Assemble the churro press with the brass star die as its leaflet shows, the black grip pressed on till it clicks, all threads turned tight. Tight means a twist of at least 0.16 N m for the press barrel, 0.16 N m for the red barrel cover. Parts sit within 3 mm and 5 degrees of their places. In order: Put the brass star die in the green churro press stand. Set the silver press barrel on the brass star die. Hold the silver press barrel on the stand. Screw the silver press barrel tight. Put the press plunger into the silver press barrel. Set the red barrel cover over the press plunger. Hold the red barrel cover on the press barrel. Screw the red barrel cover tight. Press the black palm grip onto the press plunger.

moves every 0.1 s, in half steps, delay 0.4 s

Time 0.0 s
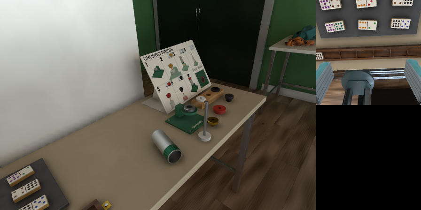C530 R383546303500600500572500570096e396496282

hold
B500498500
B500492500
B500484500
B500476500
B500468500
B500461500
B501454500
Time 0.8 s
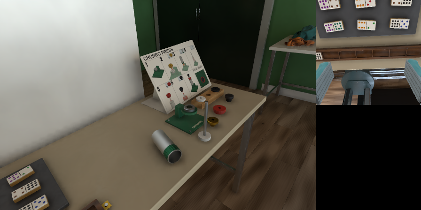C530 R384546304500600500572500570096e397496283

B501448500
B500443500
B500438500
B500434500
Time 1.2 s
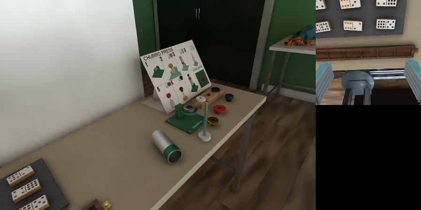C530 R395546314500600500572500570096e406496292

B501432500
B501430499
B500428499
B500428500
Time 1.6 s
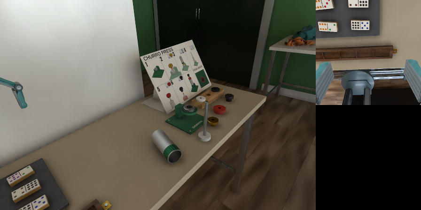C530 R413546332500600500572500570096e423496309

B501428500
B501430500
B500433500
B500436500
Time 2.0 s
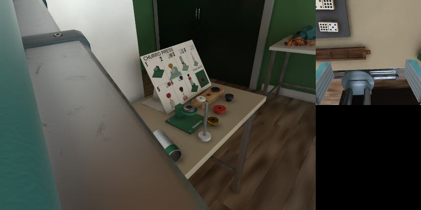C530 R435546354500600500572500570096e445496331

B501440500
B501445500
B500451500
B500457500
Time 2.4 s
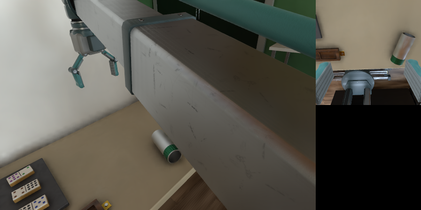C530 R456546374500600500572500570096e467496352

B500464500
B500471500
B501479500
B500487500
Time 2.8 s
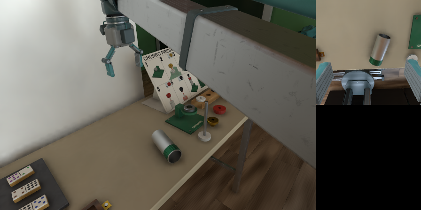C530 R473546391500600500572500570096e484496369

hold
hold
hold
hold
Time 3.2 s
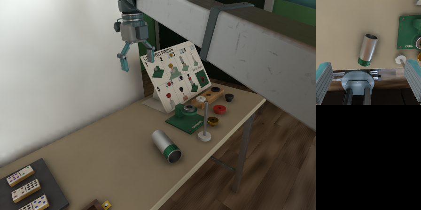C530 R481546399500600500572500570096e493496378

hold
hold
hold
hold
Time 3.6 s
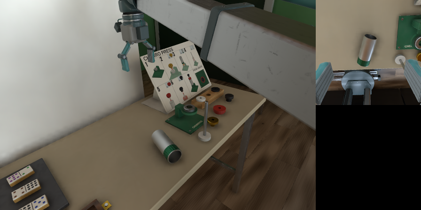C530 R481547399500600500572500570096e494496378

hold
R512484508500500500497
R527476521500500500494
R553494540
R574528556500500500494
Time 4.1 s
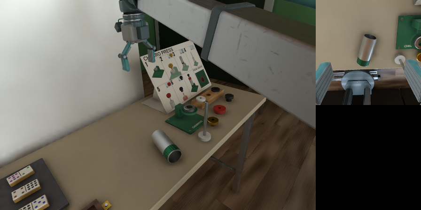C530 R481546399500600500572500570096e494496378

R590556567
R598566569500500500497
R602570561
R605572551500500500497
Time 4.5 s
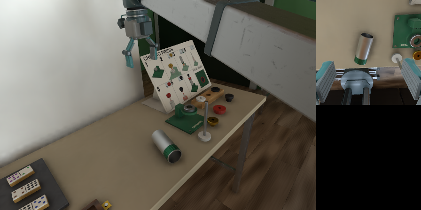C530 R485544402500600500572500570090e497494381

R609574537
R613574523500500500497
R616574505
R616572491502500500497
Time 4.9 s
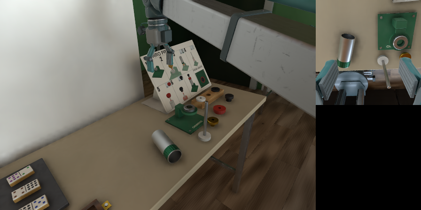C530 R500554412500600500572500570084e511503391

R617572478
R615570469500500498497
R611574465500500498500
R601578467
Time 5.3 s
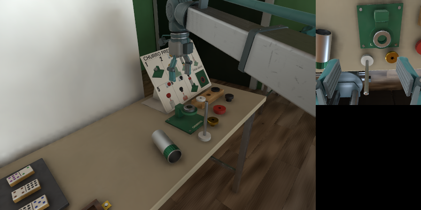C530 R519566417499600499572501570078e528514395

R573578474
R544574485
R518552495
R508528498
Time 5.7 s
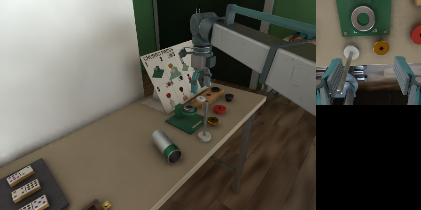C530 R538578413500600500572500570072e545525389

hold
hold
hold
R504528504
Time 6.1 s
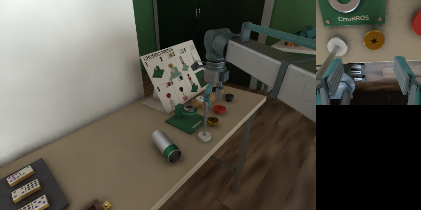C530 R547590410500600500572500570072e553535385

R506558508
R510592512
R510604514
R508594510
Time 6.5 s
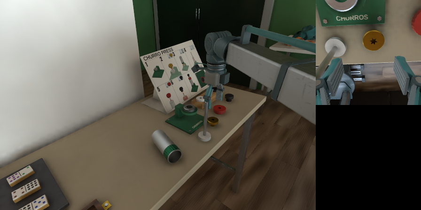C530 R548591410500600500572500570072e554536385

R504572504
R502542500
R500520500
hold
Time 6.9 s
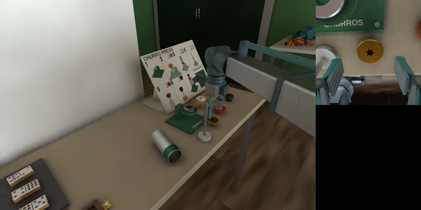C530 R549606411500600500572500570072e555547387

hold
hold
hold
R500500500500500500465
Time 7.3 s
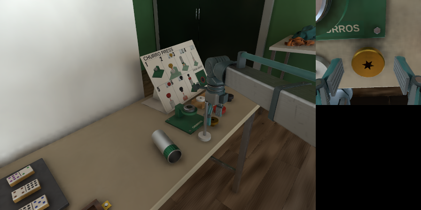C530 R550613412500600500572500570072e555555388

hold
hold
hold
hold
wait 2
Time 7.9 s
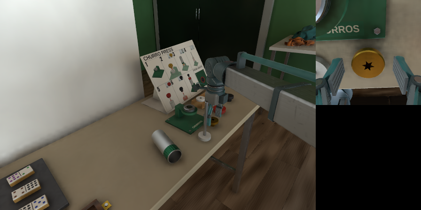C530 R549613412500600500572500570066e555555388

hold
hold
hold
R500474500
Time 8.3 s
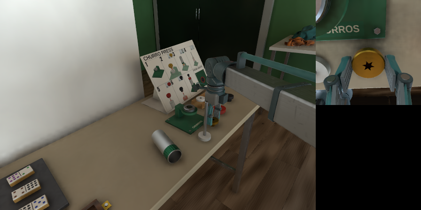C530 R549613412500600500572500570047e555555388

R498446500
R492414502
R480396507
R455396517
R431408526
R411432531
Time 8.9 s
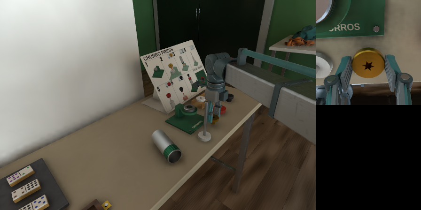C530 R549608412500600500572500570047e555552388

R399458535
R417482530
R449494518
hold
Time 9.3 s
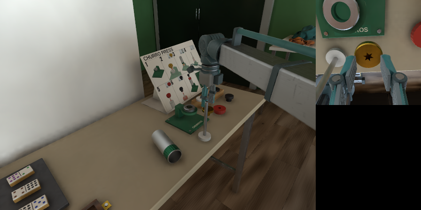C530 R542592415500600500572500570036e550538390

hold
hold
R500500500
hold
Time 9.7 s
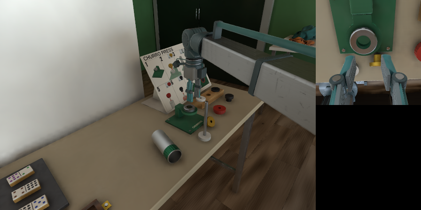C530 R529588419501600500572500570037e537533395

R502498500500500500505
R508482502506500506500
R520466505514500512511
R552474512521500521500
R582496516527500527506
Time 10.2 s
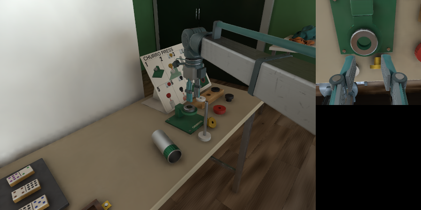C530 R529588419500600500572500570037e537533396

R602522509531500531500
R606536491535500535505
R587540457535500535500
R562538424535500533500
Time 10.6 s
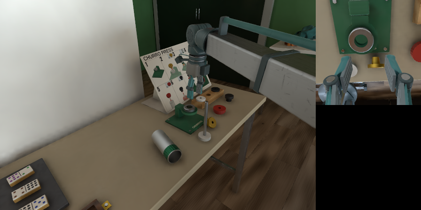C530 R532584420495600506572500570048e543530393

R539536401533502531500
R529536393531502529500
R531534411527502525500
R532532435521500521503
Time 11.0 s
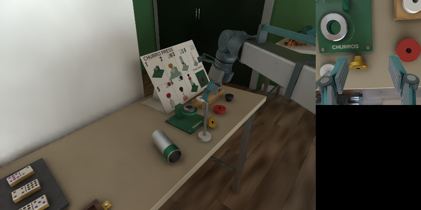C530 R549589419476594524572500570058e567537381

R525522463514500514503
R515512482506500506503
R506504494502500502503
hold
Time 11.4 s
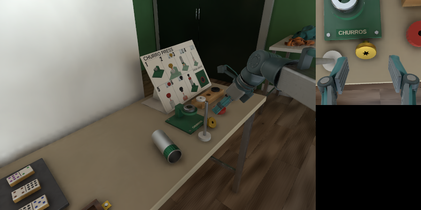C530 R555595403461583540572500569058e580548355

hold
R500500500
hold
hold
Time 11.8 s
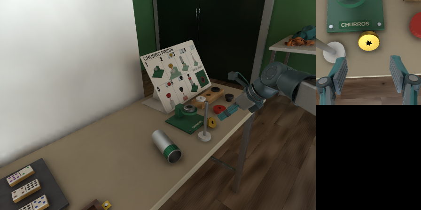C530 R558598398457578545572500569061e585553348

R488522514500498500500
R475546527500496500500
R463570541500494500500
R457578547500494500500
R461570541
R469554531
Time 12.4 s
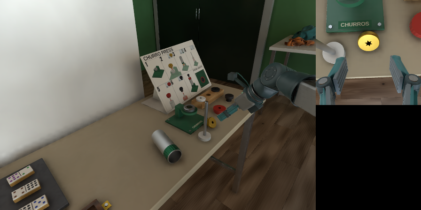C530 R557599399456578545572500570061e585553348

R481532517
hold
hold
hold
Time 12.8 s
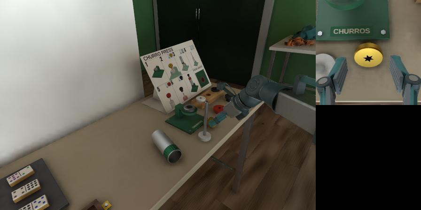C530 R550612406455578543570500572061e580563356

hold
R500500500500500500476
hold
hold
hold
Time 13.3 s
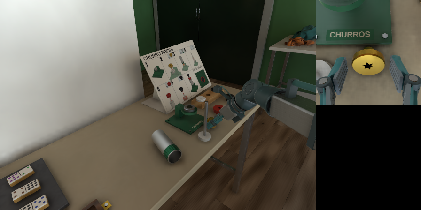C530 R549614408455578544570500572061e578567359

hold
hold
hold
hold
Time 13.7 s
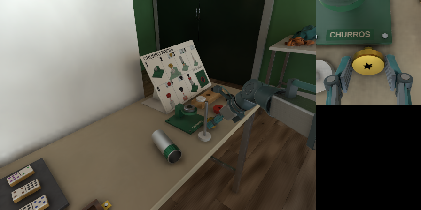C530 R549614408455578544570500572047e578567359

R502474500490506490500
R502444498479510479500
R502408498467516469500
R502386498459520463500
R492380506453524461500
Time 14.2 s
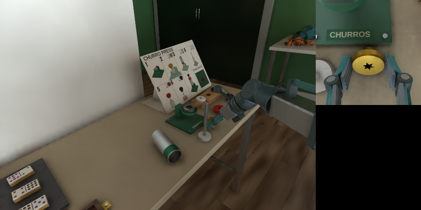C530 R549614408455578543570500572046e578567359

R476386513451526461500
R451406529449526460500
R429434542447526462500
R410472551445526464500
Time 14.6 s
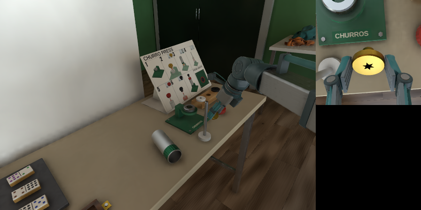C530 R549600408473591531576501565046e571551364

R404504555445524466500
R410524549451522473500
R427528540459516479500
R453520525474512487500
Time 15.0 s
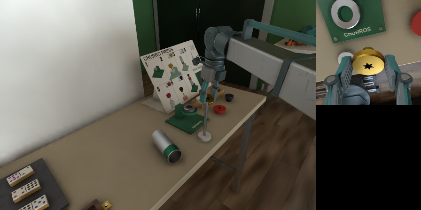C530 R541586412496600505585501553046e553532382

hold
R492502504496502498500
hold
hold
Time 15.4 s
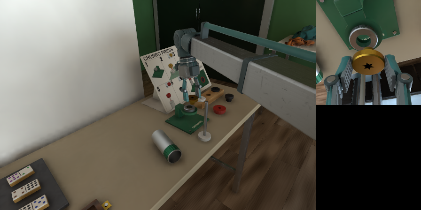C530 R527589420511597477590500543046e531535407

R500518500
R500536500
R500546500
R500542502
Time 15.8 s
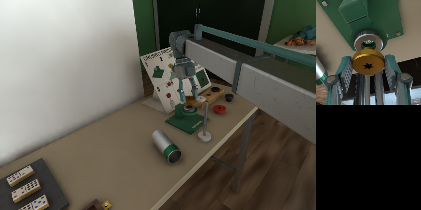C530 R525590421512596474591500541046e527537412

R500528500
hold
hold
hold
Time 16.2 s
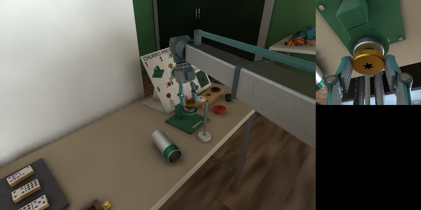C530 R525595421512596474591500541046e527541412

R500500500500500500518
hold
hold
hold
hold
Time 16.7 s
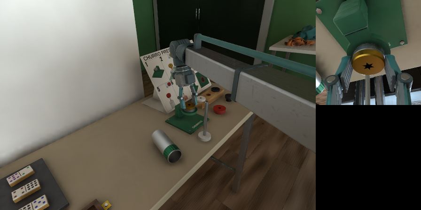C530 R525598421512596474591500541046e527544412

hold
hold
hold
R494478494500500500503
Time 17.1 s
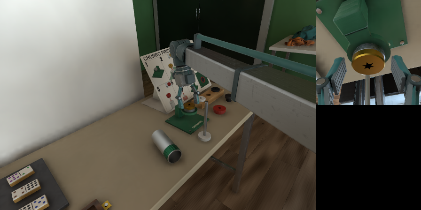C530 R525598421512596474591500541065e527544412

R480456485498500498506
R453450465496498498500
R426460444496498498507
R406474429494498498500
R398482421494498498503
R398494417494498498500
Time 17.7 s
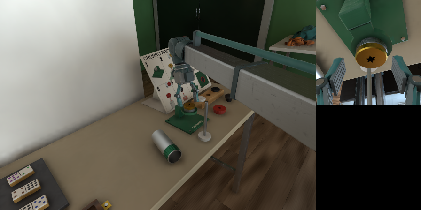C530 R524594420512596473591500542070e526542412

R403508413494498498500
R417532411494498498500
R431552412494498498500
R452560425
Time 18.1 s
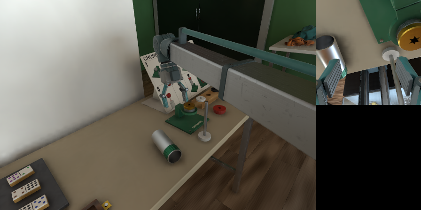C530 R509589408514595471590500543077e513537404

R470556443496498498500
R485540466
hold
hold
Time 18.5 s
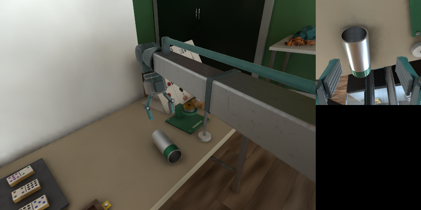C530 R495595394516594468590500544077e499541392

hold
hold
R504520492500502500500
R508540484
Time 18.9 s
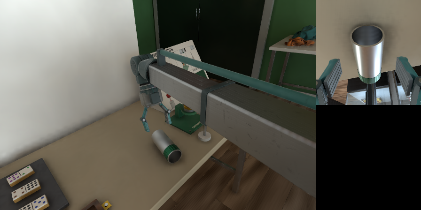C530 R492601388517593467589500545077e495548386

R513560476
R515568474500502502500
R513560476
R509548482
R504528490
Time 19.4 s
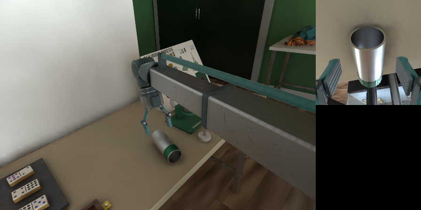C530 R493605387516593467590500544077e496550385

R502514496
hold
hold
hold
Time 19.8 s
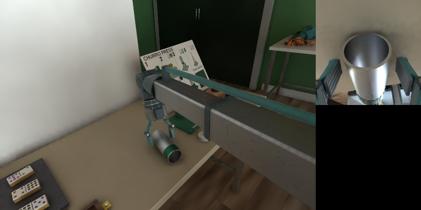C530 R495614383515593467590501543077e499559381

R500500500500500500468
hold
hold
hold
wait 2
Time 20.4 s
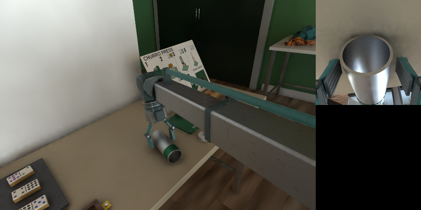C530 R495615383515593467590501543077e499561380

hold
hold
hold
hold
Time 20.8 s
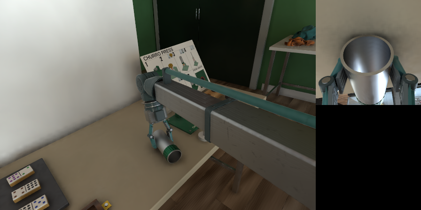C530 R495615383515593467590501543055e499561380

R500478502512488504500
R502456506524474513500
R508430510535460521500
R513414518541450529500
R521412531543446535500
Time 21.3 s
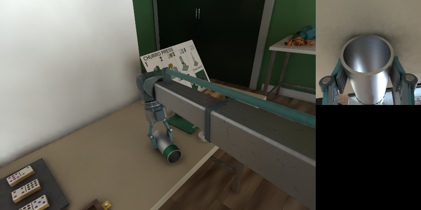C530 R495615383515593467590501543055e499561380

R529412541543444539500
R535416547539444543500
R538416551537444547500
R538416553532442551500
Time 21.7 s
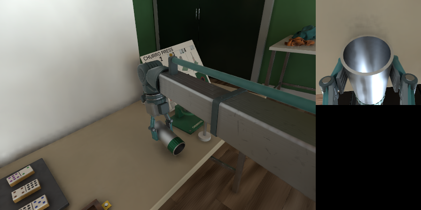C530 R496605385508599489578501563055e503550372

R540418551528442553500
R540420551524442555500
R540422551518444557500
R542430553514444558500
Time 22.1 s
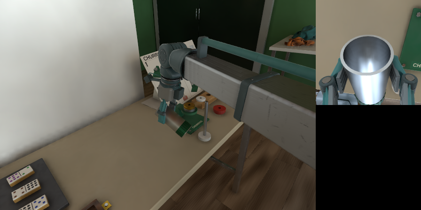C530 R502591393483598510553501585055e520538365

R544440555510444558500
R546456555504442560500
R548468557500442560500
R552484560494442560500
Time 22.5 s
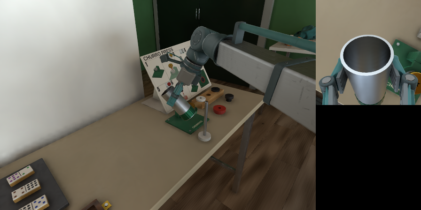C530 R508578401450586511523501597055e542532370

R556498562490444558500
R552508556486450550500
R543514545487460540500
R527510527491474526500
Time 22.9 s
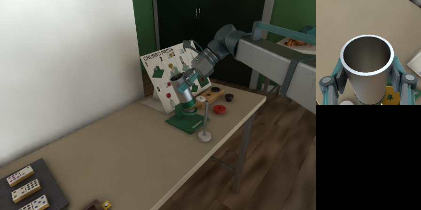C530 R516571410424564492490501599055e562535388

R514506512
hold
R500500500
hold
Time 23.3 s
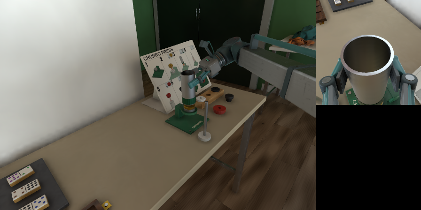C530 R524572419415540466463500593055e574548412

hold
R500516500
R502532500
R502540502
R502536502
R500524500
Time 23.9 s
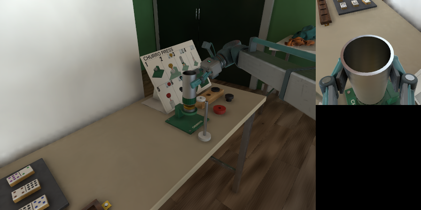C530 R525572420415536462460500591055e576551416

hold
hold
hold
R500502500500500500525
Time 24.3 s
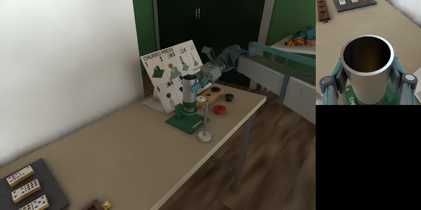C530 R525578420415536462460500592055e576556417

hold
hold
hold
hold
hold
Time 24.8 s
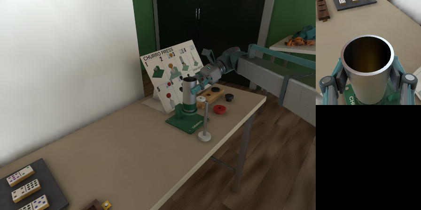C530 R525579420415536462460500592055e576557417

hold
hold
hold
hold
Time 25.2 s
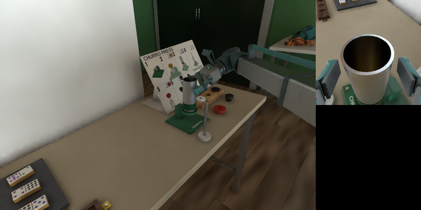C530 R525579420415536463460500592080e576557417

R500498500506486488500
R500496498513472478500
R500494498521458465500
R500496496527450459500
R500496498529456463500
R498498498521472477500
hold
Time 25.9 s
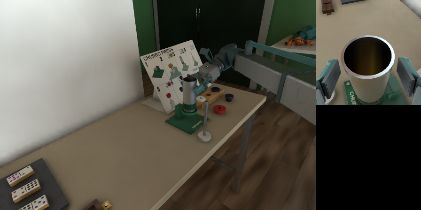C530 R525579420421544457452499588080e574555419

hold
hold
hold
R500498500508496490500
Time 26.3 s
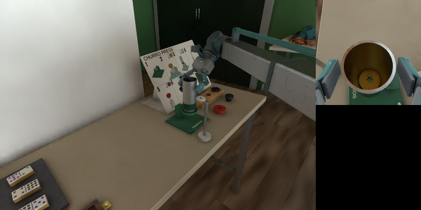C530 R525578419442564449434499575080e563543424

R500494500517492482500
R500490500527486471500
R502488500535480465500
R504488502541470463500
R502490502543460465500
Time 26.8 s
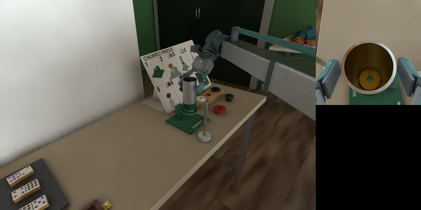C530 R525578419443565450433499574080e561542423

R502490502541448469500
R502492502541440475500
R502494502541436479500
R500494502543432483500
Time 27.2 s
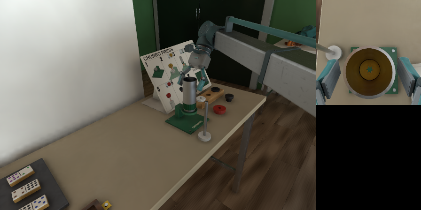C530 R525577420461582458425499566080e553532419

R500494502542432487500
R500494502540432491500
R500494502536440495500
R500496502530452499500
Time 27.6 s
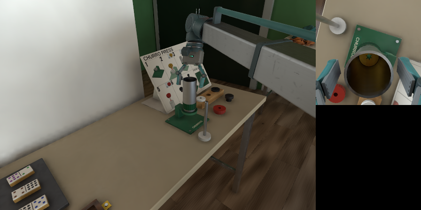C530 R526576420486595471408499539080e540525413

R500498502520470501500
hold
hold
hold
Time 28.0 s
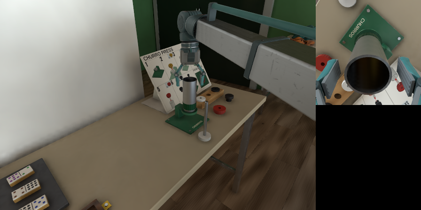C530 R526575420500600491400500502080e534521402

hold
R500500498500500500486
hold
hold
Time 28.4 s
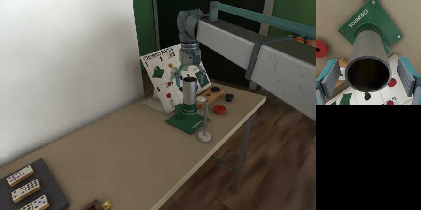C530 R526574421500600500401500488080e534521397

hold
hold
hold
R500500500500500500479
hold
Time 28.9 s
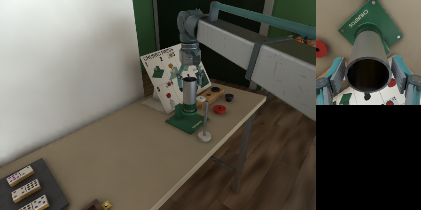C530 R526574420500600500401500488066e534521397

hold
hold
hold
hold
hold
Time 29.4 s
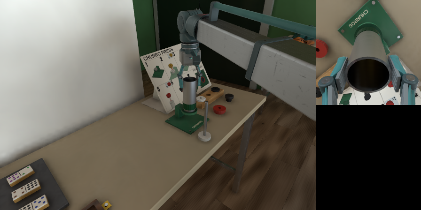C530 R526574420500600500401500488055e534521397

hold
R500500500500546500500
R500500500500592500500
R500500500500630500500
R500500500500642500500
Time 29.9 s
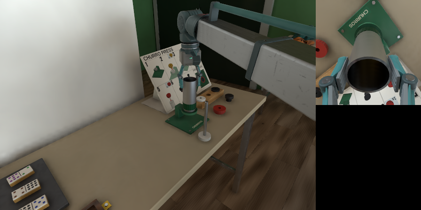C530 R526574420500600500401500488055e534521397

R500500500500646500500
R500500500500646500500
R500500500500646500500
R500500500500646500500
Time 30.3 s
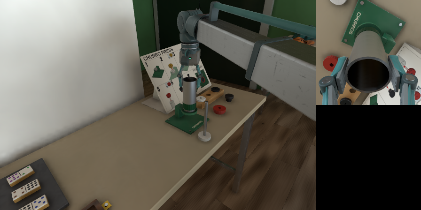C530 R526574420500600500407500537055e534521397

R500500500500646500500
R500500500500646500500
R500500500500646500500
R500500500500646500500
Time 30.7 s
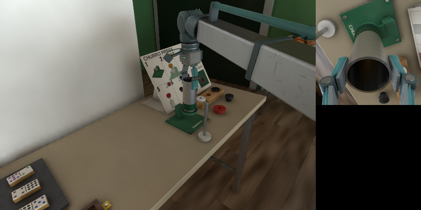C530 R526575420500600500465500594055e534521397

R500500500500646500500
R500500500500646500500
R500500500500646500500
R500500500500646500500
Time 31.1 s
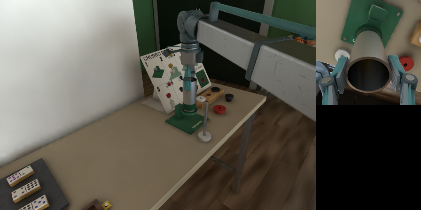C530 R526575420500600500546500589055e534521397

R500500500500646500500
R500500500500646500500
R500500500500648500500
R500500500500648500500
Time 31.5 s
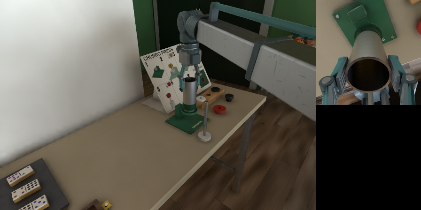C530 R526575420500600500597500526055e534521397

R500500500500646500500
R500500500500646500500
R500500500500646500500
R500500500500646500500
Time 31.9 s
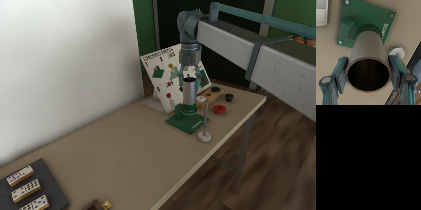C530 R526575420500600500584500445055e534521397

R500500500500646500500
R500500500500646500500
R500500500500646500500
R500500500500640500500
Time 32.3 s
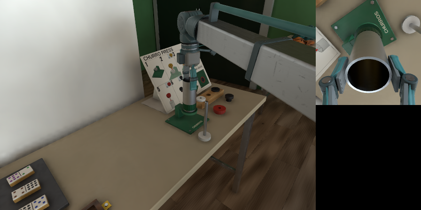C530 R526575420500600500516500401055e534521397

R500500500500600500500
R500500500500556500511
hold
hold
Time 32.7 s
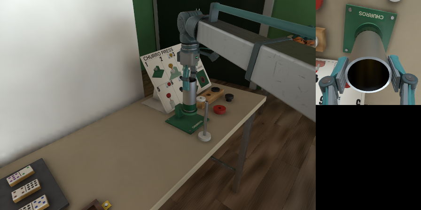C530 R526575420500600500437500422055e534522397

hold
hold
hold
hold
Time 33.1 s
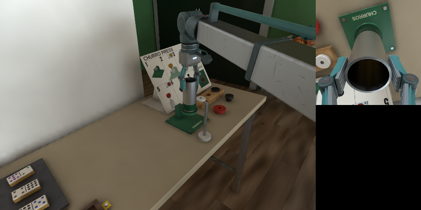C530 R526575420500600500415500448061e534522397

hold
R500500500500454500500
R500500500500408500500
R500500500500370500500
R500500500500358500500
R500500500500354500500
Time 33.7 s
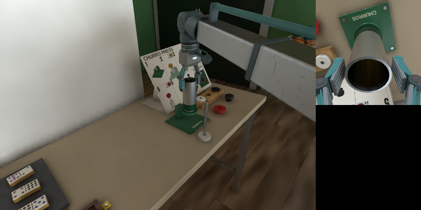C530 R526575420500600500415500447066e534522397

R500500500500354500500
R500500500500354500500
R500500500500354500500
R500500500500354500500
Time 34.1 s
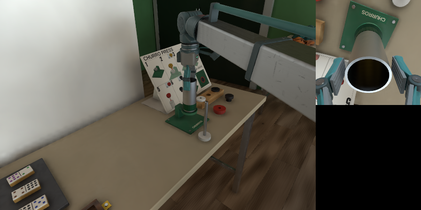C530 R526575420500600500469500405066e534522397

R500500500500354500500
R500500500500354500500
R500500500500354500500
R500500500500354500500
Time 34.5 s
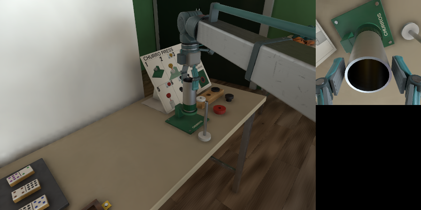C530 R526575420500600500550500413066e534522397

R500500500500354500500
R500500500500354500500
R500500500500354500500
R500500500500354500500
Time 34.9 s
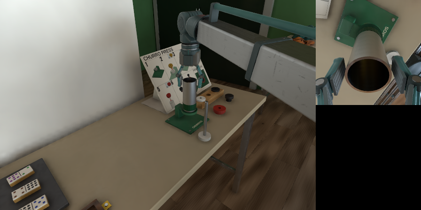C530 R526575420500600500598500479066e534522397

R500500500500354500500
R500500500500354500500
R500500500500354500500
R500500500500354500500
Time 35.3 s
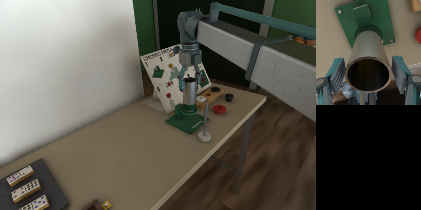C530 R526575420500600500581500558066e534522397

R500500500500354500500
R498500500500354500500
R498500500500354500500
R500500500500354500500
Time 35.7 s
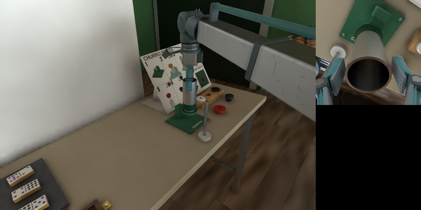C530 R526575420500600500511500599066e534522397

R500500500500354500500
R500500500500354500500
R500500500500360502500
R500500500500400502500
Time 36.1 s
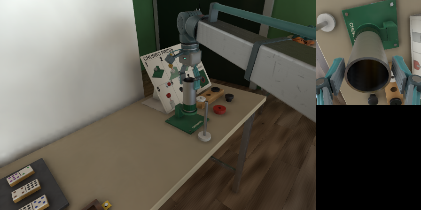C530 R525575420500600499434500575066e534522397

R500500500500444500500
hold
R500500500500494500479
hold
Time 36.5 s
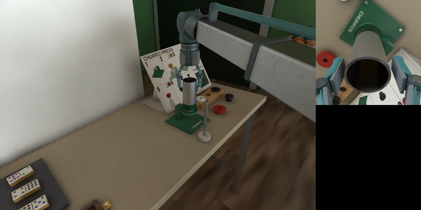C530 R525575420500600499400500504066e534522397

hold
hold
hold
hold
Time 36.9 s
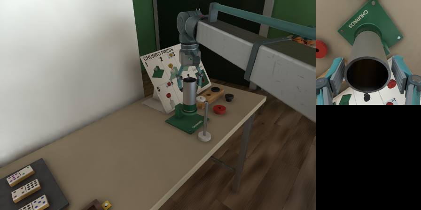C530 R525575420500600500401500488066e533522397

hold
hold
R500500500500546500500
R500500500500594500500
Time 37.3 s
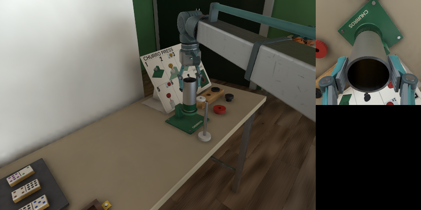C530 R526575420500600499401500488055e534522397

R500500500500630500500
R500500500500642500500
R498500500500644500500
R498500500500646498500
R498500500500646498500
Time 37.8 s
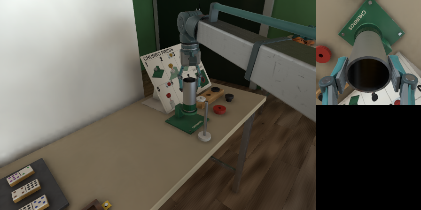C530 R526575420500600499400500509055e534522397

R500500500500646498500
R500500500500646500500
R500500500500646500500
R498500500500646500500
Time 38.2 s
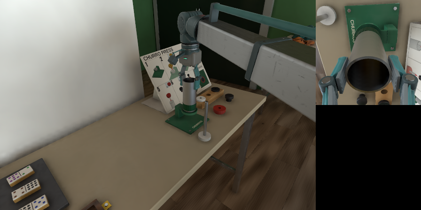C530 R526575420500600500438500578055e534522397

R498500500500646500500
R498500500500646500500
R498500500500646500500
R500500500500646500500
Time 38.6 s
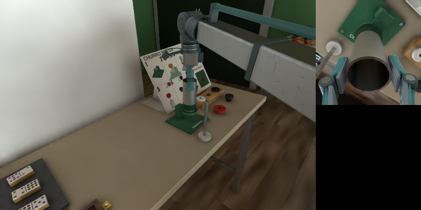C530 R526575420500600500516500599055e534522397

R500500500500648500500
R500500500500648500500
R500500500500646500500
R500500500500646500500
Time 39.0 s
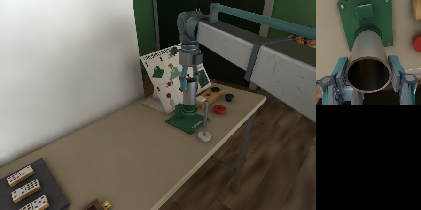C530 R526575420500600500584500554055e534522397

R500500500500646500500
R500500500500646500500
R500500500500646500500
R500500500500646500500
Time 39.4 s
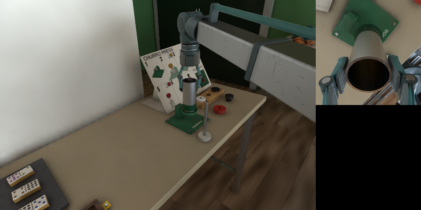C530 R526575420500600500596500474055e534522397

R500500500500646500500
R500500500500646500500
R500500500500646500500
R500500500500648500500
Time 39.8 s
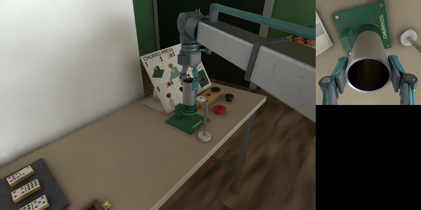C530 R526576420500600500545500411055e534522397

R500500500500640500500
R500500500500600500500
R500500500500556500511
hold
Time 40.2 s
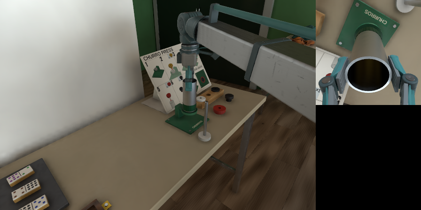C530 R526576420500600500464500407055e534522397

hold
hold
hold
hold
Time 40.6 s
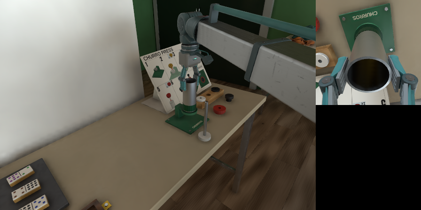C530 R526576420500600500416500446055e534522397

hold
hold
hold
hold
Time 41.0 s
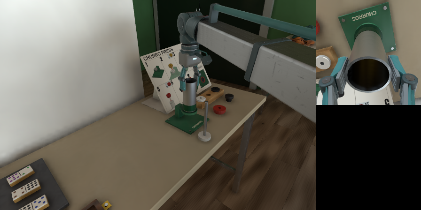C530 R526576420500600500415500448055e534522397

R500500500500452500500
R500500500500406500500
R500500500500370500500
R500500500500360500500
R500500500500356500500
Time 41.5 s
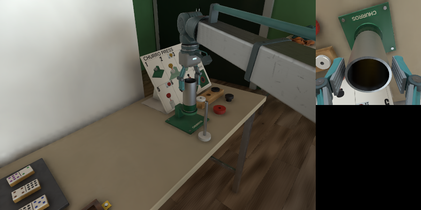C530 R526576420500600500415500448067e534522397

R500500500500354500500
R500500500500354500500
R500500500500354500500
R500500500500354500500
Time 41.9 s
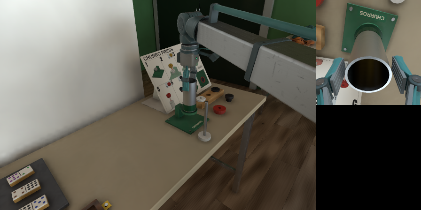C530 R526576420500600500460500409067e534522397

R500500500500354500500
R500500500500354500500
R500500500500354500500
R500500500500354500500
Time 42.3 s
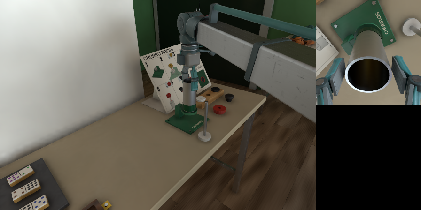C530 R526576420500600500540500409067e534522397

R500500500500354500500
R500500500500354500500
R500500500500354500500
R500500500500354500500
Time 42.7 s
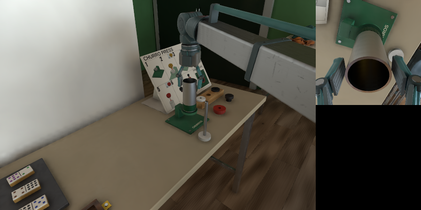C530 R526576420500600500595500469067e534522397

R500500500500354500500
R500500500500352500500
R500500500500354500500
R500500500500354500500
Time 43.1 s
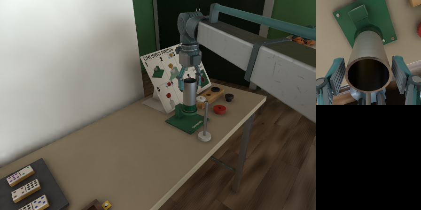C530 R526576420500600500587500549067e534522397

R500500500500354500500
R500500500500354500500
R500500500500354500500
R500500500500354500500
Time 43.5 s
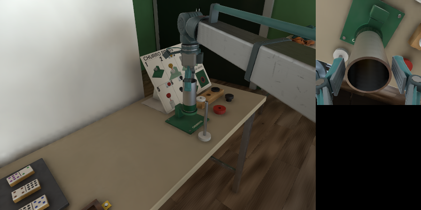C530 R526576420500600500522500598067e534522397

R500500500500354500500
R500500500500354500500
R500500500500360500500
R500500500500400502500
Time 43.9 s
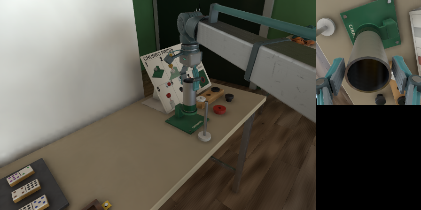C530 R526576420500600499442500582067e534522397

R500500500500444502500
hold
R500500500500494500479
hold
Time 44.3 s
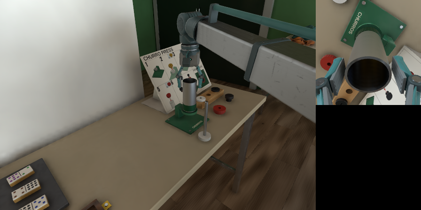C530 R526576420500600500401500513067e534522397

hold
hold
hold
hold
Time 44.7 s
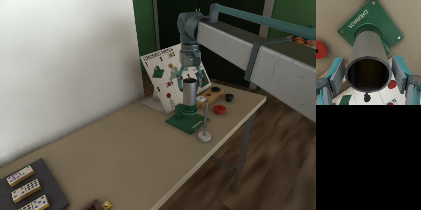C530 R526576420500600500401500488067e534522397

hold
hold
R500500500500546500500
R500500500500594500500
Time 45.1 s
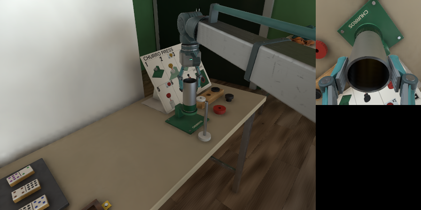C530 R526576420500600500401500488056e534522397

R500500500500630500500
R500500500500642500500
R498500500500644500500
R498500500500646498500
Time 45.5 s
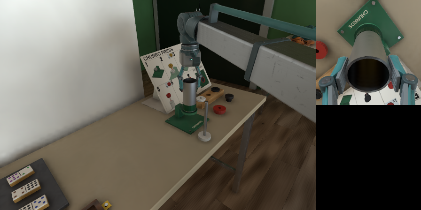C530 R526576420500600500400500493055e534522397

R498500500500646498500
R500500500500646498500
R500500500500646500500
R500500500500646500500
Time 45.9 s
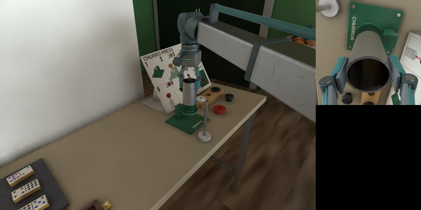C530 R526576420500600500423500564055e534522397

R498500500500646500500
R498500500500646500500
R498500500500646500500
R498500500500646500500
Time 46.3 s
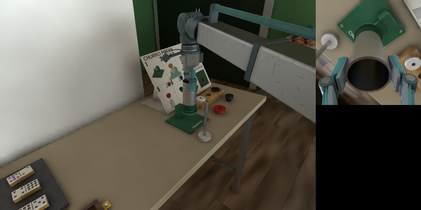C530 R526576420500600500496500600055e534522397

R500500500500648500500
R500500500500648500500
R500500500500646500500
R500500500500646500500
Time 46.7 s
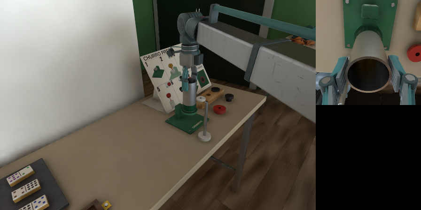C530 R526576420500600500571500570055e534522397

R500500500500646500500
R500500500500646500500
R500500500500646500500
R500500500500646500500
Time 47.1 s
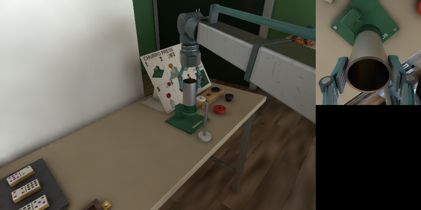C530 R526576420500600500600500494055e534523397

R500500500500646500500
R500500500500646500500
R500500500500646500500
R500500500500648500500
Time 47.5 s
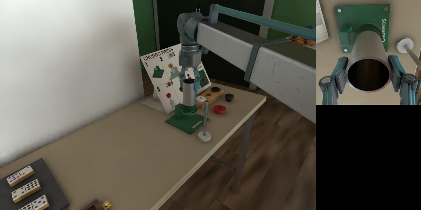C530 R526576420500600500563500422055e534523397

R500500500500648500500
R500500500500640500500
R500500500500600500500
R500500500500554500511
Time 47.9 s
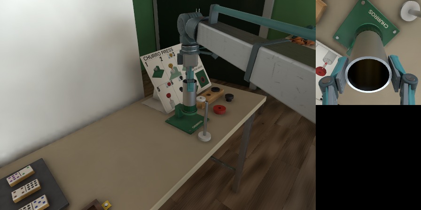C530 R526576420500600500485500401055e534523397

hold
hold
hold
hold
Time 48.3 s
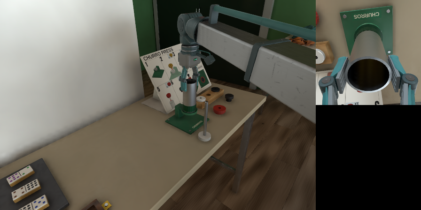C530 R526576420500600500420500440055e534523397

hold
R500500500500454500500
R500500500500408500500
R500500500500372500500
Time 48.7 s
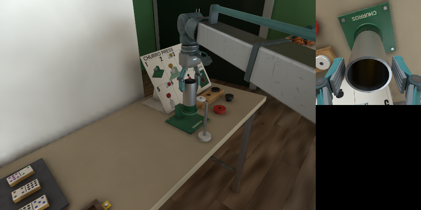C530 R526576420500600500415500448067e534523397

R500500500500358500500
R500500500500354500500
R500500500500354500500
R500500500500354500500
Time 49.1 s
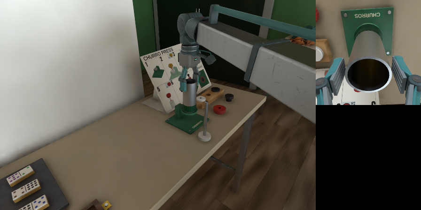C530 R526576420500600500434500425067e534523397

R500500500500354500500
R500500500500354500500
R500500500500362500500
R500500500500400500500
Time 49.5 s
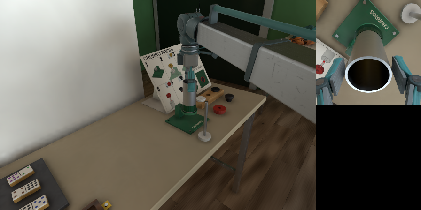C530 R526576420500600500511500401067e534523397

hold
hold
R500500500500494500478
hold
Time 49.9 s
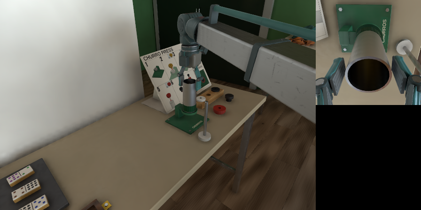C530 R526576420500600500579500439067e534523397

hold
hold
hold
hold
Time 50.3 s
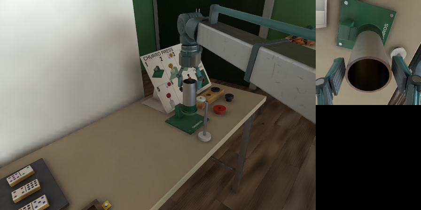C530 R526576420500600500588500452064e534523397

hold
hold
R500500500500536500500
R500500500500570500500
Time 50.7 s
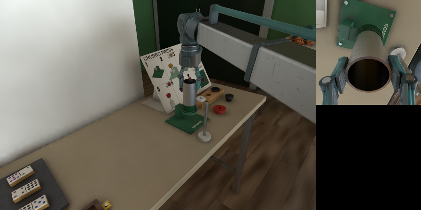C530 R526576420500600500588500452055e534523397

R500500500500596500500
R500500500500604500500
R500500500500606500500
R500500500500608500500
R500500500500604500500
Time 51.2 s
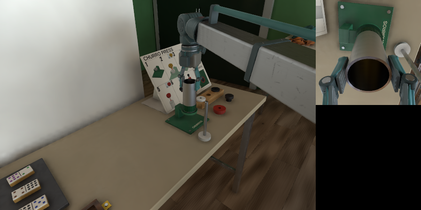C530 R526576420500600500575500434055e534523397

R500500500500596500500
R500500500500576500500
R500500500500554500500
R500500500500532500500
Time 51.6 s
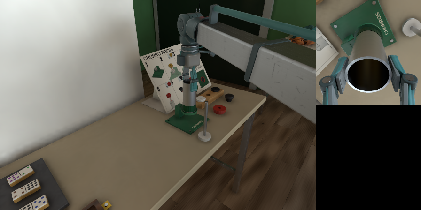C530 R526576420500600500523500403055e534523397

hold
hold
hold
hold
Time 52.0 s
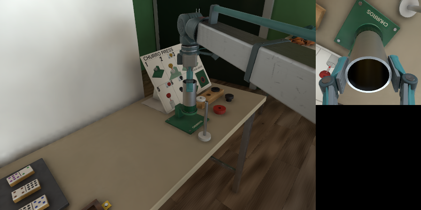C530 R526577420500600500483500401055e534523397

R500500500500502500521
hold
hold
hold
hold
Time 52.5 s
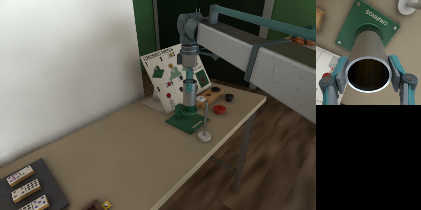C530 R526577420500600500479500402055e534523397

hold
hold
hold
R500476500500498500500
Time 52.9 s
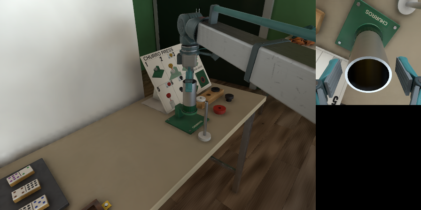C530 R526577420500600500478500402076e534523397

R500448498500490500490
R502418488500464500500
R507406470500436500481
R516418442500418500500
R525440417498410500486
R531470397498406500500
R533496391498404500487
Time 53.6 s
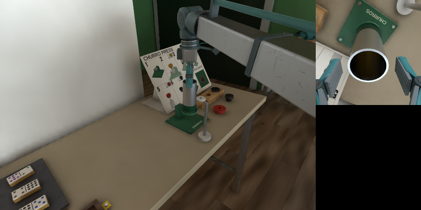C530 R526570420500600500484500401072e534517397

R531530397500404500500
R527554409500408500492
R520566431500420500500
R513564452500438500500
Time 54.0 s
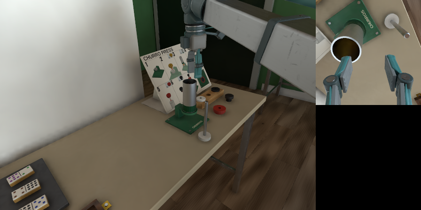C530 R529558408500600500533500406047e537507385

R509544474500462500500
R504522488
hold
hold
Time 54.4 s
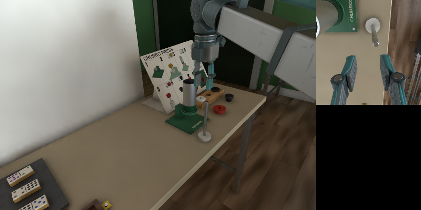C530 R534565393500600500576500435034e542513370

hold
R506522510
R513544520
R513570520
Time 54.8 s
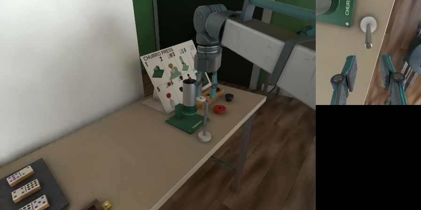C530 R535571389500600500586500448034e543518366

R510580514
R504574504
R500558500
R500536500
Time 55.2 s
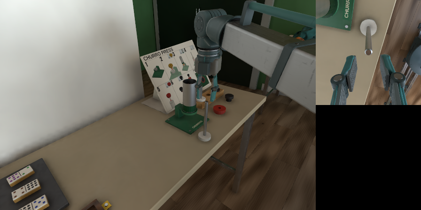C530 R536575391500600500586500448034e544521367

hold
hold
hold
hold
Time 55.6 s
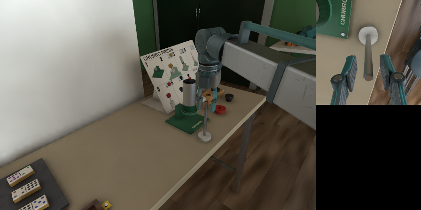C530 R537586392500600500586500448034e545531369

R500500500500500500466
hold
hold
hold
hold
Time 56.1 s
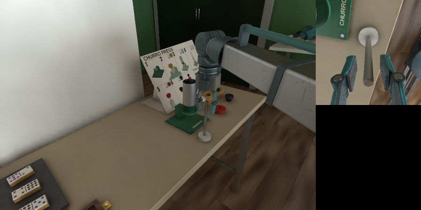C530 R537588392500600500586500448034e545533369

hold
hold
hold
R500470500
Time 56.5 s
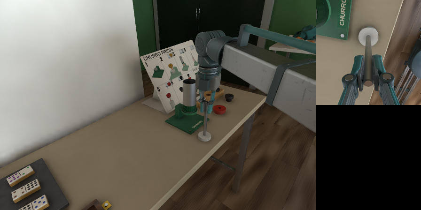C530 R537588392500600500586500448011e545533369

R498438502
R496400508
R494376516
R491364524
R489362530
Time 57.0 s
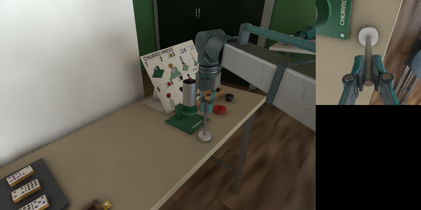C530 R537586392500600500586500448011e545533369

R487362532
R487362534
R485364540
R481372549
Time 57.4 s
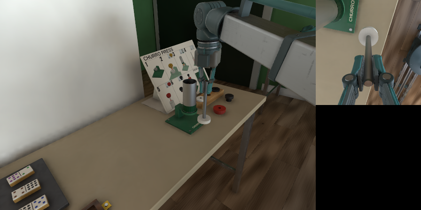C530 R536566395500600500586500448011e544517371

R470402575
R461438595
R461476599
R467502585
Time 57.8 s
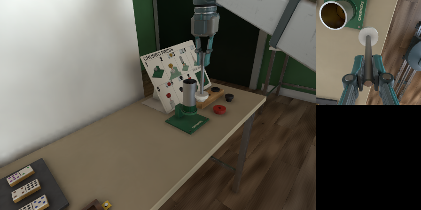C530 R533543401500600500586500448011e541496377

R478510553
R489508526
hold
R500500502
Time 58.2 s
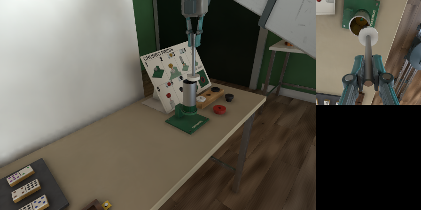C530 R527533415500600500586500448011e536484391

hold
hold
R500516500
R500534500
R500554500
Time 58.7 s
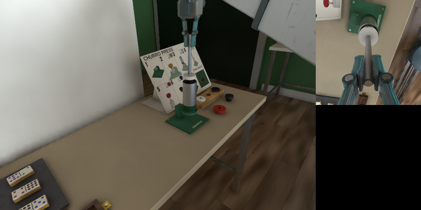C530 R525535420500600500586500448011e533485398

R500568498
R500584498
R500598498
R500602500
R500594500
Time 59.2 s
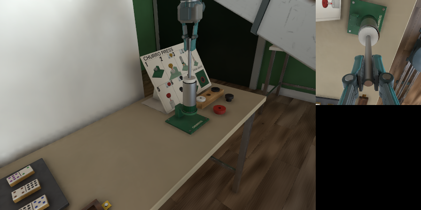C530 R526539421500600500586500448011e533490398

R502574500
R502552498
R500528500
hold
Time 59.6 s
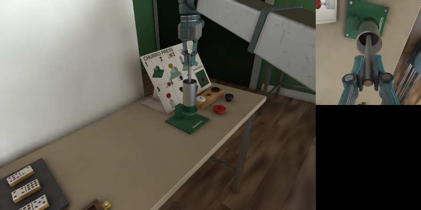C530 R525554420500600500586500448011e534503397

R500502500
hold
hold
R500500500500500500523
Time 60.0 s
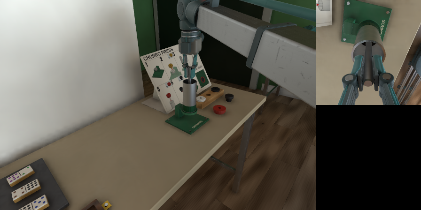C530 R526565420500600500586500448011e534512397

hold
hold
hold
hold
hold
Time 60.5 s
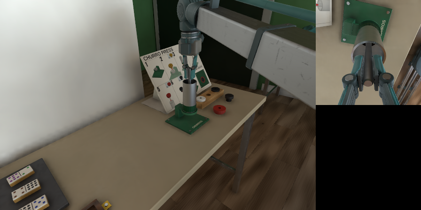C530 R526565420500600500586500448011e534513397

hold
hold
R504472508500482500509
R507454520500464500521
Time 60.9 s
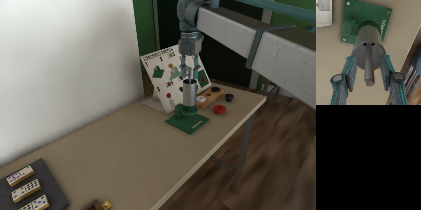C530 R526565420500600500586500448034e534513397

R519478549500446500500
R528528575500438500528
R539576589498436500500
R547600587500438500512
R562612566500440500500
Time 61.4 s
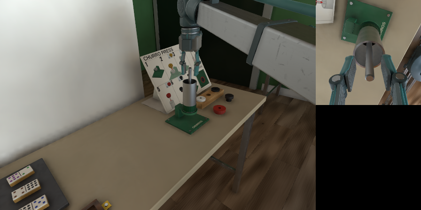C530 R526561422500600500591500459042e534510398

R571616542500438500506
R586614513500440500500
R592612489500442500503
R601606477502444500500
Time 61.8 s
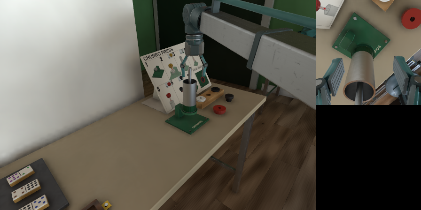C530 R533572436500600499600500493072e539517411

R601600477502444500500
R594582491500450500500
R580562504500460500500
R552536510500474500500
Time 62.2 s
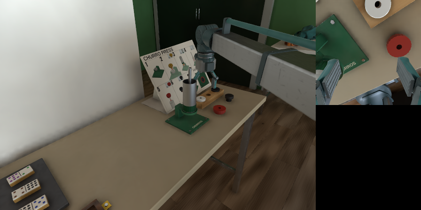C530 R547591438500600499596500527079e551534415

R526516507
hold
hold
hold
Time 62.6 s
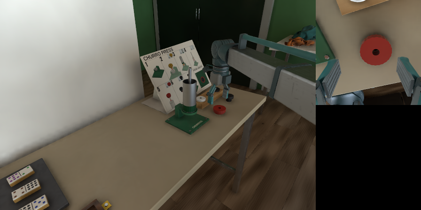C530 R562604437500600499585501552079e565547412

R500526500
R500550500
R500562500
R500554500
R500534500
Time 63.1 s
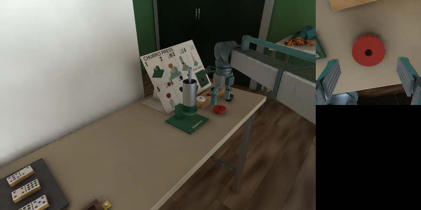C530 R564606437500600500583501555079e568549413

R500518500
hold
hold
R500500500
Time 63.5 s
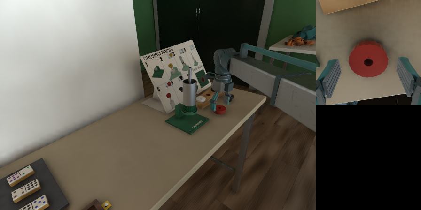C530 R564614437500600499583500555079e568556413

hold
R500500500500500498467
hold
hold
hold
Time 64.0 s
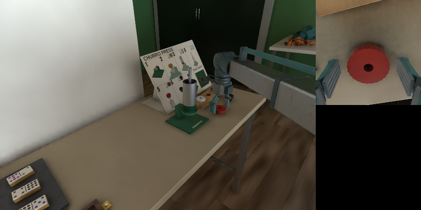C530 R564616437500600500583500555079e568558413

hold
hold
hold
hold
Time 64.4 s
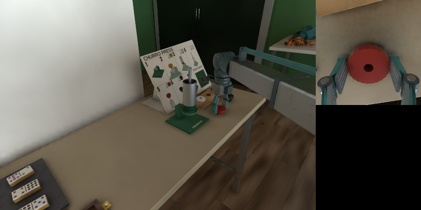C530 R564616437501600500583500555057e567558413

R500468500500476500500
R500434500500450500500
R498396500500420500500
R494374498500402500500
R488364496500392500500
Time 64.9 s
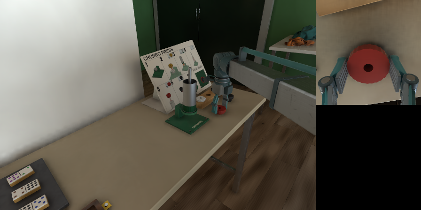C530 R564616437501600500583500555057e567558413

R482360491498388500500
R474362487498386500500
R464364485498384500500
R455368481500384500500
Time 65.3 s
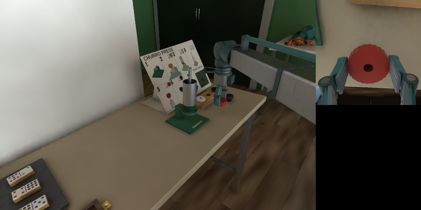C530 R563602437501600500557500582057e567546413

R447370476500386500500
R441374472500386500500
R435380470500386500500
R427396466500384500500
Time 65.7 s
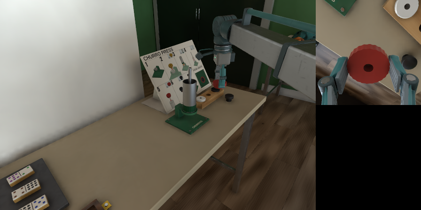C530 R560579436501600500496500600057e563525411

R419416464500384500500
R409446459500386500500
R403474457498388500500
R409500459498400500500
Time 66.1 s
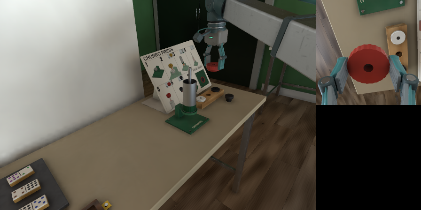C530 R550558431501600500436500577057e555506407

R423514466500418500500
R449514476500448502500
hold
hold
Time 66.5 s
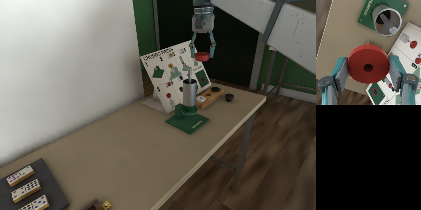C530 R536547425501600501402500522057e542497401

hold
hold
R500516500
R500532500498500500500
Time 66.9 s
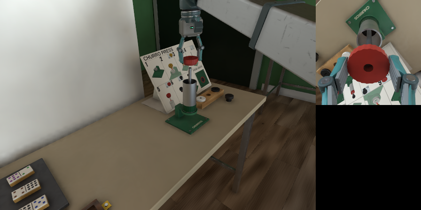C530 R526549420500600501401500485057e534498397

R500548500
R500556500
R500564500
R500570500
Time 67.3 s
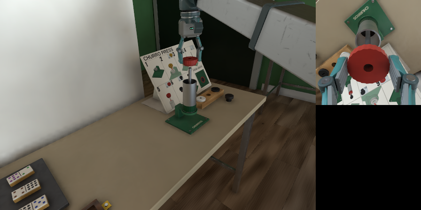C530 R526550420500600501401500484057e534499397

R500564500
R500548498
R500526498
R500512500
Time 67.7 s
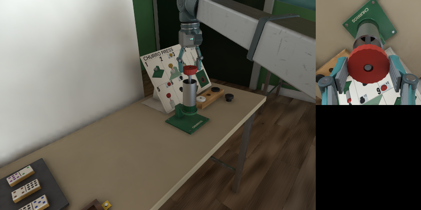C530 R526560420500600500401500484057e534507398

R500504500
hold
hold
R500504500500544500500
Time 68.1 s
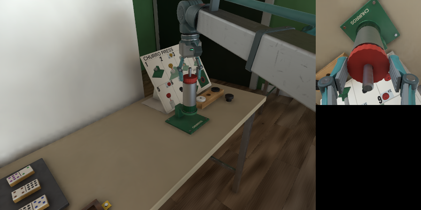C530 R526567420500600500401500484057e534514397

R500504500500586500500
R500504500500622500500
R500504500500634500500
R500504500500638500500
R500504500500638500500
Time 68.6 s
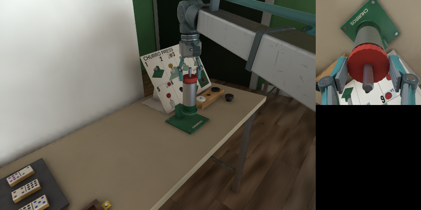C530 R526567420500600500400500495057e534515397

R500504500500638500500
R498504500500638500500
R498504500500640500500
R498504500500640500500
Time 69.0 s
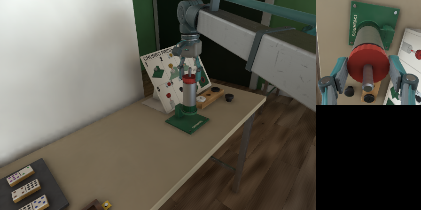C530 R526567420500600500423500564057e534515397

R500504500500640500500
R500504500500638500500
R500504500500638500500
R500504500500638500500
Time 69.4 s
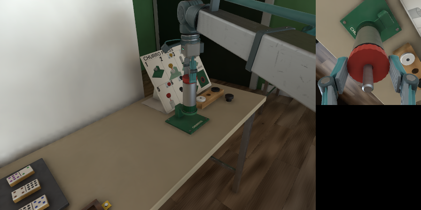C530 R526567420500600500491500600057e534515397

R498504500500638500500
R498504500500640500500
R500504500500640500500
R500504500500640500500
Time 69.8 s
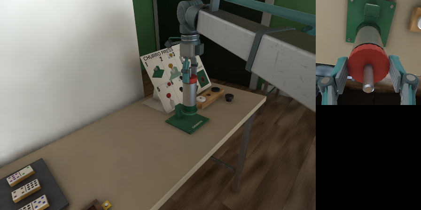C530 R526567420500600500564500577057e534515397

R500504500500638500500
R500504500500638500500
R500504500500638500500
R500504500500640500500
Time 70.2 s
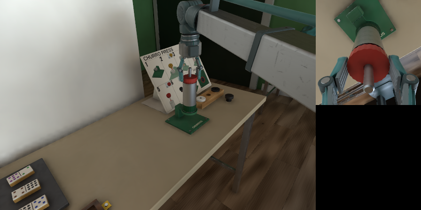C530 R526567420500600500600500509057e534515397

R500504500500640500500
R500504500500640500500
R500504500500638500500
R500504500500638500500
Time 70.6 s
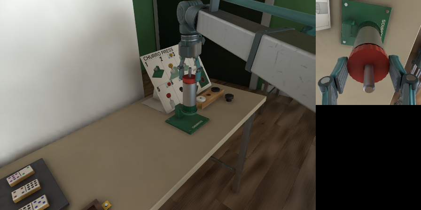C530 R526567420500600500577500436057e534515397

R500504500500638500500
R500504500500640500500
R500504500500640500500
R500504500500632500500
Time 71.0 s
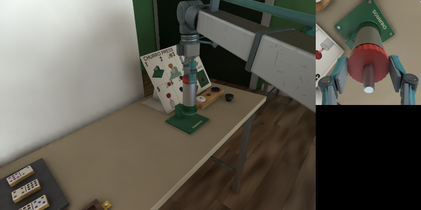C530 R526567420500600500509500400057e534515397

R500504500500596500500
R500504500500552500511
hold
R500504500500506498500
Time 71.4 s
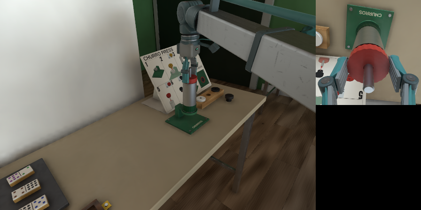C530 R526568420500600500436500424057e534515397

hold
hold
hold
R500500500
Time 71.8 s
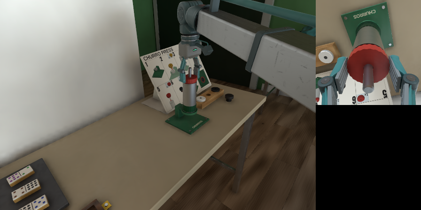C530 R526568420500600500415500447060e534515397

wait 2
R500500500500454502500
R500500500500408502500
R500500500500370500500
R500500500500358500500
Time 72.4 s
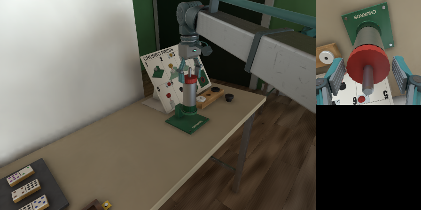C530 R526568420501600500415501448068e533515397

R500500500500354500500
R500500500500354500500
R500500500500354500500
R500500500500354500500
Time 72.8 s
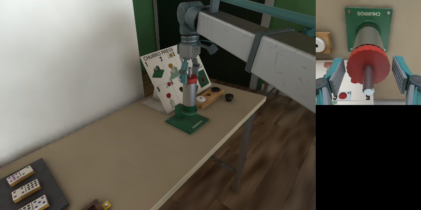C530 R526568420500600500441500419068e534515397

R500500500500354500500
R500500500500354500500
R500500500500354500500
R500500500500354500500
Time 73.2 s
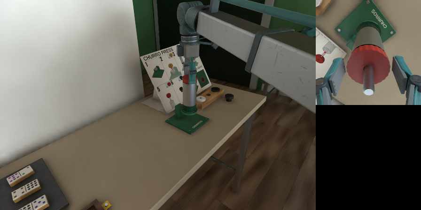C530 R526568420500600500521500402068e534515397

R500500500500354500500
R500500500500354498500
R500500500500354498500
R500500500500354498500
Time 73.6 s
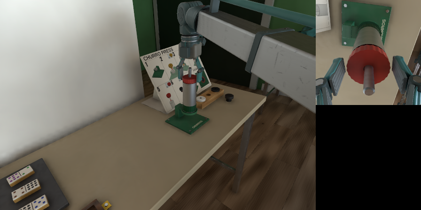C530 R526568420500600500586500450068e534515397

R500500500498354500500
R500500500498354500500
R500500500500354500500
R500500500500354500500
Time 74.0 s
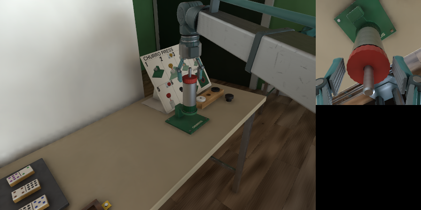C530 R526568420500600500595500530068e534515397

R500500500500354500500
R500500500500354500500
R500500500500354500500
R500500500500354500500
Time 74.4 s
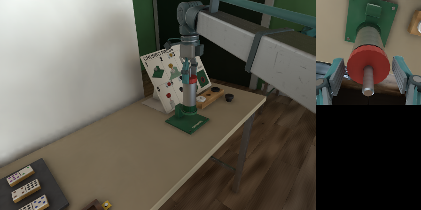C530 R526568420500600500542500591068e534515397

R500500500500354500500
R500500500500354500500
R500500500500354500500
R500500500500360500500
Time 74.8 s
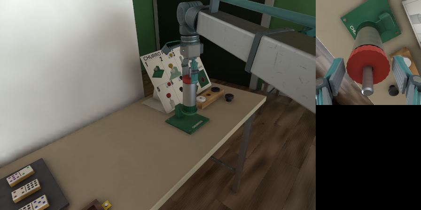C530 R526568420500600500461500592068e534515397

R500500500500400500500
R500500500500444500500
hold
R500500500500494500479
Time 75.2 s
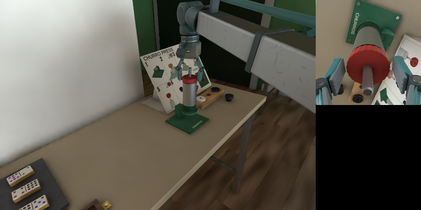C530 R526568420500600500405500533068e534515397

hold
hold
hold
hold
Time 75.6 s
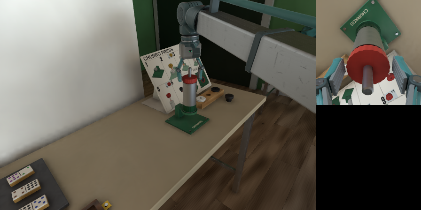C530 R526568420500600500401500489068e534515397

hold
hold
hold
R500500500500548500500
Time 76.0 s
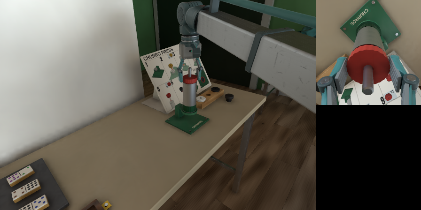C530 R526568420500600500401500488057e534515397

R500500500500594500500
R500502500500630500500
R500502500500640500500
R500502500500644500500
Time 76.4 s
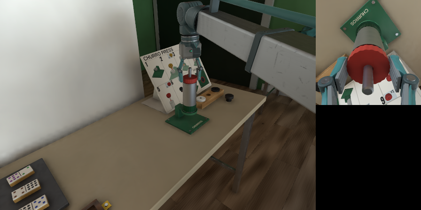C530 R526568420500600500401500488057e534515397

R500502500500646500500
R500502500500646500500
R500502500500646500500
R500502500500646500500
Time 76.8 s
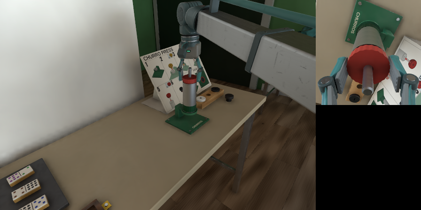C530 R526568420500600500412500547057e534516397

R500502500500646500500
R500502500500648500500
R500502500500648500500
R500502500500646500500
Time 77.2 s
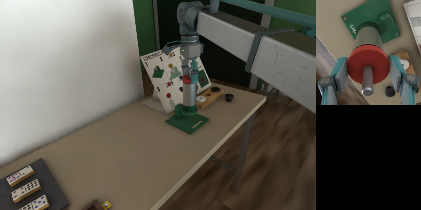C530 R526568420500600500475500597057e534516397

R500502500500646500500
R500502500500646498500
R500502500500646498500
R500502500500646498500
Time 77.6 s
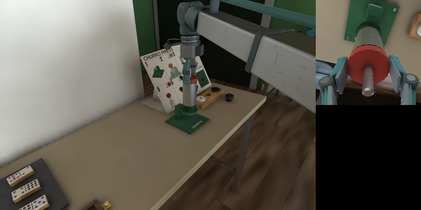C530 R526568420500600500556500583057e534516397

R500502500500646498500
R500502500500648498500
R500502500500648498500
R500502500500646498500
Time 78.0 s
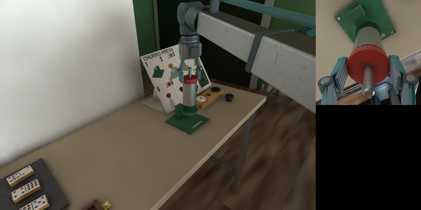C530 R526568420500600500599500515057e534516397

R500502500500646498500
R500502500500646500500
R500502500500646500500
R500502500500646500500
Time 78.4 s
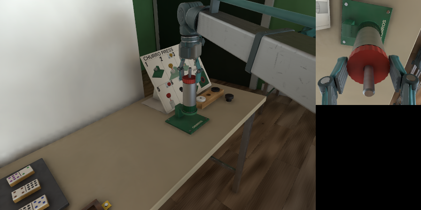C530 R526568420500600500577500436057e534516397

R500502500500646500500
R500502500500646500500
R500502500500640500500
R500500500500600500500
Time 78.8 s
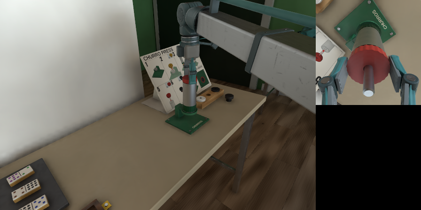C530 R526569420500600500505500400057e534516397

R500500500500556500511
hold
hold
hold
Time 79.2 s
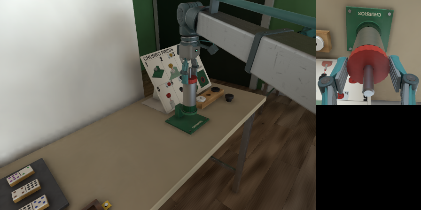C530 R526569420500600500430500429057e534516397

hold
hold
hold
hold
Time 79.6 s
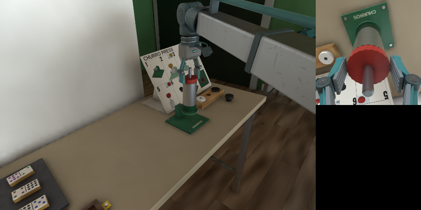C530 R526569420500600500414500448066e534516397

R500500500500454500500
R500500500500406500500
R500500500500370500500
R500500500500358500500
R500500500500356500500
R500500500500354500500
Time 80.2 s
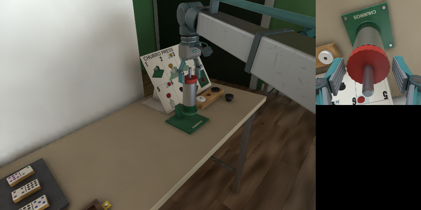C530 R526569420500600500417500444068e534516397

R500500500500354500500
R500500500498354500500
R500500500498354500500
R500500500498354500500
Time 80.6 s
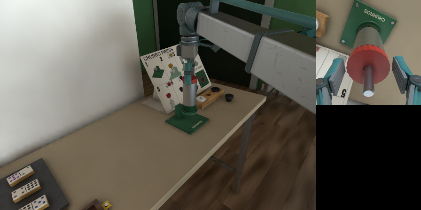C530 R526569420500600500479500402068e534516397

R500500500500354500500
R500500500500354500500
R500500500500354500500
R500500500500354500500
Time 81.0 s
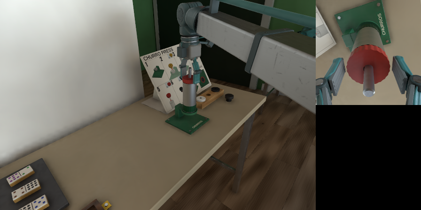C530 R526569420500600500558500419068e534516397

R500500500500354500500
R500500500500354500500
R500500500500354500500
R500500500500354500500
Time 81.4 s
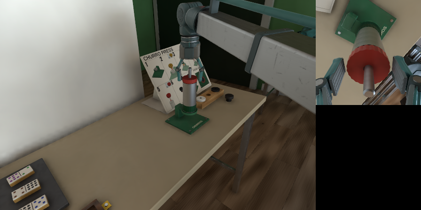C530 R526569420500600500599500489068e534516397

R500500500500354500500
R500500500500354500500
R500500500500354500500
R500500500500354500500
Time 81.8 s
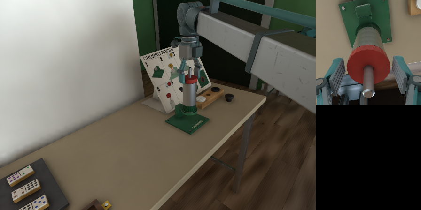C530 R526569420500600500575500566068e534516397

R500500500500354500500
R500500500500354500500
R500500500500354500500
R500500500500354500500
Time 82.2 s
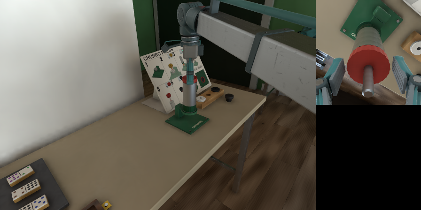C530 R526569420500600500501500600068e534516397

R500500500500354500500
R500500500500360500500
R500500500500400500500
R500500500500444500500
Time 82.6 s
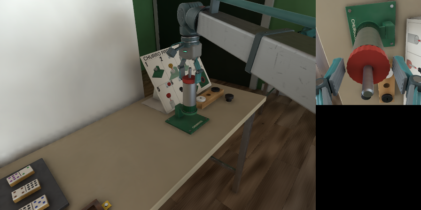C530 R526569420500600500427500568068e534516397

hold
R500500500500494500479
hold
hold
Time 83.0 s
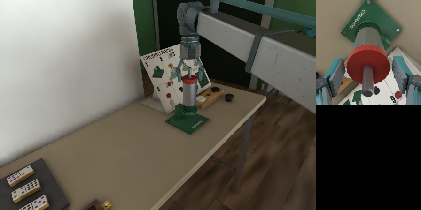C530 R526569420500600500400500498068e534516397

hold
hold
hold
hold
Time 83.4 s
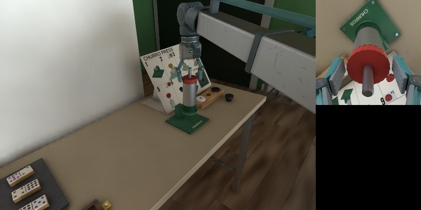C530 R526569420500600500401500488065e534516397

hold
R500502500500546500500
R500502500500594500500
R500502500500630500500
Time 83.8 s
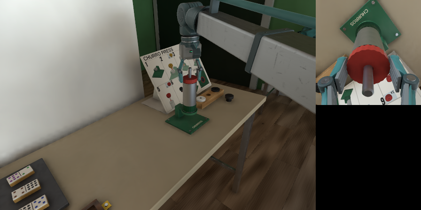C530 R526569420500600500401500488057e534516397

R500502500500642500500
R500502500500644500500
R500502500500646500500
R500502500500646500500
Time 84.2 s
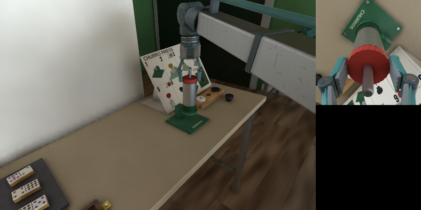C530 R526569420500600500402500519057e534516397

R500502500500646500500
R500502500500646498500
R500502500500646498500
R500502500500646500500
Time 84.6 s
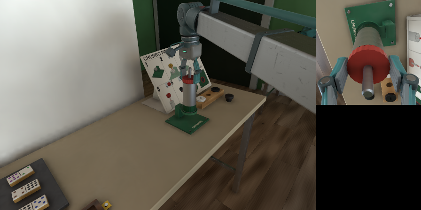C530 R526569420500600500447500585057e534516397

R500502500500646500500
R500502500500646500500
R500502500500648500500
R500502500500648500500
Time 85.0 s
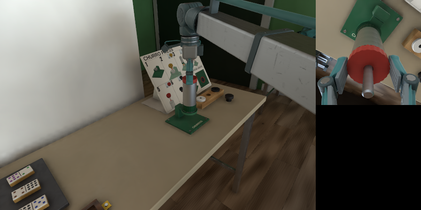C530 R526569420500600500527500596057e534516397

R500502500500646500500
R500502500500646500500
R500502500500646500500
R500502500500646500500
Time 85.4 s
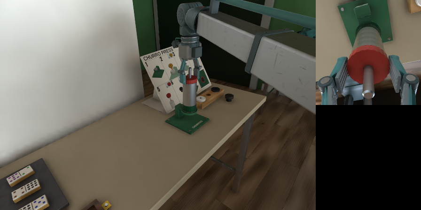C530 R526569420500600500590500544057e534516397

R500502500500646500500
R500502500500646498500
R500502500500646498500
R500502500500648500500
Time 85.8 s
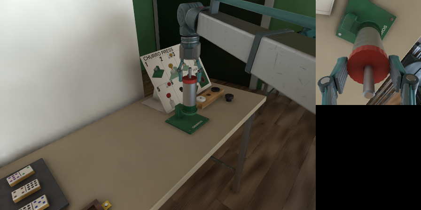C530 R526569420500600500593500463057e534516397

R500502500500648500500
R500502500500646500500
R500502500500646500500
R500502500500646500500
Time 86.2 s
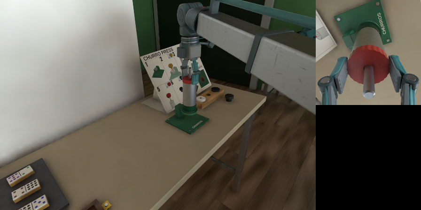C530 R526569420500600500536500407057e534516397

R500502500500640500500
R500502500500600500500
R500502500500556500510
hold
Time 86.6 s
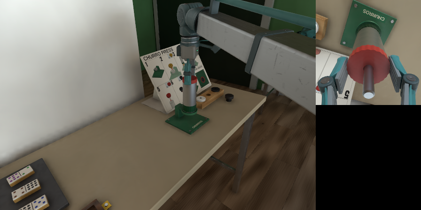C530 R526569420500600500454500411057e534516397

hold
hold
hold
hold
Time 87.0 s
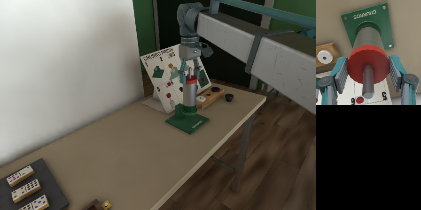C530 R526569420500600500415500447059e534516397

R500498500500452500500
R500498500500406500500
R500500500500370500500
R500500500500360500500
R500500500500356500500
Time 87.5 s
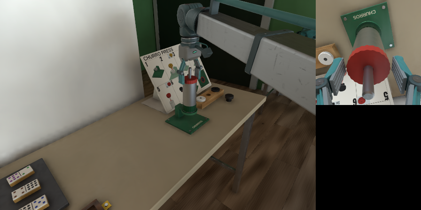C530 R526569420500600500415500448067e534517397

R500500500500354500500
R500500500500354500500
R500500500500354500500
R500500500500354500500
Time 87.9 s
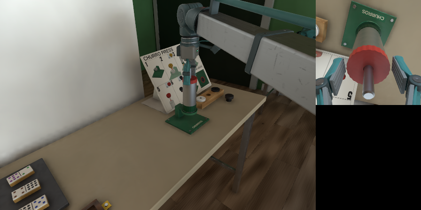C530 R526569420500600500469500405067e534517397

R500500500500360500500
R500500500500400500500
R500500500500444500500
hold
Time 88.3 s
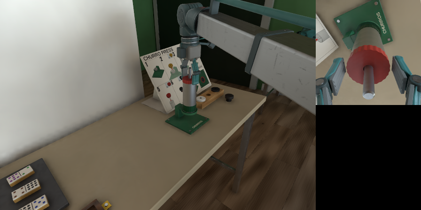C530 R526569420500600500549500413067e534517397

R500500500500494500479
hold
hold
hold
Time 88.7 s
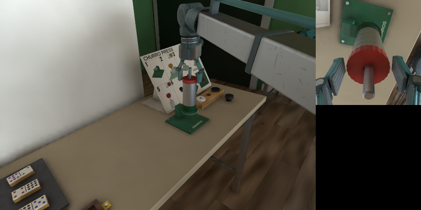C530 R526569420500600500587500451067e534516397

hold
hold
hold
hold
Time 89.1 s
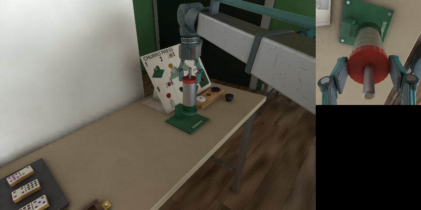C530 R526569420500600500588500452057e534516397

R500500500500534500500
R500500500500566500500
R500500500500592500500
R500500500500600500500
R500500500500602500500
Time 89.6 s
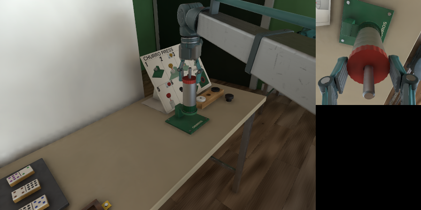C530 R526569420500600500588500452056e534516397

R500500500500602500500
R500500500500600500500
R500500500500594500500
R500500500500576500500
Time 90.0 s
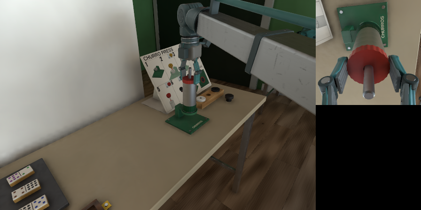C530 R526569420500600500560500420056e534516397

R500500500500554500500
R500500500500532500500
hold
hold
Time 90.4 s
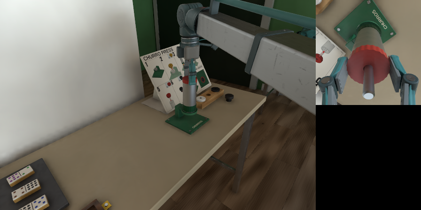C530 R526569420500600500507500400056e534517397

hold
hold
R500500500500502500521
hold
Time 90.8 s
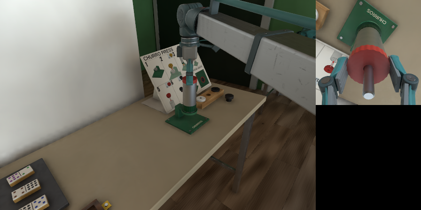C530 R526569420500600500483500401056e534517397

hold
hold
hold
hold
hold
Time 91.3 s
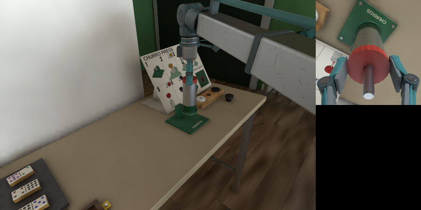C530 R526569420500600500483500402062e534517397

hold
R500472500
R504442504
R518410515
R537402527500500500497
R565432548
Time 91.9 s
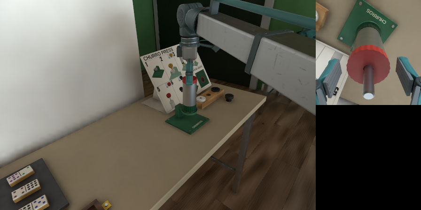C530 R526569420500600500482500402078e534517397

R586474563498500500496
R598520573
R600546575
R598562575
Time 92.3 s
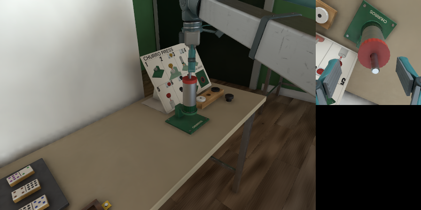C530 R529556423500600500482501402078e536506399

R598568573500500500497
R596570573
R596574571
R592578567
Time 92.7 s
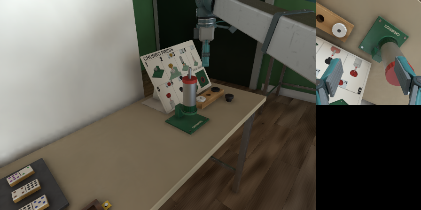C530 R545558435500600499482499402074e549505410

R588586565502500498497
R584594561
R576600556
R572606552500500500500
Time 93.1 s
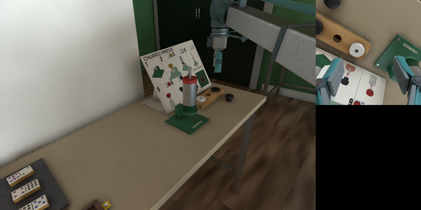C530 R561570447500600499482499402071e563515421

R563608548
R553598540
R539582529500500500497
R524552517
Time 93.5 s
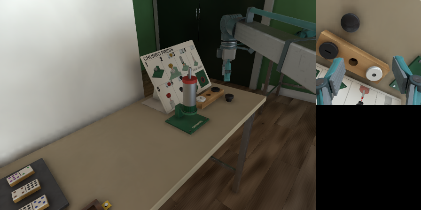C530 R575585456500600500482500402068e575529431

hold
hold
hold
hold
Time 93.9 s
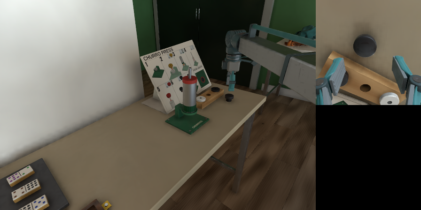C530 R583601463500600499482499402068e584543438

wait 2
R498528500
R498556502
R498570502
R500564502502500500500
R500540500
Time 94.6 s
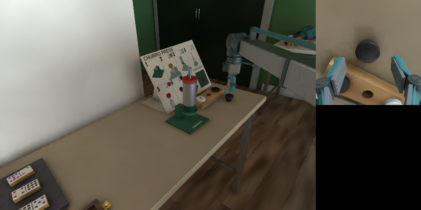C530 R584603463500600499482499402065e585546439

hold
R500508500
hold
hold
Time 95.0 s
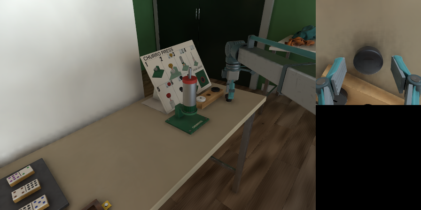C530 R584612464500600499482500402065e585555439

hold
R500500500500500500468
hold
hold
hold
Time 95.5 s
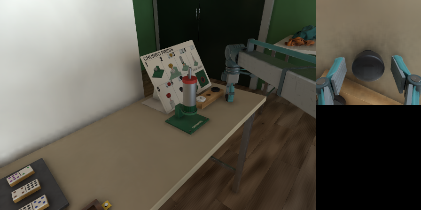C530 R584615464500600500482500402065e585557438

hold
hold
hold
hold
hold
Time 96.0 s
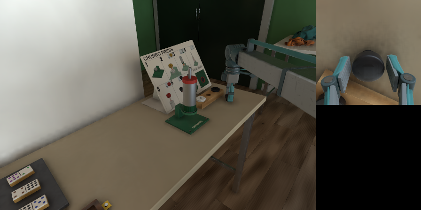C530 R584615464500600500482500402046e585557438

hold
R498472498
R492442494
R478410483
R461396471
R443394458
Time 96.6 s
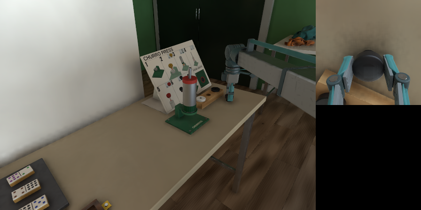C530 R584615464500600500482500402042e585557438

R430398448
R422402442
R420406440
R420408438
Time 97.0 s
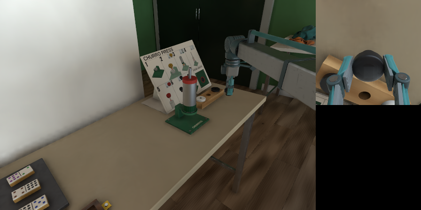C530 R581603461500600500482500402042e582546436

R420408440
R420408440
R420406440
R420406438
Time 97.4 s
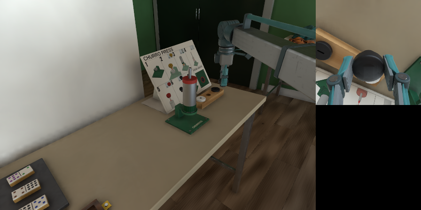C530 R569587452500600501482501402042e571532427

R420406438498500500500
R420408440
R418408439
R416416437
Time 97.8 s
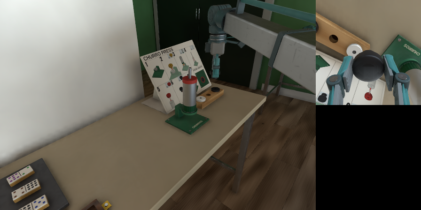C530 R555571442500600501482501402042e560518418

R414430433
R420460438
R434488448
R457504469
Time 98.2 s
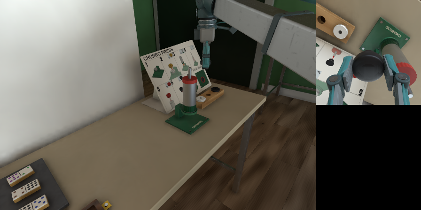C530 R542556432501600500482500402042e548504409

hold
R492502496
hold
hold
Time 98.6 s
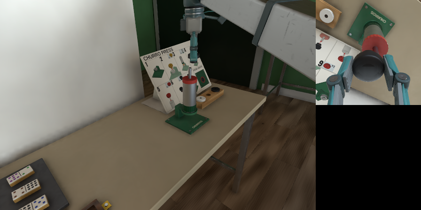C530 R528547422501600500482500402042e536497399

hold
R502518500
R502534500
R500546500
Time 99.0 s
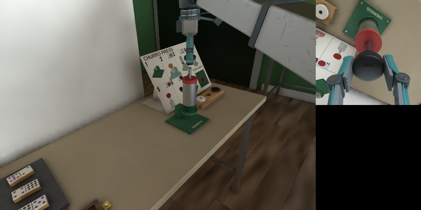C530 R526548420500600500482500402042e533497398

R500544500
R500538500
R500530500
R500526500
hold
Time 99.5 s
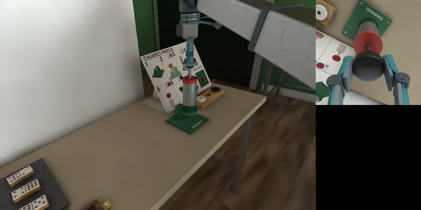C530 R526552420500600500482500402042e534501398

hold
R500512500
R500502502498500500530
R500500500
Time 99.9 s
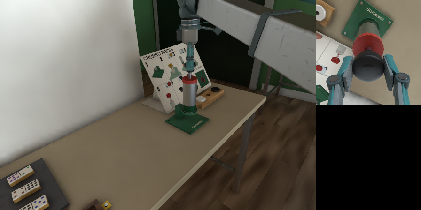C530 R526555420500600500482500402042e534504397

R500500500
hold
hold
hold
R500494500
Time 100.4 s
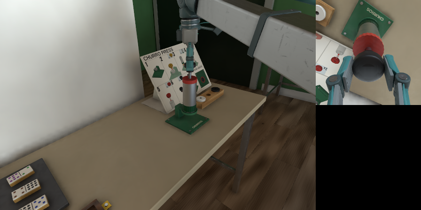C530 R526555420500600500482500402046e534504397

R500466500
R500434496
R507404480
R513396460
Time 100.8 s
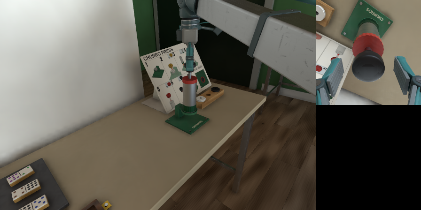C530 R526555420500600500482500402072e534504397

R522416441
R524446433
R520474447
hold
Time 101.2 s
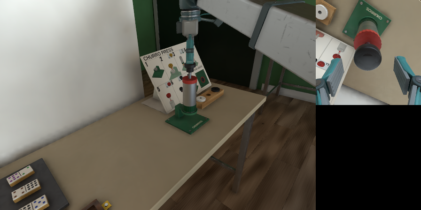C530 R526547419500600500482500402072e534496397

hold
hold
hold
hold
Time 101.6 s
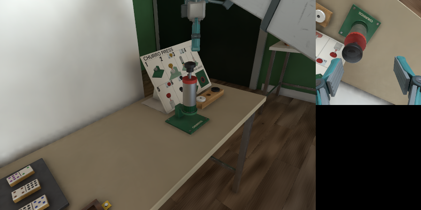C530 R529535410500600500482500402072e537487387

hold
hold
hold
hold
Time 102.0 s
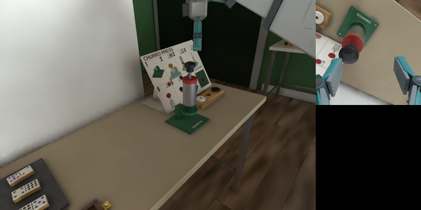C530 R530535408500600500482500402072e538486386

hold
hold
hold
hold
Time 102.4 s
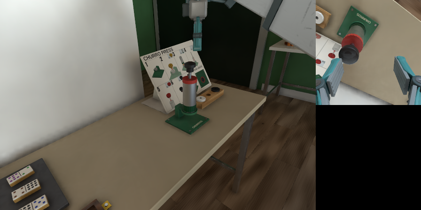C530 R530535408500600500482500402072e538486386

done
